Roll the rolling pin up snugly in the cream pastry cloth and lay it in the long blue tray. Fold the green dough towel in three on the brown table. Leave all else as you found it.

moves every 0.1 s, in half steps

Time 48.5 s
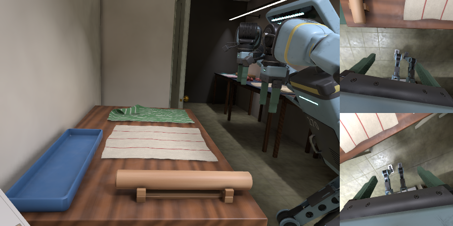C515 R581532520500600499514501599110e613497587 L580542439501600501514499599110e595507366

hold
B504501500
B513502501
B525504501
B538505502
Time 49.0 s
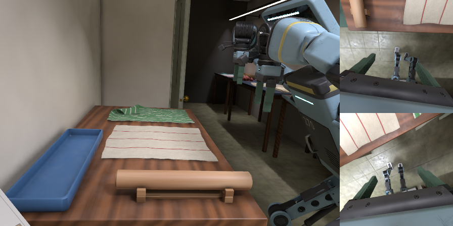C515 R574532519499600499514501599110e608497586 L573542438500600501513499599110e590507365

B548507503
B556508503
B560509503
B562510503
B561510503
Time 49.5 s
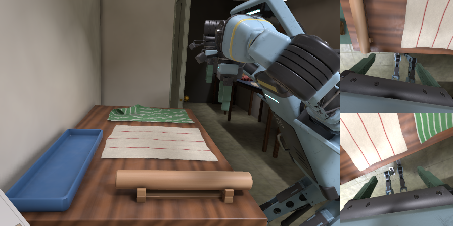C515 R540532517500600499513501599110e576497585 L541542436501600501512499599110e561507364

B558509503
B552507503
B542506502
B532505502
B520503501
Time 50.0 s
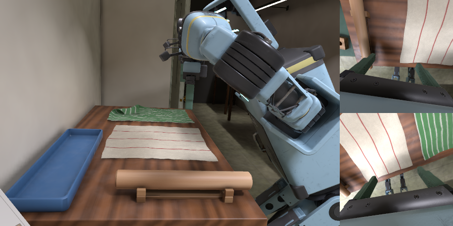C515 R515532516500600499512501599110e548497583 L516543435501600501511499599110e535507362

B508501500
hold
hold
hold
hold
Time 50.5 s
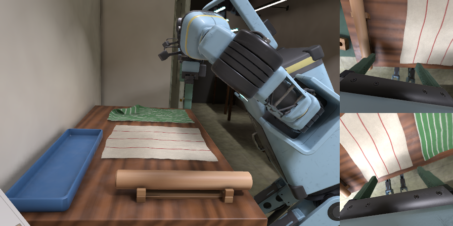C515 R515532516500600499512501599110e546497583 L516542435501600501511499599110e533507362

hold
hold
hold
L497516476500496500497
L494532449500494500493
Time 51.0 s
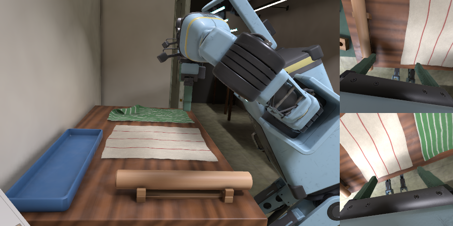C515 R515532516500600499512501599110e546497583 L516545431501600501509499600103e534508361

L495546428500492500500
L495552418500490500496
L493554414500490500500
L493554414499490502496
L493556414499488502500
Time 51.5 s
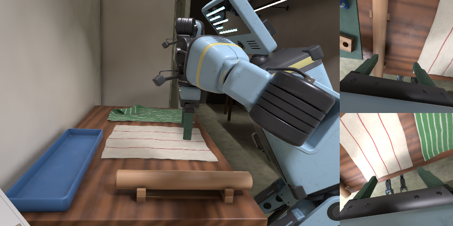C515 R515532516500600499512501599110e546497583 L514559409500600501500499600095e548522344

L494554415499488502497
L495546425498490499500
L495536442498494499500
L496520468499496502500
L500506490
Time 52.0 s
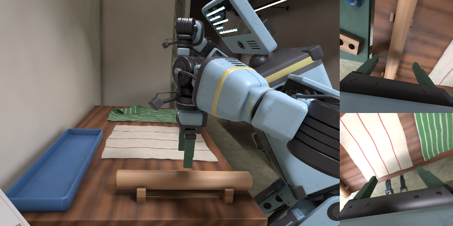C515 R515532516500600499512501599110e546497583 L513569394500600500493500600092e561531336

hold
hold
L500520500
L500544500500500500490
L500562500
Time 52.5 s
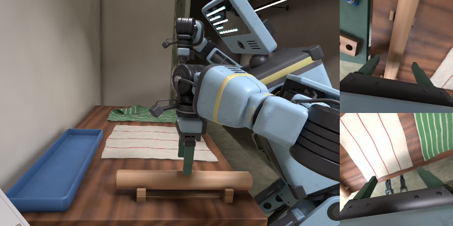C515 R515532516500600499512501599110e546497583 L513575394500600500493500600082e562532336

L499568502500500500479
L499560502
L500544500
L501522498
L500506500
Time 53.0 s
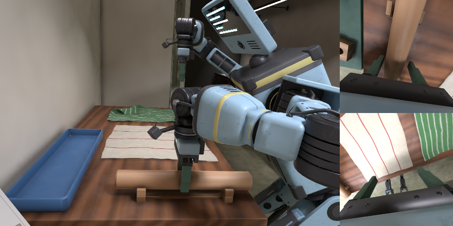C515 R515532516500600499512501599110e546497583 L513587394500600500493500600066e563535336

L500500500
L500500500500500500460
L500500500500500500460
L500500500500500500460
L500500500500500500460
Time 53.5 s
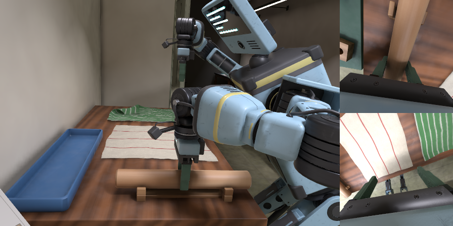C515 R515532516500600499512501599110e546497583 L513587394500600500493500600047e563535336

L500500500500500500490
L500500500500500500490
L500500500500500500490
hold
hold
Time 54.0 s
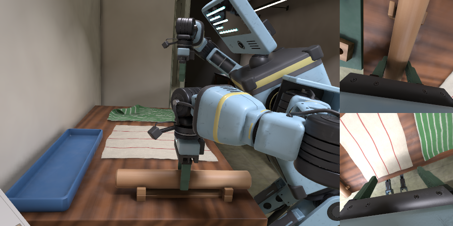C515 R515532516500600499512501599110e546497583 L513587394500600500493500600047e563535336

hold
hold
R504506505500508500500e502500501 L500478500500506500500e499488502
R509512511500516500496 L500454503500514500500
R515520520500524500500 L500442520500524500500
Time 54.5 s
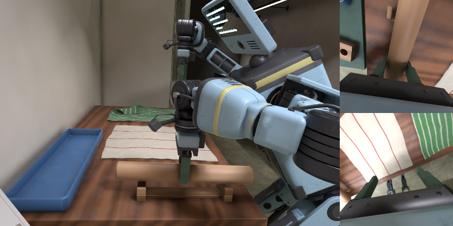C515 R516534517500600500520500598106e547497585 L513581394500600500500500600047e563533336

R519524526500532500494 L501446540500532500500
R519526526500534500500 L499464563500536500500
R517526524500532500493 L500488579498536499500
R517524524500532500500 L501500584498536499500e430474539
R518524523500532500493 L501502584500538500500e431478544
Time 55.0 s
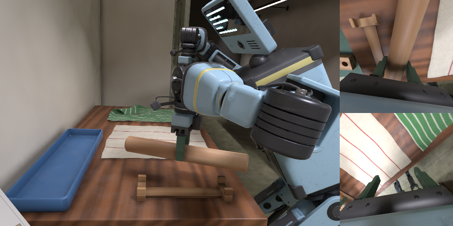C515 R521541524500600500549500587087e552500592 L513575413500600499534501594047e548527343

R518524523500530500500 L503500586502538501500e434476551
R518524523500530500494 L503502586500536500500
R519524526500532500500 L501500584500536500500
R517524524500532500493 L500500586500536500500
R518526523500532500500 L501502584500536500500
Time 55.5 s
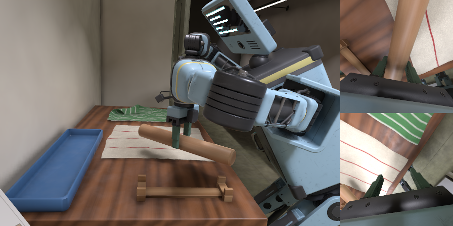C515 R526548530500600500573500569073e557503599 L514576437500600499565501576047e529523359

R518524523500532500493 L501502584500536500500e446488572
R517524524500530500500 L501500584502536501500e452490574
R517524524500530500493e518522523 L501500584500536500500e457490577
R518524523500532500500e517524522 L501502584500536500500e460494580
R518524523500532500494 L501502584500536500500e465496583
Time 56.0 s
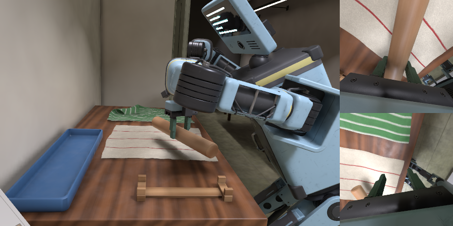C515 R531554537500600500590500544054e563507605 L514578460500600500587500549047e516521381

R518524523500532500500 L503500586500536500500e470498584
R517526524500532500493 L502500583500536500500e475502583
R518524523500530500500e520526520 L502500583502536501500e481502582
R518526523500530500494e517536522 L502504583500536500500e489502581
R517538522500530500500 L502512580500534500500e489508581
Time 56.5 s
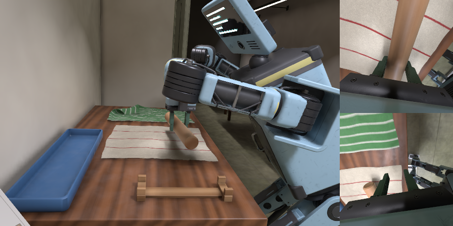C515 R535562543500600500599500515040e569514611 L514579483500600500599500516047e509521404

R515548520500526500500 L502520570500530500500e493512569
R509552511500516500500 L500528542500518500500
R503548502 L498528513
R501530498 L498518499
hold
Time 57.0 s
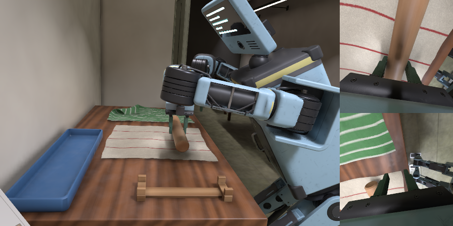C515 R537573545500600500600500505040e571520614 L514585490500600500600500505047e508525414

hold
hold
R500500500 L501510498
L501520496
L500522497
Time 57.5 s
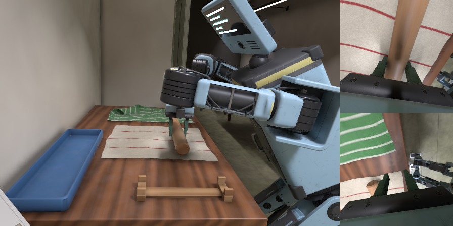C515 R537573545500600500600500505040e571520614 L514588490500600500600500505047e508527414

L500520500502500501525
L500512500
hold
hold
hold
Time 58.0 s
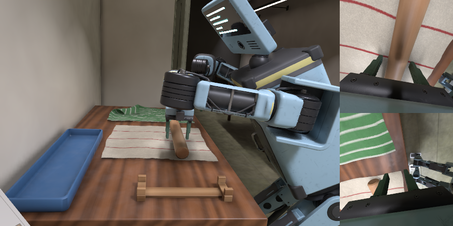C515 R537573545500600500600500505040e571520614 L514590490500600500600500505072e508528414

hold
R499502494 L502480487
R499504487 L504458473500500500497
R502506477 L510440458
R503508465 L522436445498500499489e511460447
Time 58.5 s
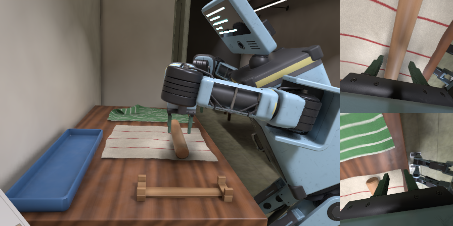C515 R537574542500600500600500505040e568520613 L516581483500600501600500505063e508524408

R503514448 L549462439e512468445
R503518434 L575492440500500500489e510486448
R504520429 L586508441e509496457
R504518432 L584510444498500499493e507496466
R504516444 L573510454e506496475
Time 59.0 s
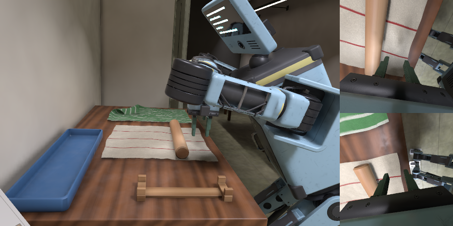C515 R538579524500600500600500505040e552516601 L536579467499600500600501505040e511519395

R501512457 L554508465
R500506476 L530504482
hold
hold
L500500500
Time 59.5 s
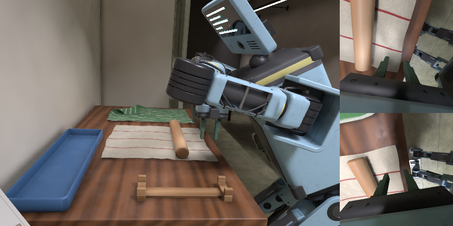C515 R538580520500600500600500505040e546515595 L541580464500600500600500505040e512519393

R500502500 L500504500
R493518503500498500500e499504502 L498520503
R485538507 L495538507500498500500
R483552507500498500500 L493550507
R484556506 L493556507500496500500
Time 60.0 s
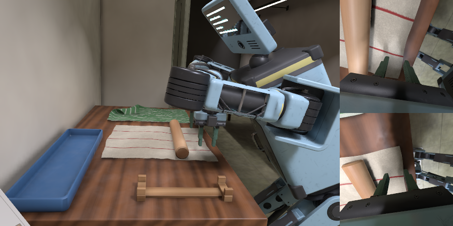C515 R535589521500600500600500507040e545519596 L540589465500600500600500507040e511524395

R490542503500498500500 L497544505
R497526500 L499526502
R500512500 L500512500
hold
hold
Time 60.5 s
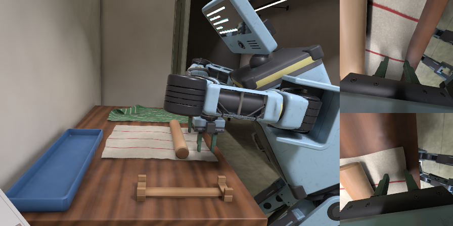C515 R534593521500600500600500507040e544523596 L540593465500600500600500508040e510528396

R500506500500500500490 L500506500500500500492
R500506500500500500490 L498506499500500500483
R499506502500500500490
R497506500500500500490
hold
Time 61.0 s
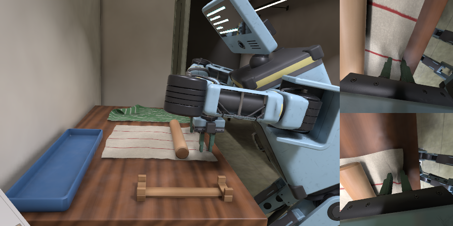C515 R534593521500600500600500508021e544523596 L540593465500600500600500508024e510528395

R499506502500500500490 L497506498500500500490
R497506500500500500490
R497506500500500500503
L496506499499500502500
R499506502500500500496 L496506499499500502493
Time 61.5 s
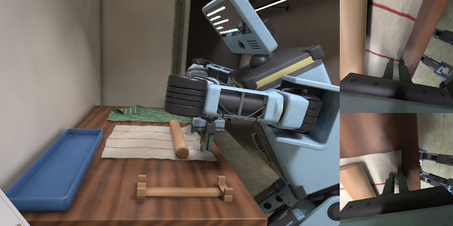C515 R534593521500600500600500508011e544523596 L540593465500600500600500508009e510528395

hold
R497506500500500500496
hold
R500506500
R500506500500500500503
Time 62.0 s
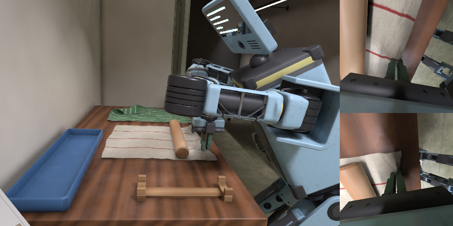C515 R534593521500600500600500508006e544523596 L540593466500600500600500508008e510528395

R500506500500500500495
hold
hold
hold
hold
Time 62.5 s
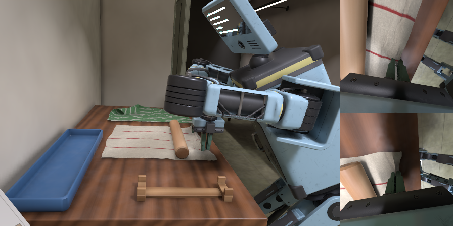C515 R534593521500600500600500508002e544523596 L540593466500600500600500508008e510528395

hold
hold
hold
hold
hold
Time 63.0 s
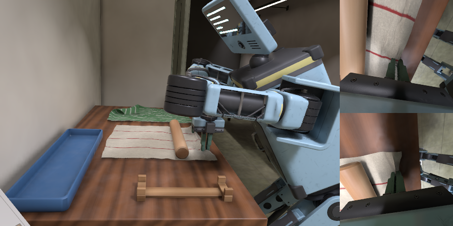C515 R534593521500600500600500508002e544523596 L540593466500600500600500508008e510528395

hold
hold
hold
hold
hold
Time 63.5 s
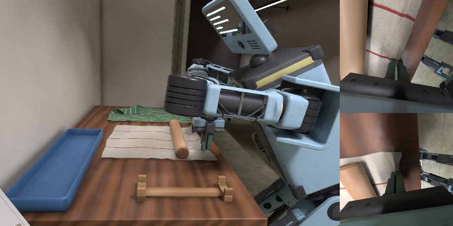C515 R534593521500600500600500508002e544523596 L540593466500600500600500508008e510528395

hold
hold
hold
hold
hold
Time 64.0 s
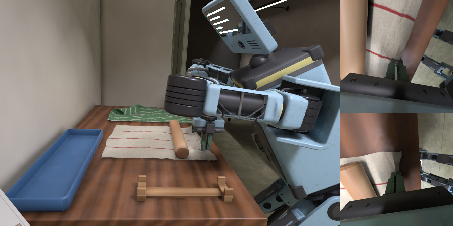C515 R534593521500600500600500508002e544523596 L540593466500600500600500508008e510528395

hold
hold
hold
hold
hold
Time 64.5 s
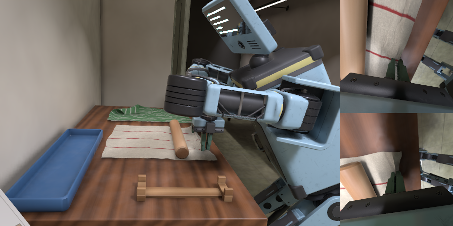C515 R534593521500600500600500508002e544523596 L540593466500600500600500508008e510528395

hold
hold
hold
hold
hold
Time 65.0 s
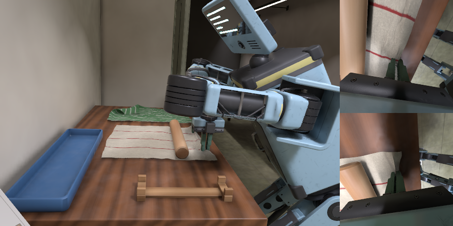C515 R534593521500600500600500508002e544523596 L540593466500600500600500508008e510528395

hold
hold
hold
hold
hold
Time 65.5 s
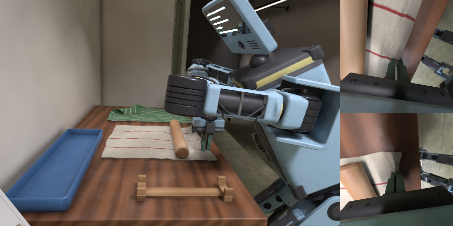C515 R534593521500600500600500508002e544523596 L540593466500600500600500508008e510528395

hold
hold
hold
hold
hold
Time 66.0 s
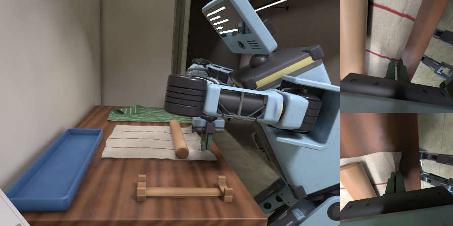C515 R534593521500600500600500508002e544523596 L540593466500600500600500508008e510528395

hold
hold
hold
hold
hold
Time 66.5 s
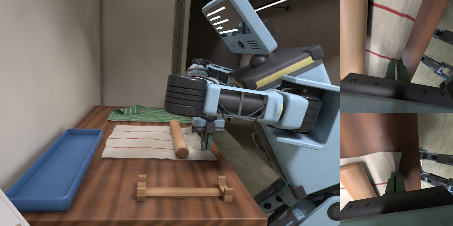C515 R534593521500600500600500508002e544523596 L540593466500600500600500508008e510528395

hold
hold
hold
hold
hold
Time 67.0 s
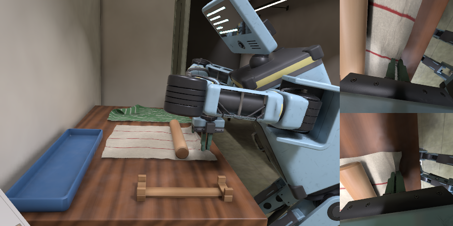C515 R534593521500600500600500508002e544523596 L540593466500600500600500508008e510528395

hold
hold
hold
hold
R493486500 L490488497
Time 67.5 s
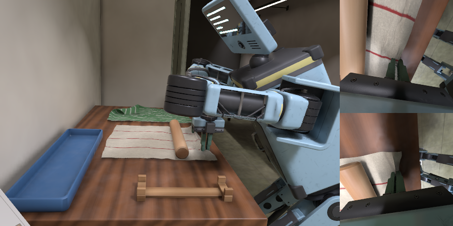C515 R534593521500600500600500508002e544523596 L539593465500600500600500508007e510528395

R483466500e506474499 L478466497
R474452499501500498500 L468450497501500498495
R468446497502500494500 L461444497501500496500
R456450496501500488500 L452450495501500488500e513482472
R455466497500500486500 L456466496500500486500e510488480
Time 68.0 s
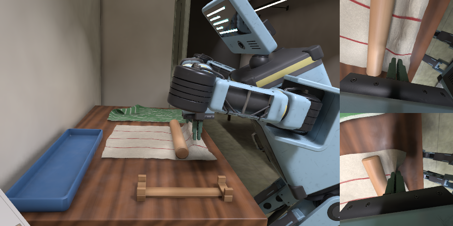C515 R525580520506600500600494508002e544517594 L529580464506600501600494508005e512523389

R476486500 L477486498e504494491
hold
hold
hold
hold
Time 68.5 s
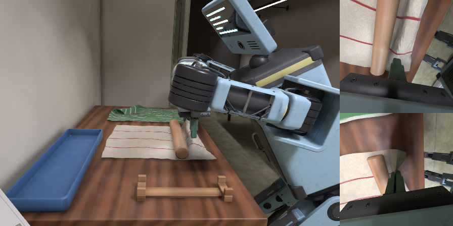C515 R523579520508600501599492508002e543517592 L527579464508600501599492508000e513522388

R512514501500500503500 L516502502500500503513
R523528502499500504500 L533502502499500504527
R532534503500500507500 L543504501500500507500
R533536502499500509500 L545504503500500507520
R530536502500500507500 L542504503500500507500
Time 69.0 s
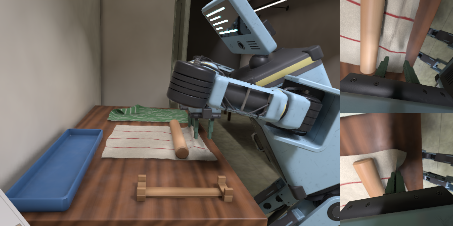C515 R530587521502600500600498508002e544520595 L537580465502600500600498508041e512520391

R526532501499500504500 L536504501498500506500
R516518502 L522502501
R506506499499500502500
hold
hold
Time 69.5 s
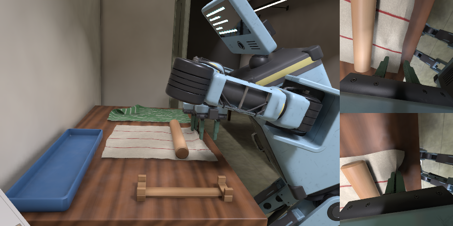C515 R533591521500600500600500508002e545522596 L541581465500600500600500508041e512519394

hold
hold
L496520499
L491540499
L488550499501500498500e495530497
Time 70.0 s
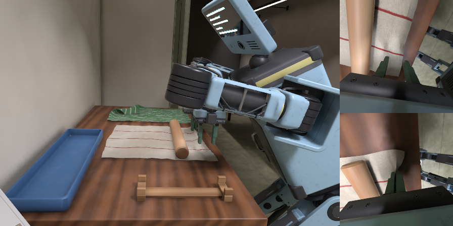C515 R533591521500600500600500508002e545522596 L540586465501600500600499508041e511522394

L490552500e496526499
L496542499
L498526499
L500512500
hold
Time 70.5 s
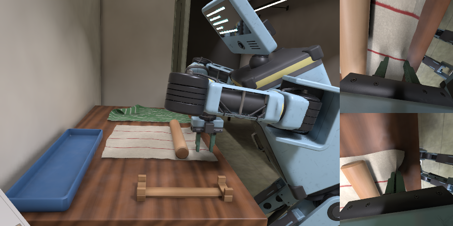C515 R533591521500600500600500508002e545522596 L539593465501600500600499508041e510527394

hold
hold
L500508500500500497500
hold
hold
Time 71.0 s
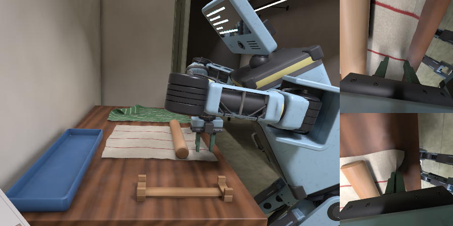C515 R533591521500600500600500508002e545522596 L539593465502600500600498508041e510527394

L496508499500500500490
L491508499500500500490
L490508500501500498490
L490508500500500497490
L491508499498500499490
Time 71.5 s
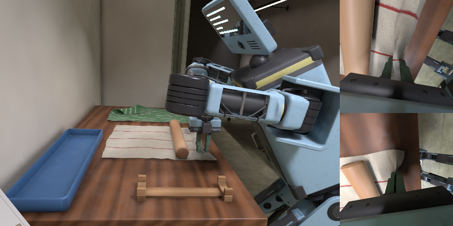C515 R533591521500600500600500508002e545522596 L536593465502600500600498508017e511527393

L491508499500500500490
L494508498500500500492
L494508498500500500494
L494508498
hold
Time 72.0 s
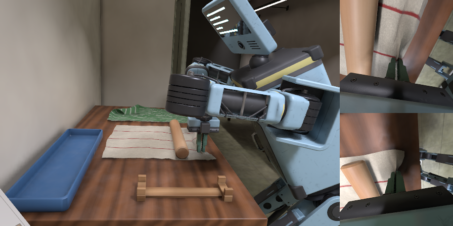C515 R533591521500600500600500508002e545522596 L535593465502600501600498507007e511527392

hold
hold
hold
hold
hold
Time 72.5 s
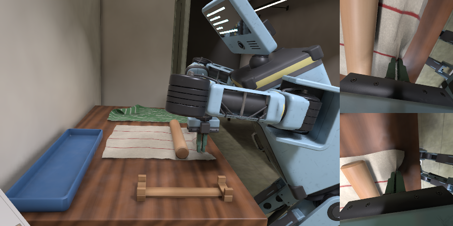C515 R533591521500600500600500508002e545522596 L535593465502600501600498507007e511527392

hold
hold
hold
hold
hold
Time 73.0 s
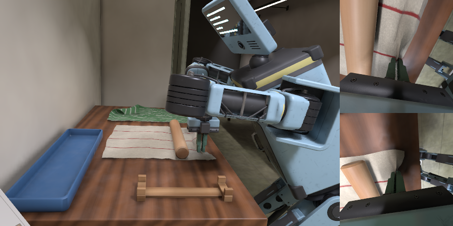C515 R533591521500600500600500508002e545522596 L535593465502600501600498507007e511527392

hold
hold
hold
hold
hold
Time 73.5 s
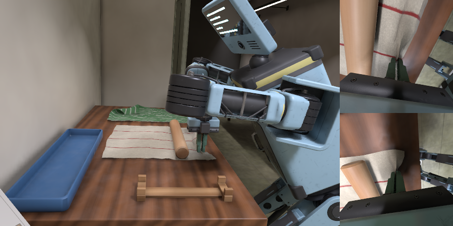C515 R533591521500600500600500508002e545522596 L535593465502600501600498507007e511527392

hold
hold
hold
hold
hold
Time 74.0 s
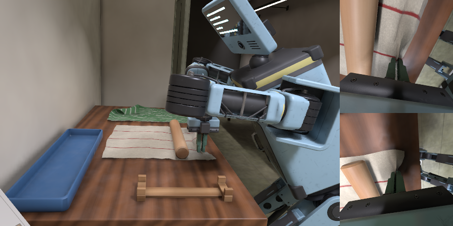C515 R533591521500600500600500508002e545522596 L535593465502600501600498507007e511527392

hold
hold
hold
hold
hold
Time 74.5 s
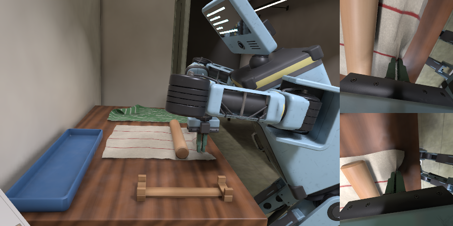C515 R533591521500600500600500508002e545522596 L535593465502600501600498507007e511527392

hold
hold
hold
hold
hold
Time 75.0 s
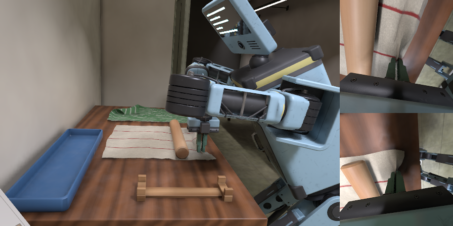C515 R533591521500600500600500508002e545522596 L535593465502600501600498507007e511527392

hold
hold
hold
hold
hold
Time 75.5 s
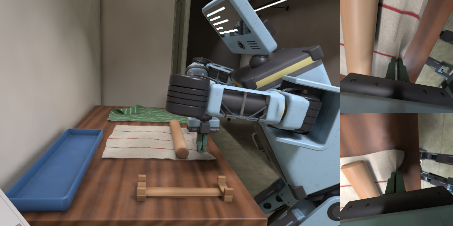C515 R533591521500600500600500508002e545522596 L535593465502600501600498507007e511527392

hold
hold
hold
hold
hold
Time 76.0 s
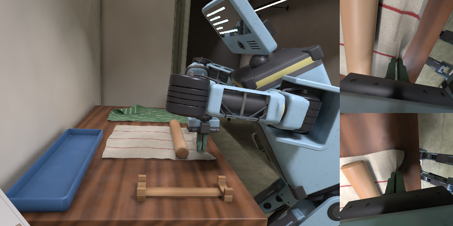C515 R533591521500600500600500508002e545522596 L535593465502600501600498507007e511527392

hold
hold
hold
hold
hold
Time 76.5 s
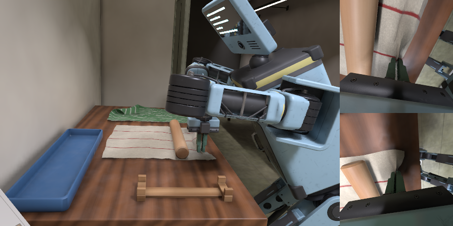C515 R533591521500600500600500508002e545522596 L535593465502600501600498507007e511527392

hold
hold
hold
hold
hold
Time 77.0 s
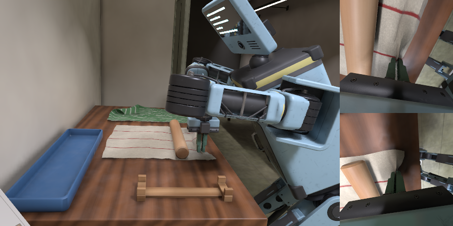C515 R533591521500600500600500508002e545522596 L535593465502600501600498507007e511527392

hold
L497504498
L497500498
L498498499
L500496500500500500490
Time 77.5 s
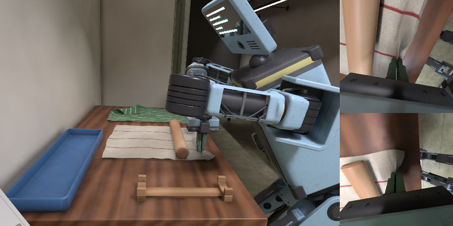C515 R533591521500600500600500508002e545522596 L535593465502600501600498507005e511527392

L500494500
L500494500
L498492499
L500490500
hold
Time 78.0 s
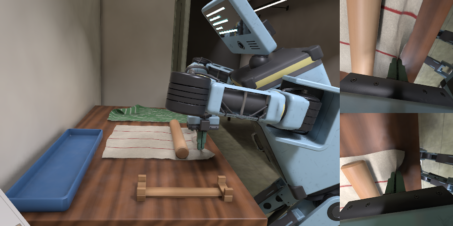C515 R533591521500600500600500508002e545522596 L535591465502600501600498507002e511526391

L500498500
hold
hold
R492484501 L496484499499500502500
R481466499 L490466500
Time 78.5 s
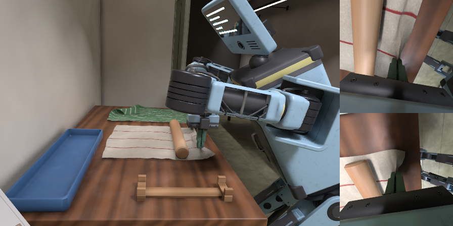C515 R531588521500600500600500508002e545521596 L534588465502600500600498507002e511525391

R468458497501500496500e498474489 L478456499500500497500
R458458497501500491500 L467458498500500493500
R449462496502500487500 L455462497501500488500
R446468496501500481500 L448468497501500481500
R446480496502500477500 L445480495502500477500
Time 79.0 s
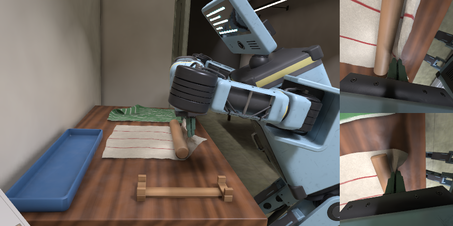C515 R519578520513599501599487507002e542517591 L523578464513599501599487507002e513523387

R447490494501500474500 L446492496501500474500
R447500494503500472500 L449500496501500474500e494520501
R451506497503500472500 L451506497501500474500e494520508
R458512497502500477500 L458510497502500477500e494522508
R465512497503500482500 L467512498501500481500e493520513
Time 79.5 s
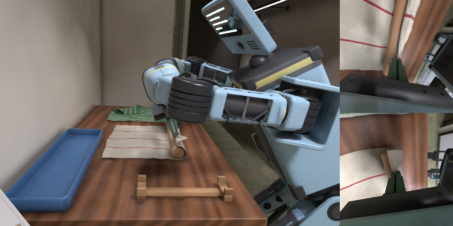C515 R506579519536593502593464507002e533521580 L510579463536593503593464507002e512529387

R472514497502500487500 L474514499500500486500e495516511
R478516499500500490500 L480516498500500490500
L487510498
R496502499501500498500
hold
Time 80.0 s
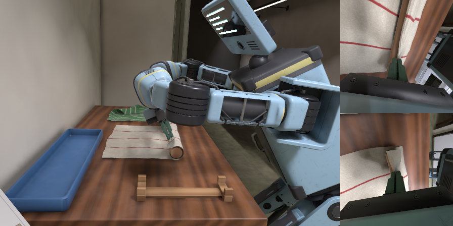C515 R502581519542591503590458507002e530524574 L506581463542591503591458506003e511531389

L503504500
hold
R499500502500500500518 L500504500498500499518
R493498500 L494502498
R486494500499500502521 L488498499499500502523
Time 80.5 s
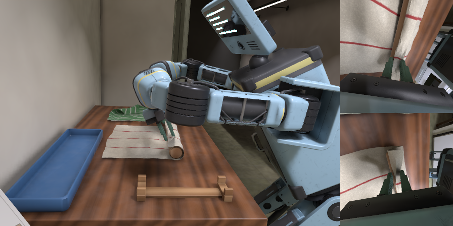C515 R501581518542591503590458507027e529524574 L505581463542591503590458507026e511532390

R484480498499500509500 L486480500500500510500
R486466500500500517504 L487464501500498517505
R491454506500502524500e521458522 L494454501498492523500
R500452514499504526500 L506454502497488525504
R515466528499506522500 L524472505495480521500
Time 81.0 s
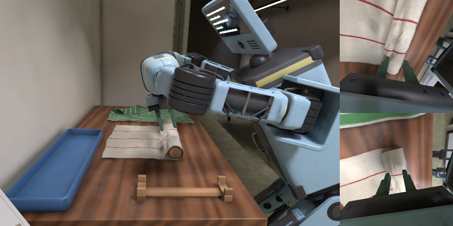C515 R499571521525597502597475505032e533517578 L504571463525597503596475514037e512524388

R527486534500506514500 L539494508494472515503
R531494539499506512500 L545506510495468511500
R533498540500508510504 L547508509496468509504e507478493
R535498540500508510500 L549508508496468509500
R535498540500508510500 L550506509496466509503
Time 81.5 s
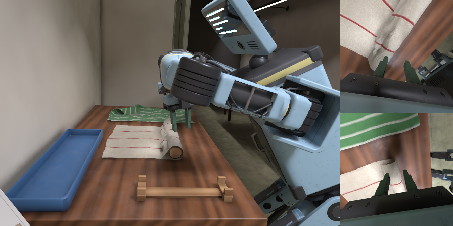C515 R508569531514599500599486499036e544515592 L517572465513599504589486543047e514518386

R534498542500508510500e548494547 L549506510496466509500
R534500542500508510500 L547508509496468509504
R535498540500508510500 L549508508496468509500
R534498539500506510504 L549508508494468508503
R531498539500506510500 L547506509496468509500
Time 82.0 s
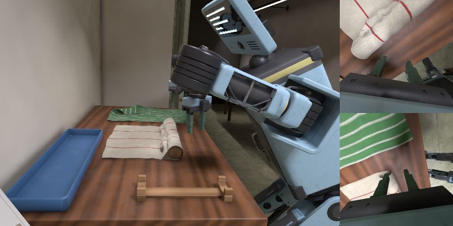C515 R517569542503600500600497492040e557516605 L530575468503600501573497569054e515512391

R529498535500506510500 L541506507496472509500
R516498519501504506500 L525504503497484505500
R504500505
hold
L498500499501500498500
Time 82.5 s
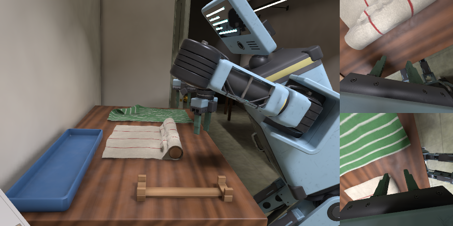C515 R520569546500600500599500489040e564517610 L535575468500600500565500576054e515509395

B501499500
B504495500
B510487500
B517479500
B523473500
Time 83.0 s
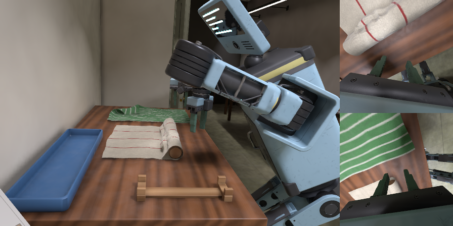C515 R516568553500600500599500489040e560517615 L531575475500600500565500576054e511509400

B525471500
B525471500
B523473500
B519477501
B513484501
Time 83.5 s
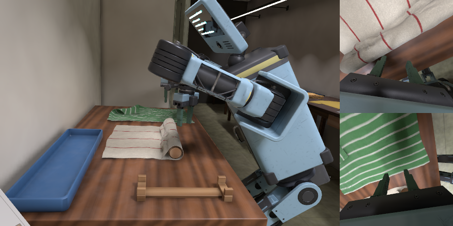C515 R505569569500600500599500489040e549517631 L519575492501600500565500576054e500509417

B506493500
hold
hold
hold
hold
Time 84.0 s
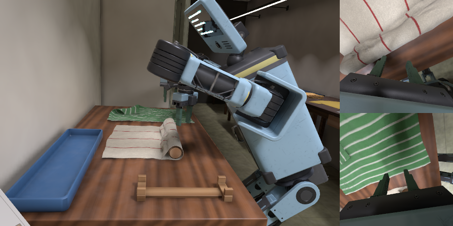C515 R504569570500600500599500489040e548517633 L519575492500600500565500576054e499509418

hold
hold
hold
L501520498500502500509
L500538497500502500510
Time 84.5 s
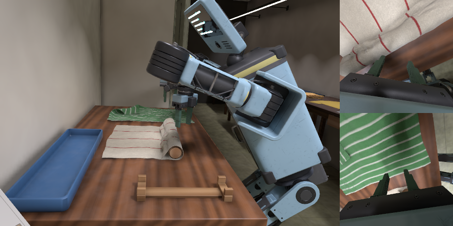C515 R504569570500600500599500489040e548517633 L519578492500600500566500575064e498510419

L485534497
L468520497
L451510497
L439504496
L432506496500500500500e502508484
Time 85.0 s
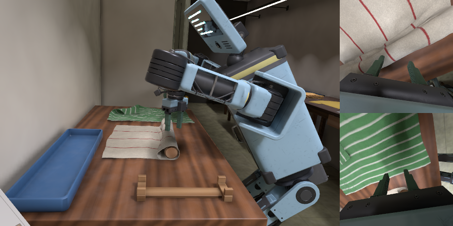C515 R504569570500600500599500489040e548517633 L507582491500600500566500575064e497515416

L432508496
L435506495
L435502495
L432498496
L430500494
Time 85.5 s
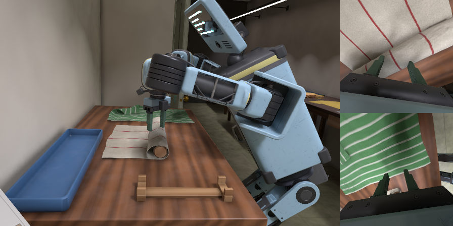C515 R505569570500600500599500489040e548517633 L489581490501600501566499575064e497518413

L430504494
L433506494e496502512
L440508494
L447508494
L458500497
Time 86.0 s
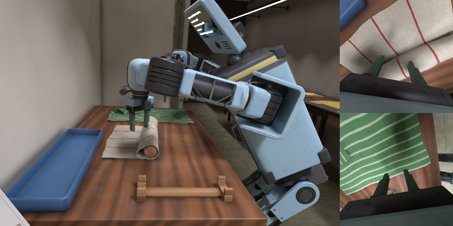C515 R504569570500600500599500489040e548517633 L473582489501600501566499575064e496520415

L471488499498500503497
L503476502
L539470503500500500496
L574478504
L593494505500500500497e509480487
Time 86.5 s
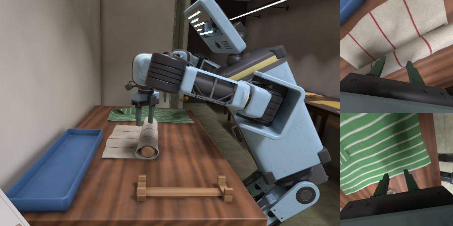C515 R504569570500600500599500489040e548517633 L482577489500600500566500575054e497517414

L585504504e506484495
L565504505e504488498
L535502503e502494501
L512500501
hold
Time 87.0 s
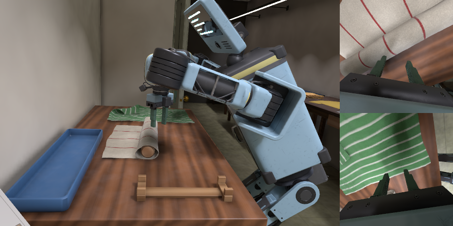C515 R504569570500600500599500489040e548517633 L494577490500600500566500575054e498514414

hold
L512512501
L522524501
L500522500
L471514499
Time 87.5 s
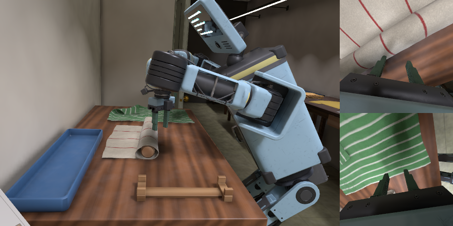C515 R504569570500600500599500489040e548517633 L495581490500600500566500575054e498516414

L449508496
L439502496
L436506496
L435506495
L435506495e496506509
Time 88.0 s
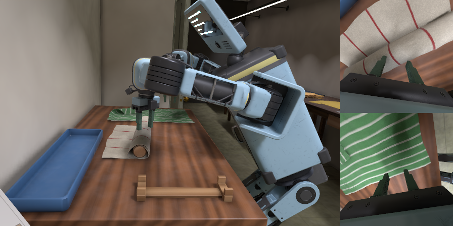C515 R504569570500600500599500489040e548517633 L478582489500600500566500575054e497519415

L435502495e495504514
L436500496500500500497e494508515
L437502495e494508515
L440504494e495508514
L445506495e493508520
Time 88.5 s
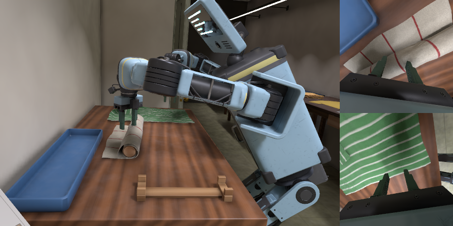C515 R504569570500600500599500489040e548517633 L462581488501600501566499575051e495521418

L455502495
L469494495
L500480500
L535470503499500502503
L568478504
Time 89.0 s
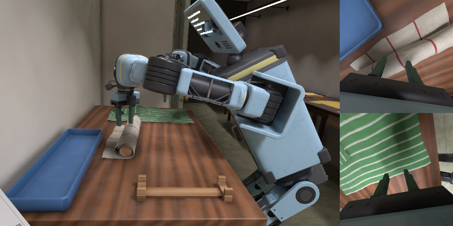C515 R504569570500600500599500489040e547517633 L462577488500600500566500575054e495520420

L587494506e511482474
L580504505e510484480
L561504504
L533500502
hold
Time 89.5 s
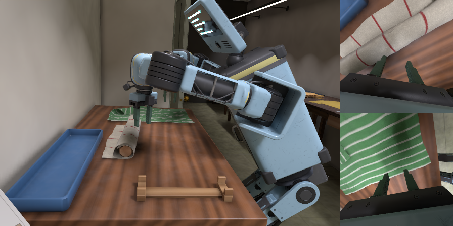C515 R504569570500600500599500489040e548517633 L478577489500600500566500575054e497517415

hold
hold
L500518500500500500497
L496530499
L476524500
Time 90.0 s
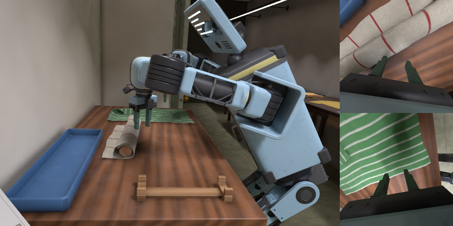C515 R504569570500600500599500489040e548517633 L477581489500600500566500575051e497518415

L452510498
L441502497
L437502495
L436504496e493508520
L436504496e494506523
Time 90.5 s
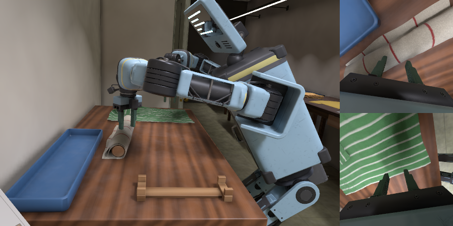C515 R504569570500600500599500489040e548517633 L460582488500600500566500575051e495521419

L435502495e494504525
L435500495
L436500493
L439502496
L445504495
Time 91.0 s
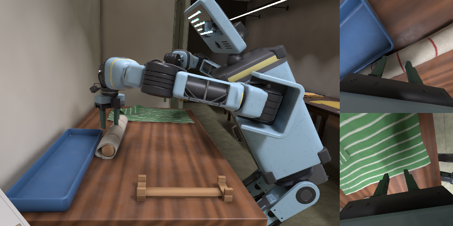C515 R504569570500600500599500489040e548517633 L443581487500600500566499575051e493524427

L454504496
L467492498
L481476499498502503505
L498470499496512509500
L513476499492522514505e508474479
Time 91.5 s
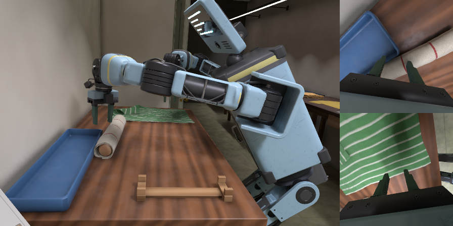C515 R504569570500600500599500489040e547517633 L438577486496600498570504571061e493523432

L516484499493528517500e507470476
L516490499492530519505e507478473
L517494500490528517500e507482476
L516492502492528519504
L514492500492528519500
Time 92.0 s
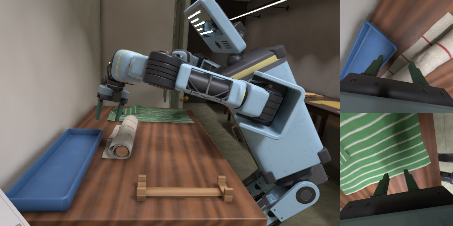C515 R504569570500600500599500489040e548517633 L442574486478597494584523549070e495517425

L514492500490528517505
L516492502490530517500
L516492502490530517505
L516492502490528517500
L516492502493528517504
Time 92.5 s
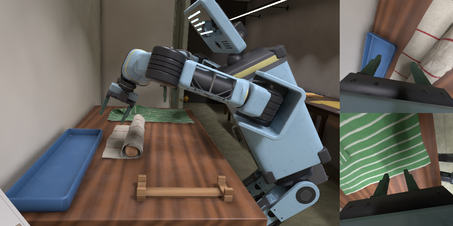C515 R504569570500600500599500489040e548517633 L447572487459591494589541521084e497513420

L516492502493528517500
L515494503491526516500
L509496504495518511500
hold
hold
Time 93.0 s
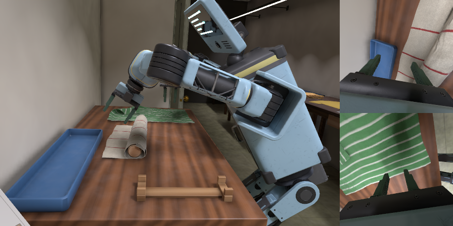C515 R504569570500600500599500489040e548517633 L449571487450586497586550505084e499512416

hold
hold
L503498500501498498497
L513496499502492494500e504486505
L526494499504484491496e504486505
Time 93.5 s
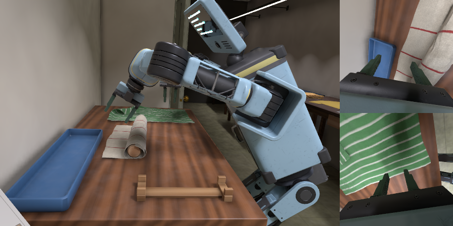C515 R504569570500600500599500489040e548517633 L451570487452588496587548510077e499511416

L539498501508476486500
L546504501508470481495
L548508502510470480500
L549510503510470480496
L549512503510470480500
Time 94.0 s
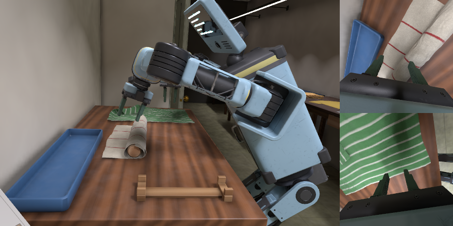C515 R504569570500600500599500489040e548517633 L464571488470595493588531537068e499511417

L549512503508470481495e499502502
L549510503508470481500e500500500
L549508503510470480496e500504497
L549510503511470481500e500508490
L549508503511470481495e500510490
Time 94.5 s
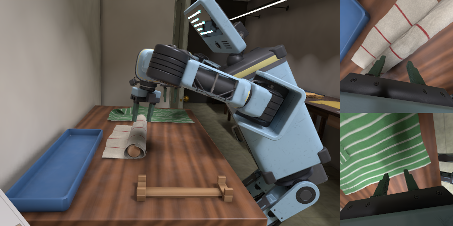C515 R504569570500600500599500489040e548517633 L477574489489599496577511563054e498512416

L548508505510470480500e500510490
L544508504508472481500e501508488
L528504503505482489500
hold
hold
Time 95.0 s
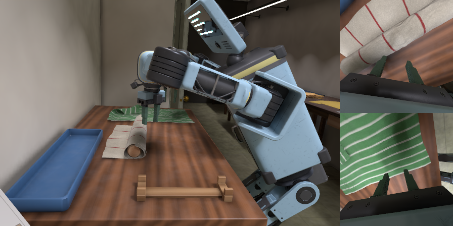C515 R504569570500600500599500489040e548517633 L485575489500600500566500575054e499514414

hold
L491518499500500500490
L484534498500500500489
L474532499
L467522498
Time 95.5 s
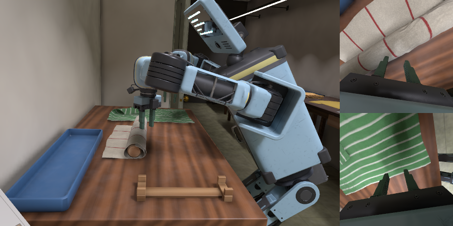C515 R504569570500600500599500489040e548517633 L481581489500600500566500575043e497517414

L455512497
L444504496
L436504496
L436504496e493504520
L436504496
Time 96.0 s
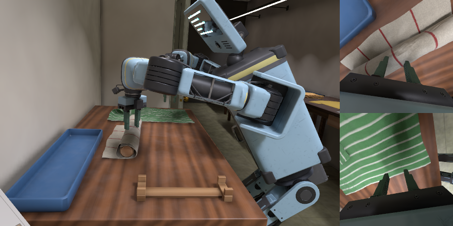C515 R504569570500600500599500489040e548517633 L465581488500600500566500575043e496520418

L436502496
L439502496
L442502495
L449500496
L462494498
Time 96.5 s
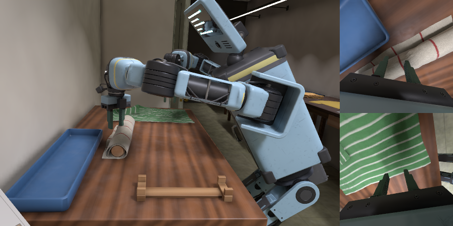C515 R504569570500600500599500489040e548517633 L450581487501600500566499575043e494522424

L491480499
L522468501499500502508e507476490
L559478503e511472474
L583496505500500500504e512480467
L578502504
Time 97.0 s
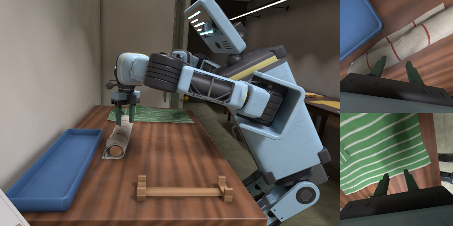C515 R504569570500600500599500489040e548517633 L462577488500600500566500575054e496518420

L559502503
L532502503
hold
L500500500
hold
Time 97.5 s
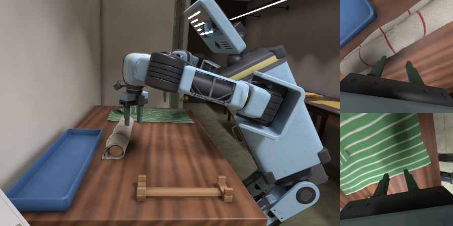C515 R504569570500600500599500489040e548517633 L468577488500600500566500575054e497517417

L500500500500502500497
L500500500500514500500
L502502501500528500497
L500502500500534500500
L500502500498534499497
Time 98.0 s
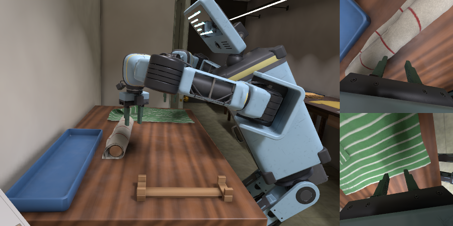C515 R504569570500600500599500489040e548517633 L468578488500600500580500560045e496518417

L503502500498534499500
L502502501500534500497e500500500
L500502500500534500500
L502502501500534500497
L503504500500534500500
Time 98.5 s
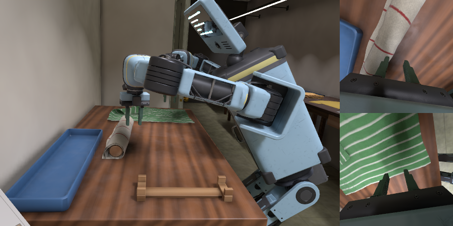C515 R504569570500600500599500489040e548517633 L469578489500600500595500531039e496520417

L501504498500534500497
L500506500500534500500
L497510500500532500500
L488516499500520500500
L477518498e497504508
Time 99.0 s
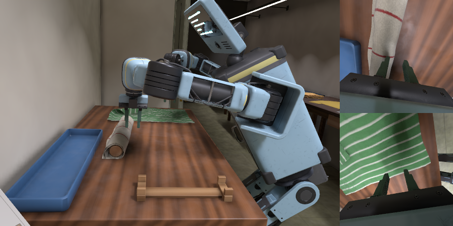C515 R504569570500600500599500489040e548517633 L467581488500600500600500506036e496522416

L465512497
L455502497500500500500
L451504497
L451504497
L455508497
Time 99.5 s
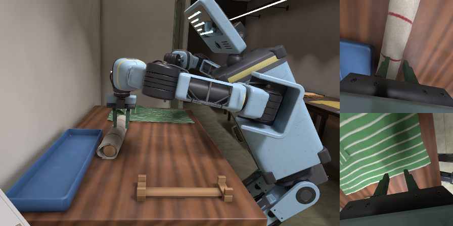C515 R504569570500600500599500489040e548517633 L455581487500600501600500506036e494524421

L462512498
L470514498
L477514498
L488512499498500499500
hold
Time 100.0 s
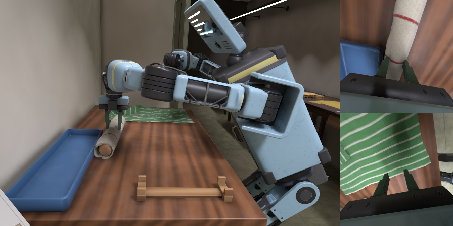C515 R504569570500600500599500489040e547517633 L448583487500600500600500506037e493526424

hold
hold
L500500500500500500500
hold
hold
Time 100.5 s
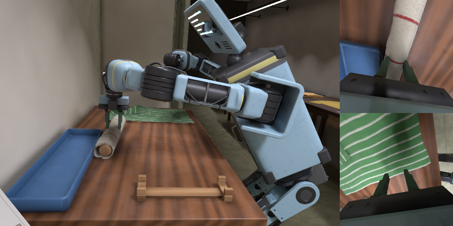C515 R504569570500600500599500489040e548517633 L448583487500600500600500506036e493526425

L500502500
L500500500
hold
hold
hold
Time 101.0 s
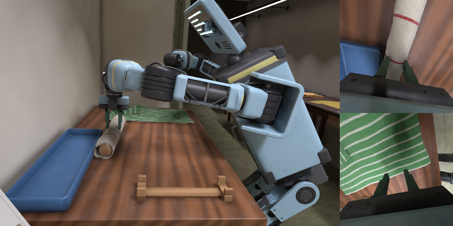C515 R504569570500600500599500489040e548517633 L448583487500600500600500506036e493526424

L500500500500500500526
hold
hold
hold
hold
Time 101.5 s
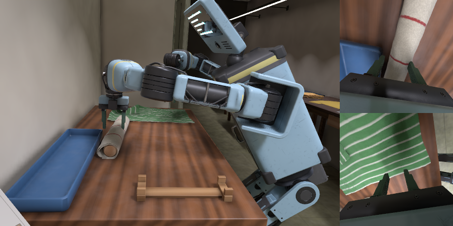C515 R504569570500600500599500489040e548517633 L449583487500600500600500506063e493526424

hold
hold
L498508499498500513500
L497516498499498526503
L497518498498498533500
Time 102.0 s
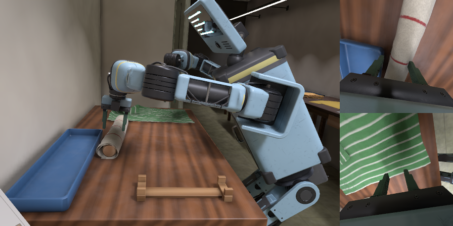C515 R505569570500600500599500489040e548517633 L449584487488599499599512507066e494525422

L496516499498500533500
L496510499498500533500
L496508499498500533504
L497506500498500533500e505486489
L497506500498500530484
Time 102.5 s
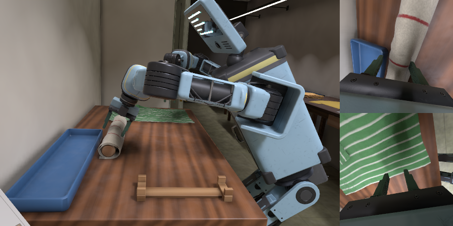C515 R504569570500600500599500489040e548517633 L448586487458591497591542506070e495523417

L497510500498502523500
L497512500500502514500
hold
hold
hold
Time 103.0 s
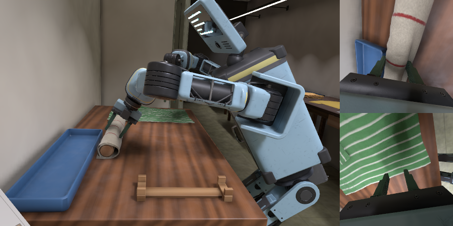C515 R504569570500600500599500489040e548517633 L448588487450587497587550505054e495523416

L498502499500500500460
L498502499500500500460
L498502499499500502460
L500500500499500502490
L500500500500500500490
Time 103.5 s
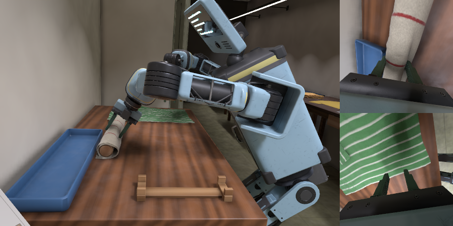C515 R504569570500600500599500489040e548517633 L448588487450586497586550505051e495523416

L500500500500500500490
hold
hold
hold
hold
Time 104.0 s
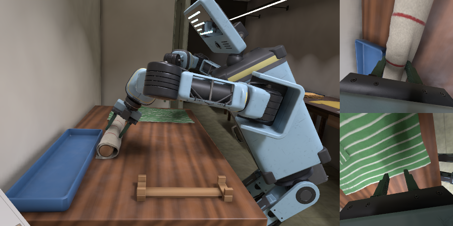C515 R504569570500600500599500489040e548517633 L448588487450586497586550505051e495523416

L512488501500500497500
L529474501
L549468503501498496500
L568470504501498496500
L581476507499500494500e506480495
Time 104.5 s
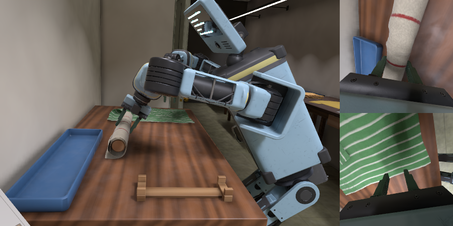C515 R504569570500600500599500489040e548517633 L460582488453588497588547506051e497520415

L587484506500500493500e506478502
L591492506501500491500e504484501
L596496507501500491500e502486504
L599498507500500493500e500486510
L596500507499500492500e497490518
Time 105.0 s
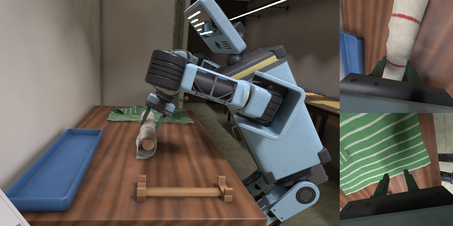C515 R504569570500600500599500489040e548517633 L486581490460592498591540506051e497516416

L587510506499500492500e495496521
L575518505500500493500e494502523
L561522504e493506524
L546522504e493508524
L538520502e493506520
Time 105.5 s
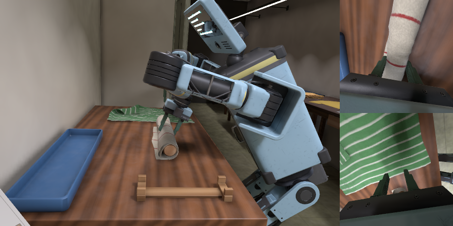C515 R504569570500600500599500489040e548517633 L503586491464593498593536506051e496517422

L530516502
L517506500
hold
hold
hold
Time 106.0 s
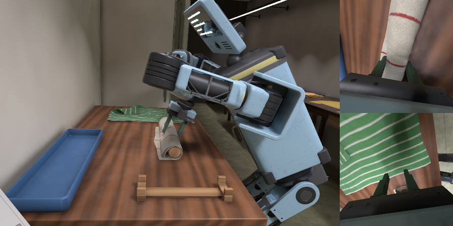C515 R504569570500600500599500489040e548518633 L506588491464593498593536506051e495517424

L500498500500500500500
hold
hold
hold
hold
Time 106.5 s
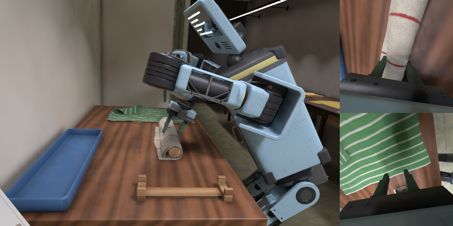C515 R504569570500600500599500489040e548518633 L506588491464593498593536506051e495517424

hold
hold
hold
hold
hold
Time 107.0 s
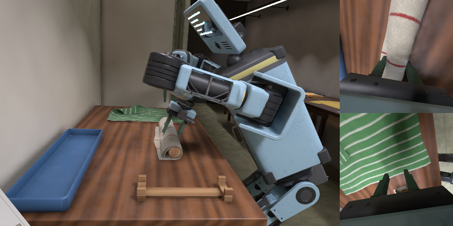C515 R504569570500600500599500489040e548518633 L506588491464593498593536506051e495517424

L500500500
hold
L500502500501500498516
L497502500
hold
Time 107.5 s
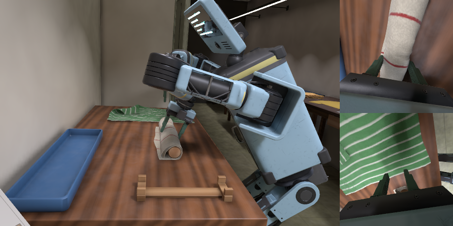C515 R504569570500600500599500489040e548518633 L506588491464593498593536506067e495518424

hold
hold
hold
L503496500
L510478500500500500497
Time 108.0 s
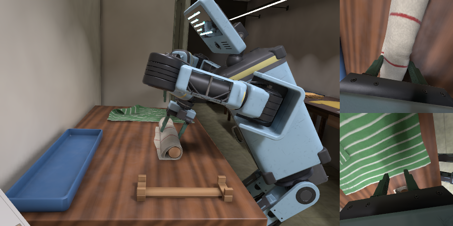C515 R504569570500600500599500489040e548518633 L506587491464593498593536506067e495517424

L516460502
L519454501500494497496
L520458500501488496497
L517472500504480491500
L514488500507472487500
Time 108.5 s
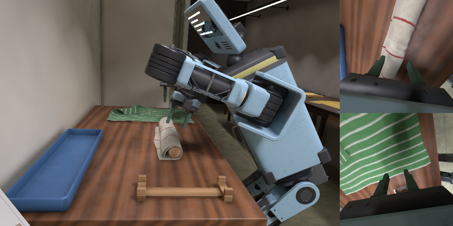C515 R504569570500600500599500489040e548518633 L511577491469595496593531518061e497512424

L511498498508468486500
L511500498508468486497e501502491
L510500500508468486500
L510498500506468485500
L510500500506468485500
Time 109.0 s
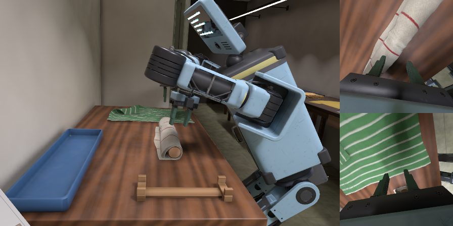C515 R504569570500600500599500489040e548518633 L514577491484599495587516547058e497513422

L510500500508468486500
L510500500508468486500
L510500500507468487497
L510500500507468487500
L509500501507472487500
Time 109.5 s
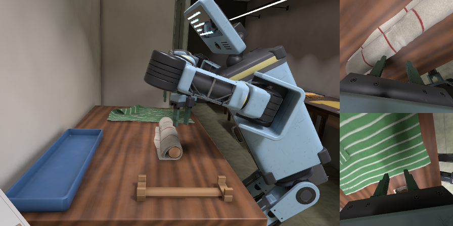C515 R504569570500600500599500489040e548518633 L517577491498600499569502572055e497516418

L504500501503484492500
hold
L500500500500500500500
hold
hold
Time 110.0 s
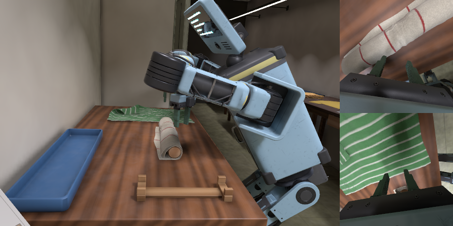C515 R504569570500600500599500489040e548518633 L517577491500600500566500575055e497517417

hold
L500516500500500500505
L500532500e496510499
L483528500
L462514498
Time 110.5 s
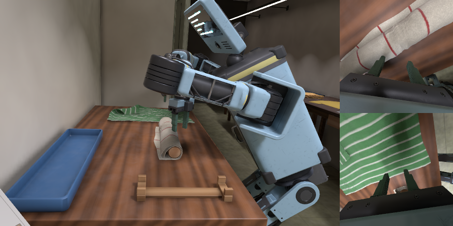C515 R504569570500600500599500489040e548517633 L515581491500600500566500575060e496518417

L446504496
L439504496
L437506495
L437506495
L436506496
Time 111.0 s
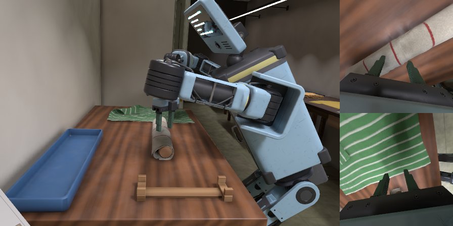C515 R504569570500600500599500489040e548517633 L498582490500600499566501575060e497522413

L436504496e501504496
L435498495
L433502494
L435506495
L439508496
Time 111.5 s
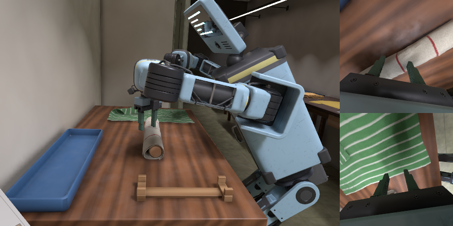C515 R504569570500600500599500489040e548517633 L481581489500600501566499575059e496523413

L446506496
L455506497
L465496497
L477484498
L510476503e503480502
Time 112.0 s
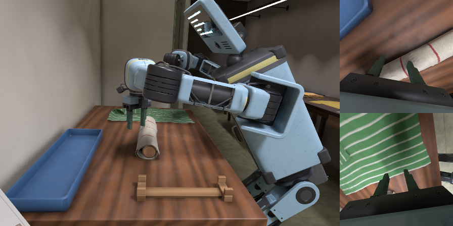C515 R504569570500600500599500489040e548517633 L472580488500600500566500575060e496524415

L546474504500500500496e507474493
L575484505
L588496504500500500495
L580502505
L561502504
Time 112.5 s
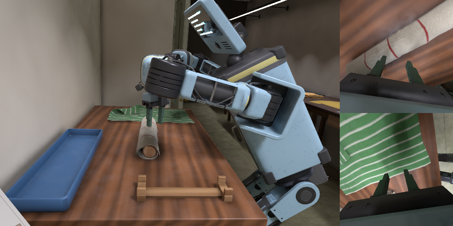C515 R504569570500600500599500489040e548518633 L491577489500600500566500575055e497520413

L532502503
hold
L500500500
hold
hold
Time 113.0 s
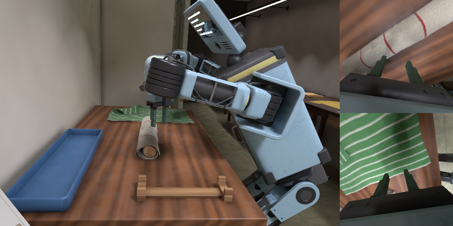C515 R504569570500600500599500489040e548518633 L494577489500600500566500575055e497520413

hold
hold
L488514499500500500484
L477526498
L465524497e498508503
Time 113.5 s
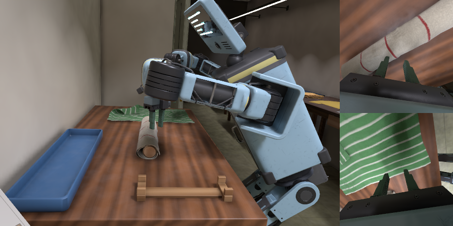C515 R504569570500600500599500489040e548518633 L491581489500600500566500575039e497522413

L455512497
L445504498
L438504497
L434502497
L435502495
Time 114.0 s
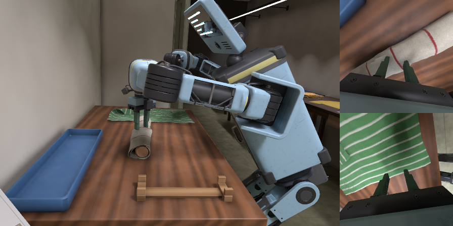C515 R504569570500600500599500489040e548518633 L475581488500600500566500575038e496524414

L435502495
L436504496e494504518
L444504496e496500517
L454500496e497498515
L478484499
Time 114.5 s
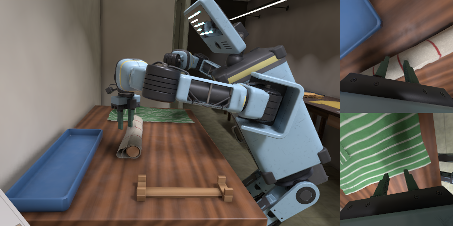C515 R504569570500600500599500489040e548517633 L460581487501600500566499575039e495525418

L510466503499500502510
L551472504
L581494504500500500514
L581504504
L561502504e506492485
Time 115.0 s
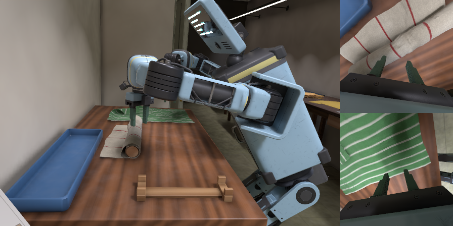C515 R504569570500600500599500489040e548518633 L476577488500600500566500575055e496522415

L535502503e505488493
Le502494497
hold
hold
L500516500500500500503
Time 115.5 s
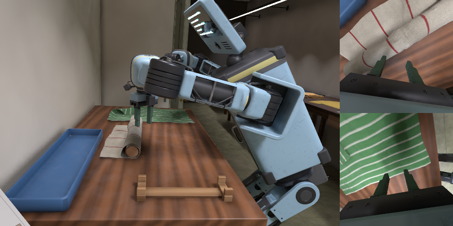C515 R504569570500600500599500489040e548518633 L478577488500600500566500575055e497521414

L497530500
L477524498
L452510498
L439502496
L435502495
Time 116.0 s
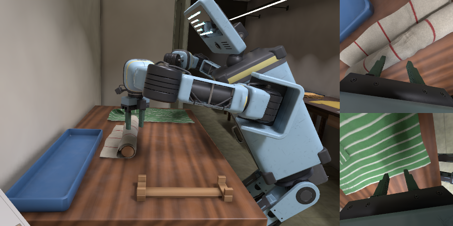C515 R504569570500600500599500489040e548518633 L468581487500600500566500575058e495524415

L434504497
L434506497
L434500497e495498528
L432500496
L431502497
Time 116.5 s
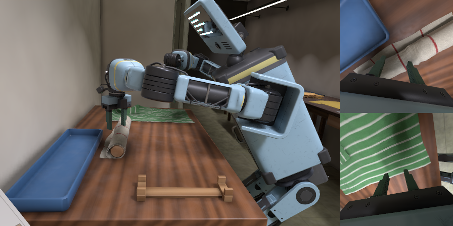C515 R504569570500600500599500489040e547518633 L450581486501600500566499575058e494526422

L434502497
L441504497
L448504497
L458496497
L470484498498500503503
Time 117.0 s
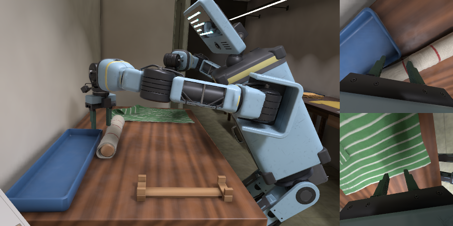C515 R504569570500600500599500489040e547518633 L435581485501600500566499575058e492528433

L490472500497508508500
L509468501495516511503
L516476499494524515500
L517488497492528519504e506478467
L518492498489530519500e509474470
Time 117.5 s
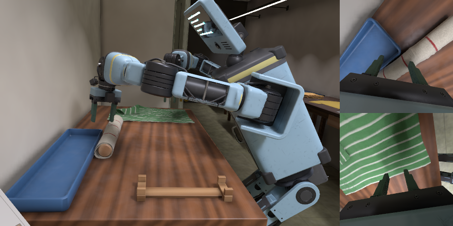C515 R504569570500600500599500489040e548518633 L437575485489599496577511563068e493523429

L519492501489530519504
L518492503492530519500
L517492500492530519504
L517492500490530517500
L518492503490530517504
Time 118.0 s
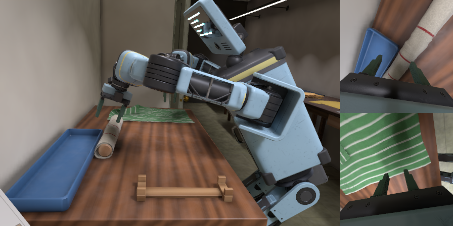C515 R504569570500600500599500489040e548518633 L443573486467594493588533534079e495519422

L518492503492530519500
L518492503492530519505
L518492503490530517500
L516492502491528516500
L509496501495516511500
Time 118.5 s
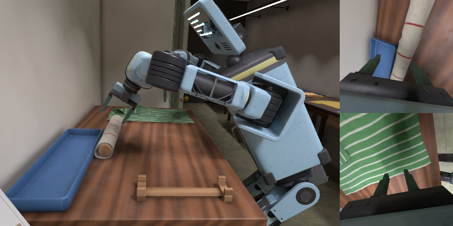C515 R504569570500600500599500489040e547518633 L448571486451587497587550507085e497516415

L504498501
hold
hold
L496524499500500500507e497506500
L490548500500500500509e493518503
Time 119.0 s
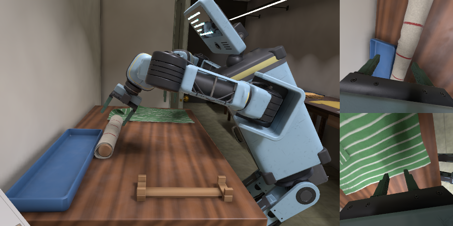C515 R504568570500600500599500489040e548518633 L447574486450586497586550506093e497517415

L486562500e490530507
L481564499500500500483e491532506
L488548499
L498530499500500500463
L506520499
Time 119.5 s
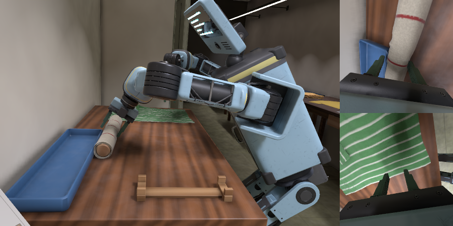C515 R504569570500600500599500489040e547518633 L445587486450587497586550506056e495523416

L508514499
L506508499
L504504501
L502502501500500500497
L502502501501500498490
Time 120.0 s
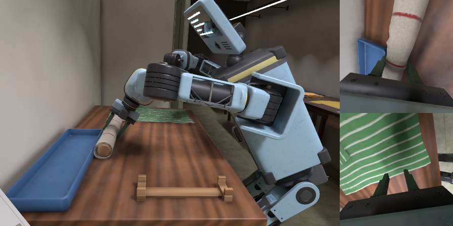C515 R504569570500600500599500489040e547518633 L446588486449586497586551506052e495524416

L502504501500502497490
L502504501498502499490
L502504501500500500490
L502504501501500498490
hold
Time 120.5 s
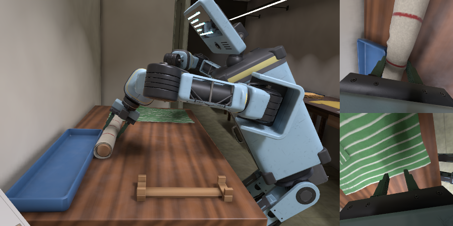C515 R504569570500600500599500489040e547518633 L446588486449586497586551506051e495524416

hold
L504480501
L504456501
L503432500
L502422494e512458494
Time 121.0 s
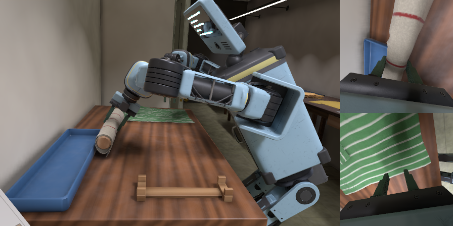C515 R504569570500600500599500489040e548518633 L447578486451587497587549506051e496521415

L490434469
L473454441
L461480420
L454490413499498502500
L454496410e522508449
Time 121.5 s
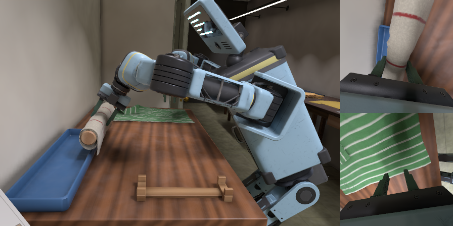C515 R504569570500600500599500489040e548518633 L437570468450587497586550506051e501518404

L455496411e521504456
L455496411500498500500e520510458
L454496410e521510461
L454496410
L457498413
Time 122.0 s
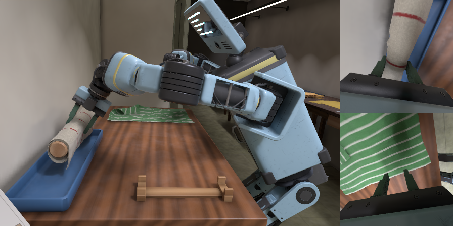C515 R504569570500600500599500489040e548518633 L426570445450587496586550507051e507521392

L456496414499498502500
L459502417
L477526442e509512484
L500552473
L515556493
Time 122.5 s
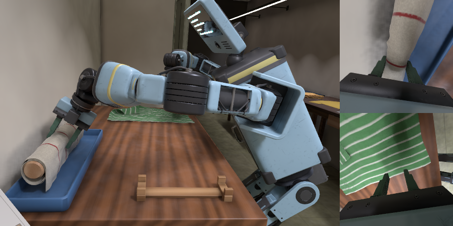C515 R504569570500600500599500489040e548517633 L419578427450586496586550508051e510525387

L522546501
L522534503
L522526503500500497500
L515516503500500490500
L507510500501500481500
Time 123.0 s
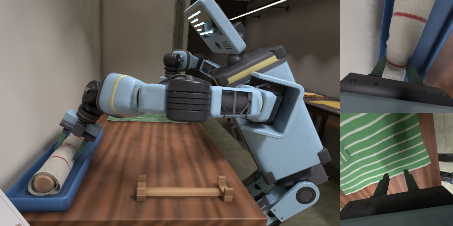C515 R504569570500600500599500489040e548517633 L424586428454589496588546508051e511529385

L500506500503500472500
L497504500502500467500
L496504499503498465500
L497504500503498468500
L500502500502500480500
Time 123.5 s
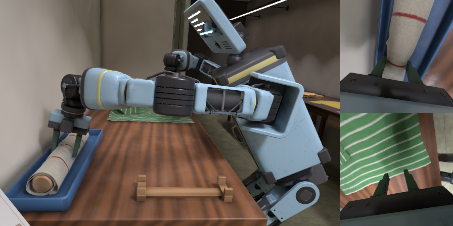C515 R504569570500600500599500489040e547517633 L422586428481598499598519509051e503529396

Le493494517
hold
hold
hold
L500498500
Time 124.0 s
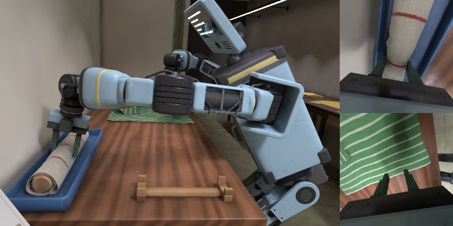C515 R504569570500600500599500489040e548517633 L422586428482598499598518509051e502529397

hold
hold
hold
hold
L500498500
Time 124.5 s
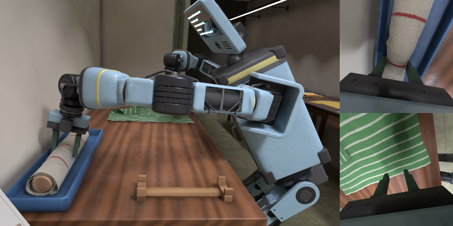C515 R504569570500600500599500489040e548517633 L422586428482598499598518509051e502529397

hold
hold
hold
hold
L500502500
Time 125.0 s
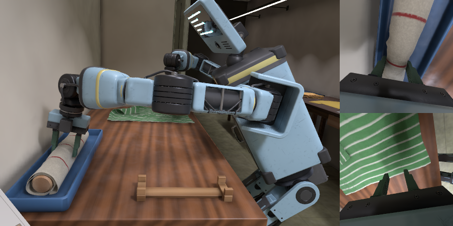C515 R504569570500600500599500489040e548517633 L422586428482598499598518509051e502529397

hold
L500504500498500499515
L498504499
L498500499
hold
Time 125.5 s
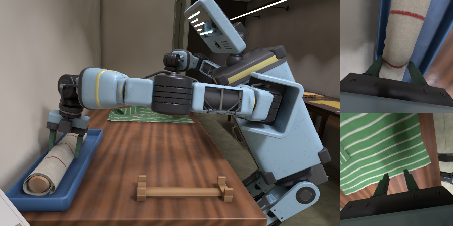C515 R504569570500600500599500489040e548517633 L422587428483598498598517509066e502529398

hold
hold
hold
R493502495500508500500 L502484501
R485504490500518500500 L506462502
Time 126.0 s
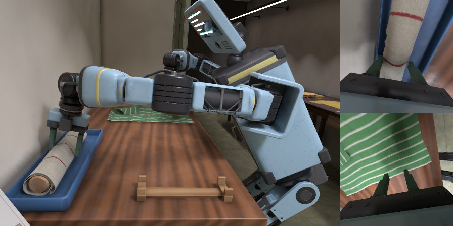C515 R503569569500600500599500485040e547517633 L422584428483598498598517509066e502528398

R479506485500526500500 L509444501
R474506481500530500500 L510436500500500500497
R471506479500534500500 L511442515501500498497
R471508479500536500500 L514460539502500497495
R471508479500536500500 L517482569501500496500e489480529
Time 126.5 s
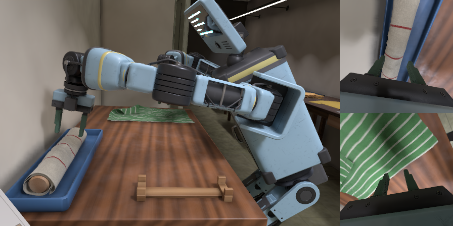C515 R496571564500600500590500456040e540516628 L426570434484599499598516509061e503522398

R468508480500536500497 L521498594499500494497e481484543
R468508480499536502500 L525506606499500494500e481492548
R469508478499536502500 L528512609502500494496e478498551
R469508478500538500500 L528512609502500494500e479498556
R469506478500538500500 L526510607502500494496
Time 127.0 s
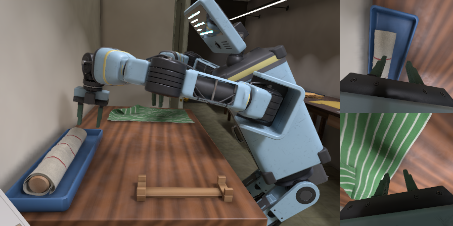C515 R487573558500600500569500427037e533515621 L433572463489599499599511509050e498520412

R469508478502536501500e477492474 L526508607500500493500
R469508478502536501497e478488472 L526510607500500493497
R469506478499536502497 L526510607502502494500
R469508478499538502500 L528510609502502494496
R471510479500538500500 L526510607501500496500
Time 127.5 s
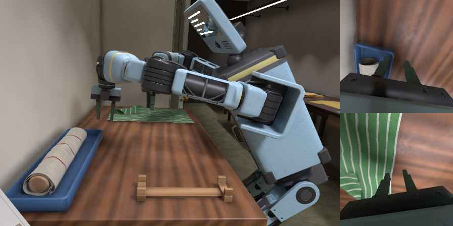C515 R480575552500600500543500409034e526514613 L439575489495600500600505508043e493521432

R469508478500536500500 L526510607499500494500e501506592
R472506480500532500500 L526508597501500496500e503502588
R476506483500528500500 L523506585501500496500e509508577
R484504488500518500500 L513504554e506510553
R493500495499508502500 L504500522501500498497e505502521
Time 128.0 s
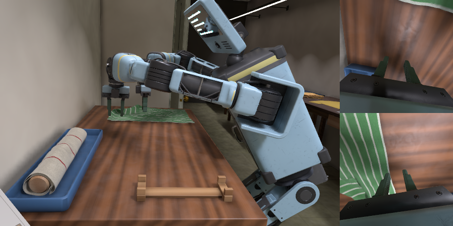C515 R473577547500600500515500401034e521514606 L445577514500600499600500508043e494523454

Le502498501
hold
hold
hold
hold
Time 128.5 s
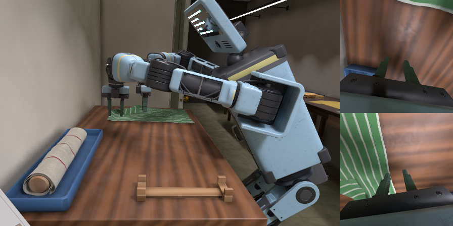C515 R473577548500600500515500401034e521514607 L445577513500600500600500508040e494523454

hold
B501498500
B503493500
R499500502 B506487500
B509480501
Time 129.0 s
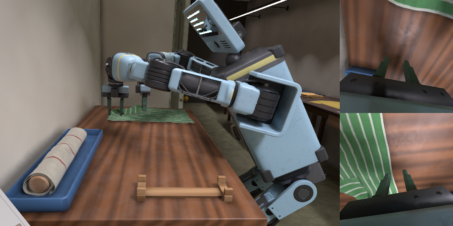C515 R472576551500600500515500401034e520514610 L444577517500600500600500508040e493523457

B512475501
B514471501
B515468500
B515466501
L502500501 B516466501
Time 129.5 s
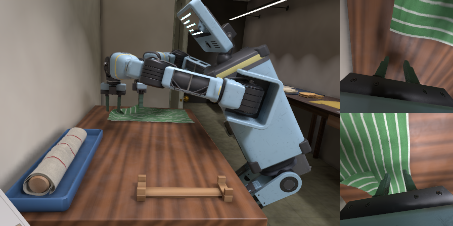C515 R465577569500600500516500401034e514514626 L438577535500600500600500509040e488523474

B516466501
B515468500
B513471500
B511475501
B509479501
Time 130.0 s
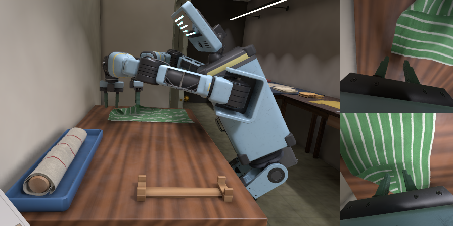C515 R460577585500600499516499401034e508514644 L432577551500600500600500509040e482523491

B507485500
B505491500
hold
hold
hold
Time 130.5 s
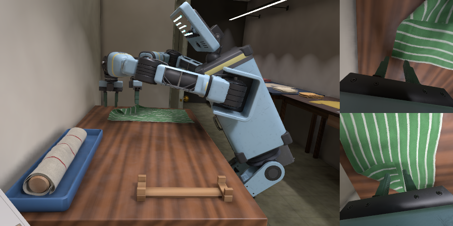C515 R458576588500600500516500401034e506514648 L431577554500600500600500509040e480523495

hold
hold
hold
hold
R497514510 L503514507
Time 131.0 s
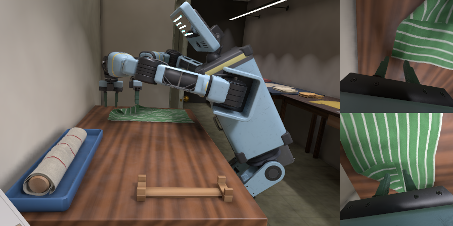C515 R458577589500600500516500401034e506514648 L431577554500600500600500509040e480523495

R494530523 L507532515
R492546531 L509546521
R492552531500502500500 L508552520
R496550519 L505552513
R498546506 L502546504
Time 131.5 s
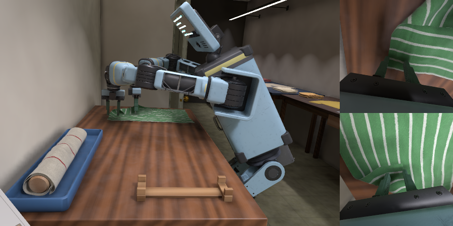C515 R457589595500600500515500401034e507520652 L433590559500600500600500509040e480530498

R500534500 L500534500
R500522500 L498524499
R500510500
hold
hold
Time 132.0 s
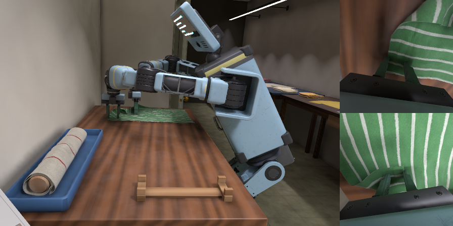C515 R456593595500600500515500401035e506522652 L433594559500600500600500509040e479533498

hold
L500504500
L500508500
hold
hold
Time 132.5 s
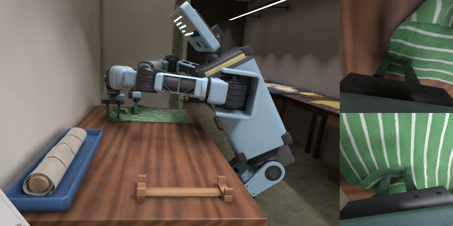C515 R456593595500600500515500401035e506522652 L433594559500600500600500509040e479533498

R501504506501500498490 L504506501500500500490
R499506509501500498490 L510506500500500500490e499492492
R499506512500500500490 L512506501499500502490
R499506512500500500490 L512506501500500500490
R499506512500500500490 L510506500500500500490
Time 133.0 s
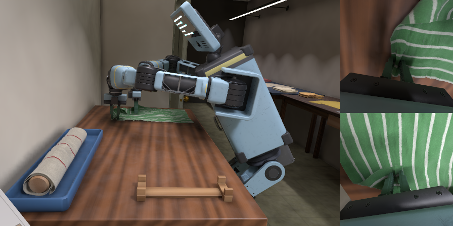C515 R456593597500600500515500401014e507522653 L435594559500600501600500509017e479532496

R499506509501500498492 L507506500500500500490
R499506509 L507506500
R498506506500500500495 L507506500498500499495
R500506507
L503506500
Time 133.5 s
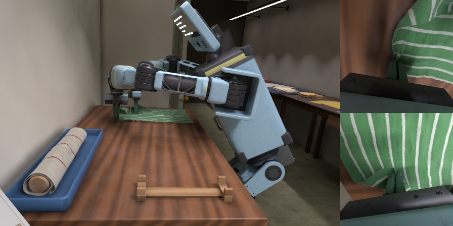C515 R456593599499600500515500401002e508523654 L437594559500600500600500509003e479531495

R499502504 L503504500
R500500503 L503500500
hold
hold
hold
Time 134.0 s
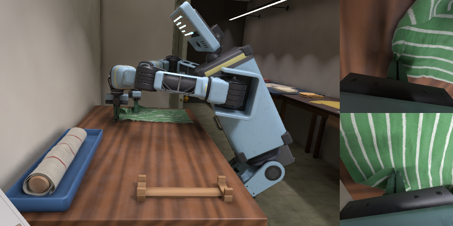C515 R456593599500600500515500401002e508522654 L437594559500600500600500509003e479531495

R503486502502486501500 L504486501500500503500
R508472503503470502500 L507472500499500504500
R509464501504464505500e511476505 L510464500500500507500
R509466501504464505500 L512466501
R508470506504464505500 L512470501499500504500
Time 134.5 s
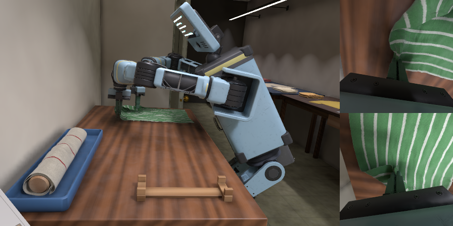C515 R458585600496600502542504409002e510518655 L440586559496600500599504509003e479527492

R502474511504464505500 L510474503499500504500
R498480516504464505500 L513480502499500504500
R494484518503464502500 L513484502501500506500e502478494
R493488520503464502500 L514488500499500504500
R492490521504464505500 L516488502499500504500
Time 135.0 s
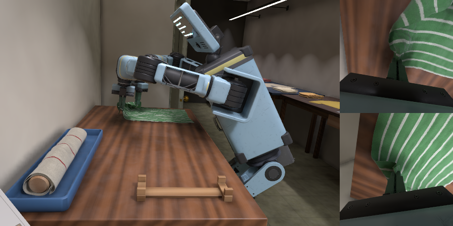C515 R457581604491600503570509429002e513518659 L443581560491600499599509509003e480522490

R491490523504464505500 L516490502499500504500
R491492523503464502500e512494511 L516490502499500504500
R490492525503464502500 L514490500499500504500
R490490525504464505500 L514490500499500504500
R491492523504464505500 L516492502499500504500
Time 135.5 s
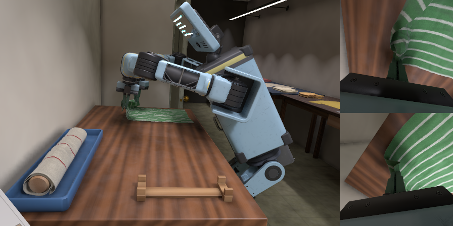C515 R455578611486599503589514457002e517517663 L448579560486599499599514509003e480518488

R491490523504464505500 L515490503499500504500
R491490523502464504500 L515490503499500504500
R491492523502464504500 L516488502499500504500
R493492524504464505500 L519490501501500506500
R497492522504464505500 L522492501500500507500
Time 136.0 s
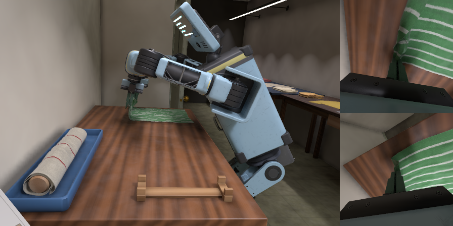C515 R452575617481598500598519490002e521519667 L452576560481598499598519509003e481515487

R509494521504466508500 L532494503499500509500
R523500523503470512500 L543498506499500512500
R546508518502480518500e560506543 L559506507500502517500
R568516512499492522500e574512548 L571516507498500520500
R573524508498500520500 L573526505497500522500
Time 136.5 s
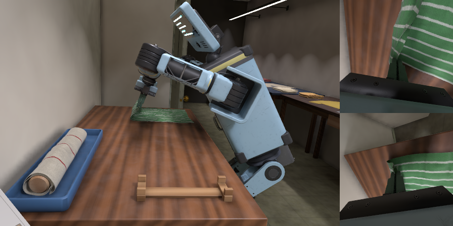C515 R464577622466594497594534509002e534521677 L467577562467594497594534508003e482511488

R566534508499500519500 L565534505498500520500
R554538504498500516500 L554538504498500516500e507494532
R545538503498502513500 L543538501498500513500e507496535
R537532504499502512500 L533532502499500509500
R527526504500500507500 L526526501500500507500
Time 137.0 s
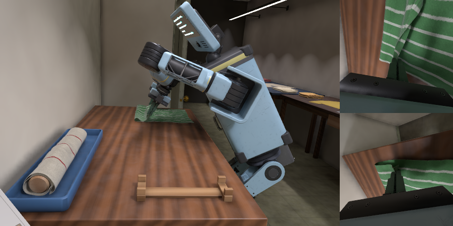C515 R477587623454589496588546508002e549529685 L480587563454589496589546508003e484510496

R513516502 L514516500
hold
hold
hold
R500500500499500502522 L500500500500500500521
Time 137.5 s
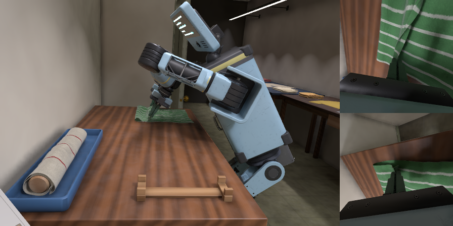C515 R478588623454589496588547508002e550531685 L481588563453588496588547508003e484510498

hold
R500500500500500500500
R500500500
R500498500501500498500 L500498500500500497500
R503486502502500487500 L504486501500500486500
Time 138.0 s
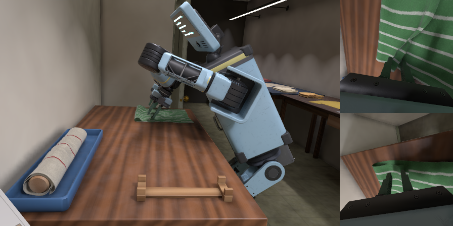C515 R478588623455589496589545508024e551531685 L481588563455589496589545507024e484510498

R503474502503500472494 L504474501501500474493
R488480496503500465500 L487480501503500468495
R469492492503500465491 L467494501503500465489
R457500491504500463500 L456502500502500462500
R453504491504500463495 L452504502504500463496
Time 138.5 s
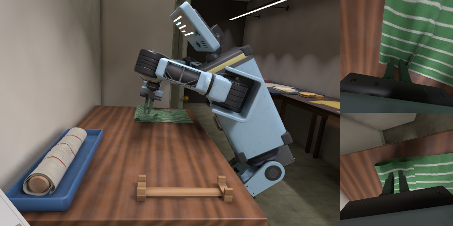C515 R471584622486599499599514509007e535524678 L475584564485599499599515508008e481516489

R454514489503500468500e421486449 L453514501503500468500
R460526491503500472500e433494452 L460524501503500472500
R476536495502500484500 L476538500502500484500
R494542498501500496511 L492544501501500496510e497522508
R506532502 L506532502
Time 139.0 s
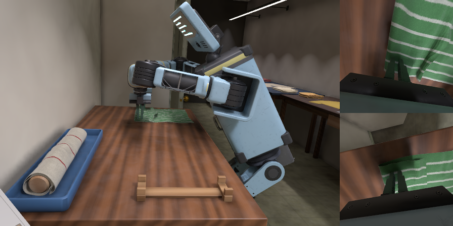C515 R464593620503600500600497509016e521524669 L467593564502600500600498509017e479526489

R513516502500500500529 L513514502500500500527
R519506501 L517506500
R520506502500500500525 L517504500500500500525
R522506503 L522504501
R522506503500500500524 L522504501500498500525
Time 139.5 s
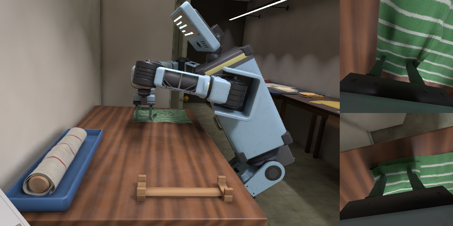C515 R469593620502600500600498509063e524525671 L473593564502600501600498508063e479526488

R522506503 L522504501
R522506503500500497525 L520504502498500499525
R523506502 L523504502
R522504503500502497509 L520502502500500500509
R517494504 L514492500
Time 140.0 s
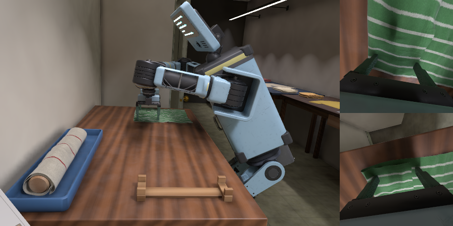C515 R475593621502600500600498509099e528525674 L478593565502600500600498509098e479525489

R510482503501500498500 L510480500
R504468501 L503466500e504478501
R506458499500500500487e507482500 L506458499500500500490e504474498
R525456503e521480508 L529458501500500500487e504474501
R548458505500500500477 L555460502500500500473e508468503
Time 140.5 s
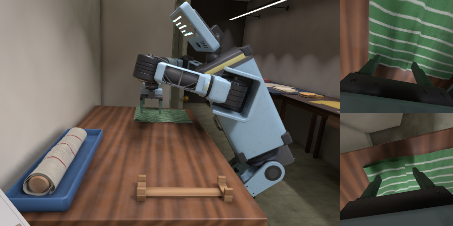C515 R479583621502600500600498509079e531522675 L483584565502600501600498509079e480520488

R567470506 L578470501e508470506
R576478507499500502479 L588478501499500502479
R580484508 L590484501
R576486507500498500487 L588486501500498500487
R564488507 L574488499500498500500e511478523
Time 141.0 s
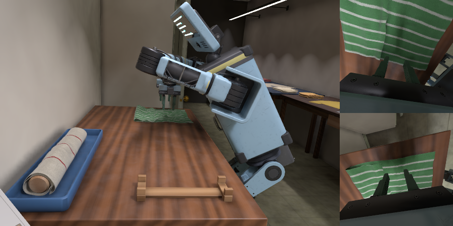C515 R500578623500600500600500510040e546523683 L506578565500600500600500510041e482513492

R548490505500500500500 L556490498
R528496503 L532496500500500500500
R509500501500500500500
hold
R498500499
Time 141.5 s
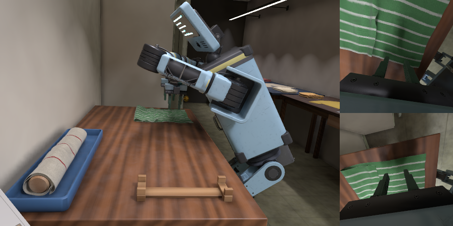C515 R505577624500600500600500509040e552525685 L512577565500600500600500510041e483511495

hold
hold
B496499500
B484497499
B468494499
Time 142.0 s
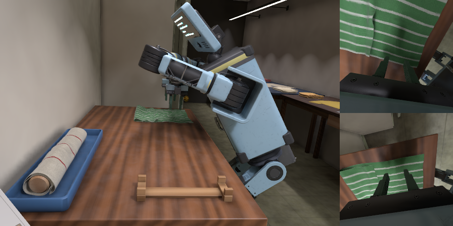C515 R506577624501600500600499509040e554525685 L513577565501600500600499510041e486511495

B457491498
B456491498
B464493498
B480496499
hold
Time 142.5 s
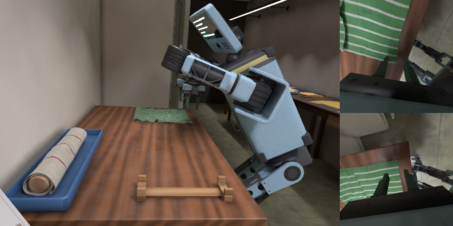C515 R529577627500600500600500509040e575525687 L536577568500600500600500509041e505511498

hold
hold
hold
hold
hold
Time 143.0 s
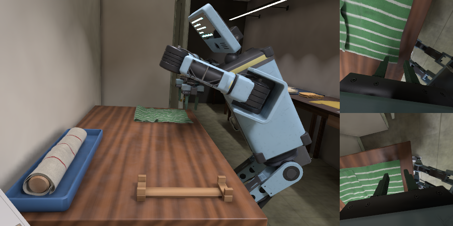C515 R527577626500600500600500509040e574525687 L534577568500600500600500509041e505511497

hold
R497516498 L497516498
R493532495500502500500 L493532495500502500500
R489548495 L487548493
R487556493500502500500 L487556493500502497500
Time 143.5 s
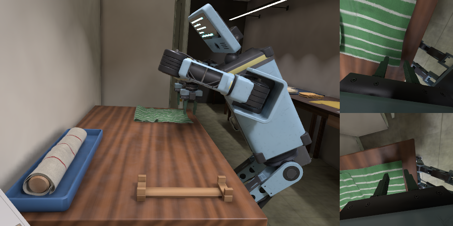C515 R525585626500600500600500508040e573526687 L532585567500600500600500508041e504514497

R492554494500502500500 L489552495
R495544497500502500500 L492542497500502500500
R498530499 L498530499
R498518499 L500520500
R500508500 L500510500
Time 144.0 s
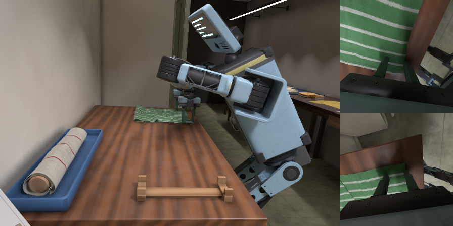C515 R524593625500600500600500507040e570530686 L531593566501600500600499507041e502521497

R500506500
hold
L500506500500500500500
hold
L500508500501500498500
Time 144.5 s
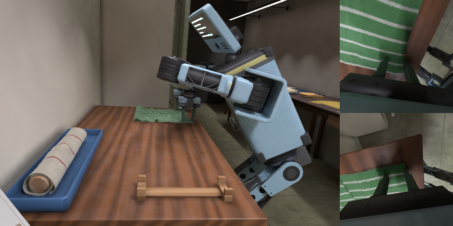C515 R524593625500600500600500507040e570530686 L531593566501600500600499507041e502521497

L500508500500500497500
hold
hold
R496506499498500499490 L496508499500500500490e502494501
R490508500498500499490 L488508499500500500490e500500497
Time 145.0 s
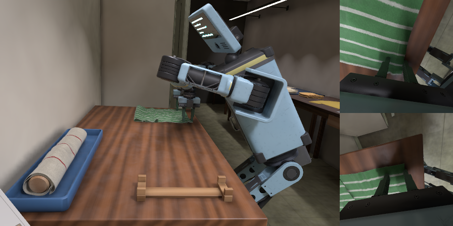C515 R524593625500600500600500507031e569530686 L531593566502600500600498507031e502520497

R487508501500500500490 L486508500500500497490e497506493
R487508501501500498490 L486508500498500499490
R486508500500500500490 L488508499500500500490
R488508499500500500490e491494496 L488508499500500500490
R490508500500500500490e494496498 L490508497498500499492
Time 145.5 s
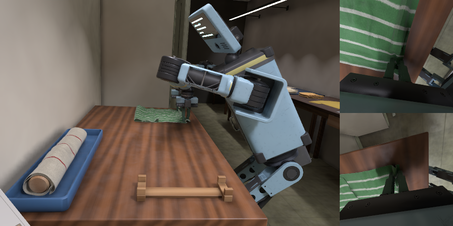C515 R521593624500600500600500507010e567529685 L528593566502600501600498507007e502521495

R492508501498500499494e493498495 L490508497498500499494
R493508503500500500495
L494506498
R497504500 L496504499
R497502500 L496502499
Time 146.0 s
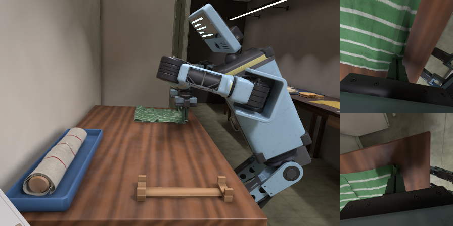C515 R520593624500600500600500507003e566528685 L527593566503600500600497507004e502521495

L498500499
R499502502
hold
L500502500500500500495
R499498502 L498498499
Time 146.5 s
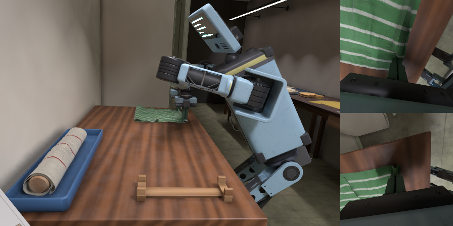C515 R520593624500600500600500507003e566528685 L527593566503600500600497507002e502521495

R494482501501500496500 L494482498500500497500
R487462501500500493500 L486462500499500494500
R474448499500500490500 L474448499501500491500
R462446498501500488500 L461446497501500488500
R448454497502500487500 L442454495501500488500
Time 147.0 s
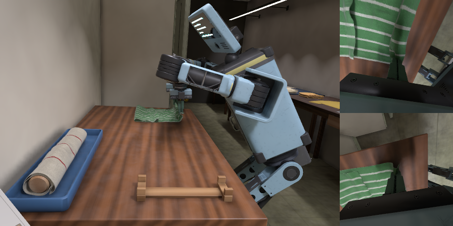C515 R513582624508600500599492507003e561524682 L520582565510599501599490506002e501519490

R436464496502500487500e442474464 L428466498501500488500
R430472494500500486500e440476460 L422472496499500487500
R430476494500500486500e438480453 L420474495499500487500
R429486493502500484500 L420484495500500486500
R426496494503500482500 L422496496500500483500e498518513
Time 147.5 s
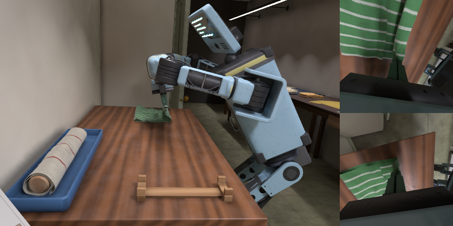C515 R496576623521598501597479506003e544518670 L500575564522598501597478506002e501522488

R422508496502500480500 L422508496501500481500e497522522
R424518497502500480500 L425520495501498481500e497534532
R432528496501500481500 L432528496501498481500e500538534
R441536497501500481500 L441534497501500481500e503536547
R450538498502500484500 L451536497500500486500
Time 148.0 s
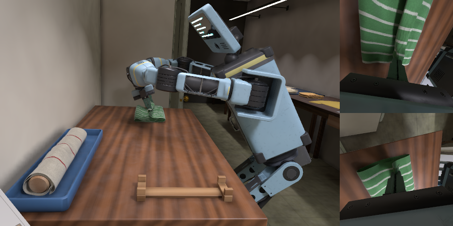C515 R476582621542591502591458506003e526524650 L480582563542591503591458506002e500530497

R458536500503500490500 L460534498500500490500
R468532500501500491500 L470532498500500493500
R477526498 L477526498500500493500
R488516499501500498500 L487514498
L497504500
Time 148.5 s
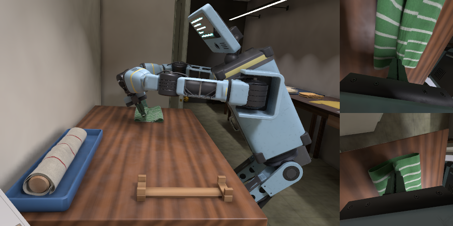C515 R469588621547588503588453506003e518531636 L473588562547588503588453506002e503537507

hold
hold
hold
hold
R497500500 L498500499
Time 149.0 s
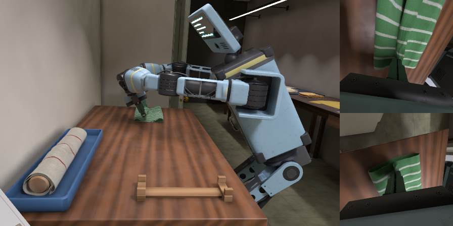C515 R469588621547588503588453506003e518531636 L473588562547588503588453506002e503537507

L497500500
hold
hold
hold
R500500500500500500521 L500500500500500500522
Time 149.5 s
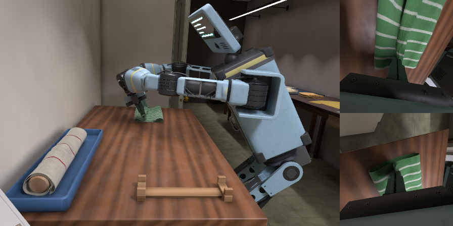C515 R469588621547588503588453506003e518531636 L473588562547588503588453506003e503537508

hold
hold
hold
R497494500500500507500 L497494500500500507500
R493480500499500519500 L493480500499500519500
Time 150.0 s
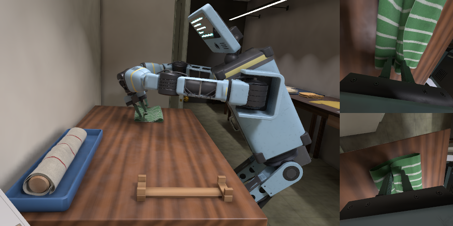C515 R468587621543590503590457506024e519530637 L472587562543590503590457506024e503536507

R500474500497500528494 L500474500497500528496
R516482499497500532496 L515484503498500533500
R528494498498500533494 L525496506498500533492e494462444
R535500496497500535500 L534500507498500533500
R540506496497500535495 L539504508498500533496
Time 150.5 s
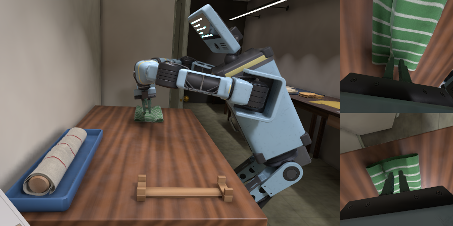C515 R474585621513599501599487506008e531523657 L478585564513599501599487507009e500526494

R540510496497500532500e561490566 L537510510498500533500
R532522496497500525500e545500547 L530524507499502526500
R517540497498500513500e519510521 L516540502499502512500
R504546498499500502505 L503544500500500503503
R496532499500500500500 L496532499
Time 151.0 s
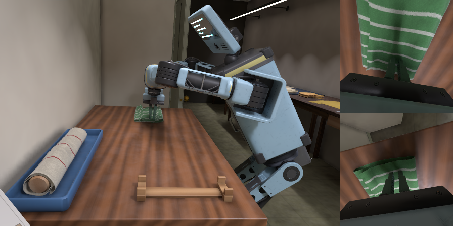C515 R479593620498600500600502506013e540524667 L483593565498600500600502507012e500525490

R491514499500498500518 L490512500500500500522
R486508500 L486504500
R481508499501500498522 L481506499500500500523
R478508499500500500500 L478506499
R478508499500500500522 L478506499498500499522
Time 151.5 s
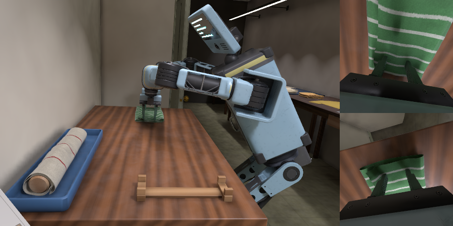C515 R475593620498600500600502507056e537524665 L479593564498600500600502507056e500527491

R478508499 L477506498
R478508499500500500522 L478506499500500500522
R478508499 L477504498
R483502500500500500506 L484498498499502502506e502492504
R490490500 L490488500
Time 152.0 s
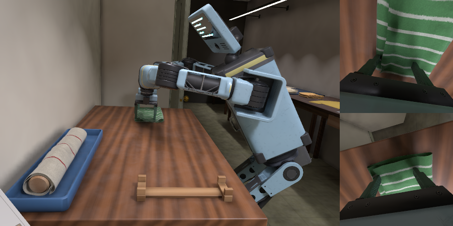C515 R470592619498600500600502506087e534525662 L474592564498600500600502506087e500527492

R494476501 L494472501
R500460500 L500460500
R517448497500500500503 L512448497500498500503
R547446497 L533446492
R572448495500500500504 L553448488501500498504e505462472
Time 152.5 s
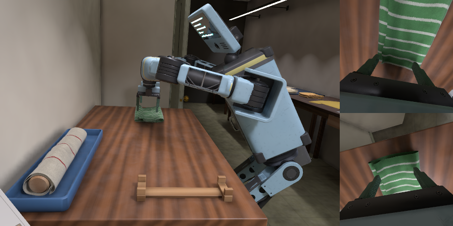C515 R476580619498600500600502507094e537520664 L478580563498600500600502507094e501521490

R588452494501500498500 L563454488e507460473
R593458493500500497504 L566458486500500497504
R593460493500500497500 L566460486
R586464493e545484527 L561464487500500497500
R573470494500500497500e538484520 L551472490
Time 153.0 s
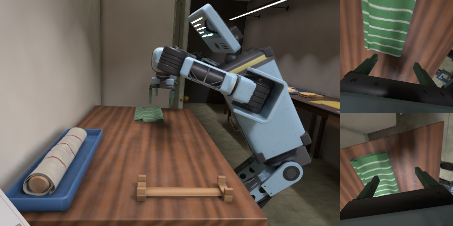C515 R500569617498600500600502507098e551515674 L496569560499600500600501507098e503512484

R548482498e525492513 L535482493
R520492500e509496504 L514492498
R503498500501500498503 L502498501500500497503
hold
hold
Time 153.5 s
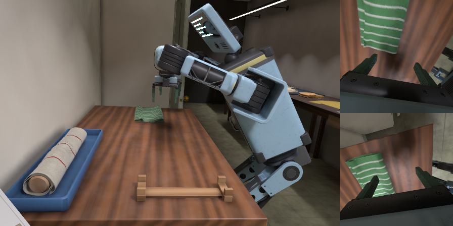C515 R505568616500600500600500507101e554514675 L498568559500600500600500507101e503510483

hold
hold
hold
hold
hold
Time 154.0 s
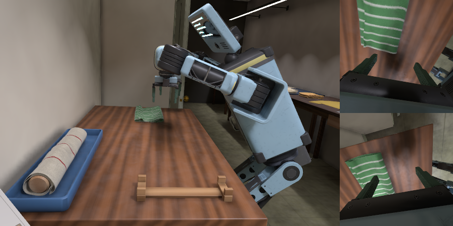C515 R505568616500600500600500507101e554514675 L499567559500600500600500507101e503510483

hold
hold
hold
hold
hold
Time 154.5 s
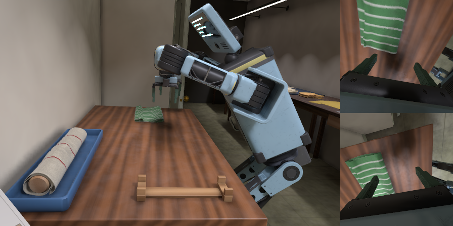C515 R505568616500600500600500507101e554514675 L499568559500600500600500507101e503510483

hold
hold
hold
hold
hold
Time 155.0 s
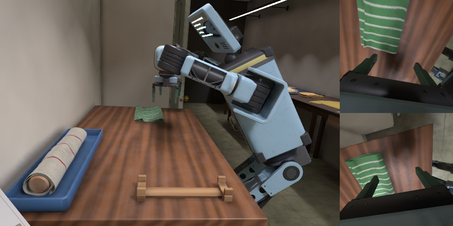C515 R505568616500600500600500507101e554514675 L499568559500600500600500507101e503510483

done
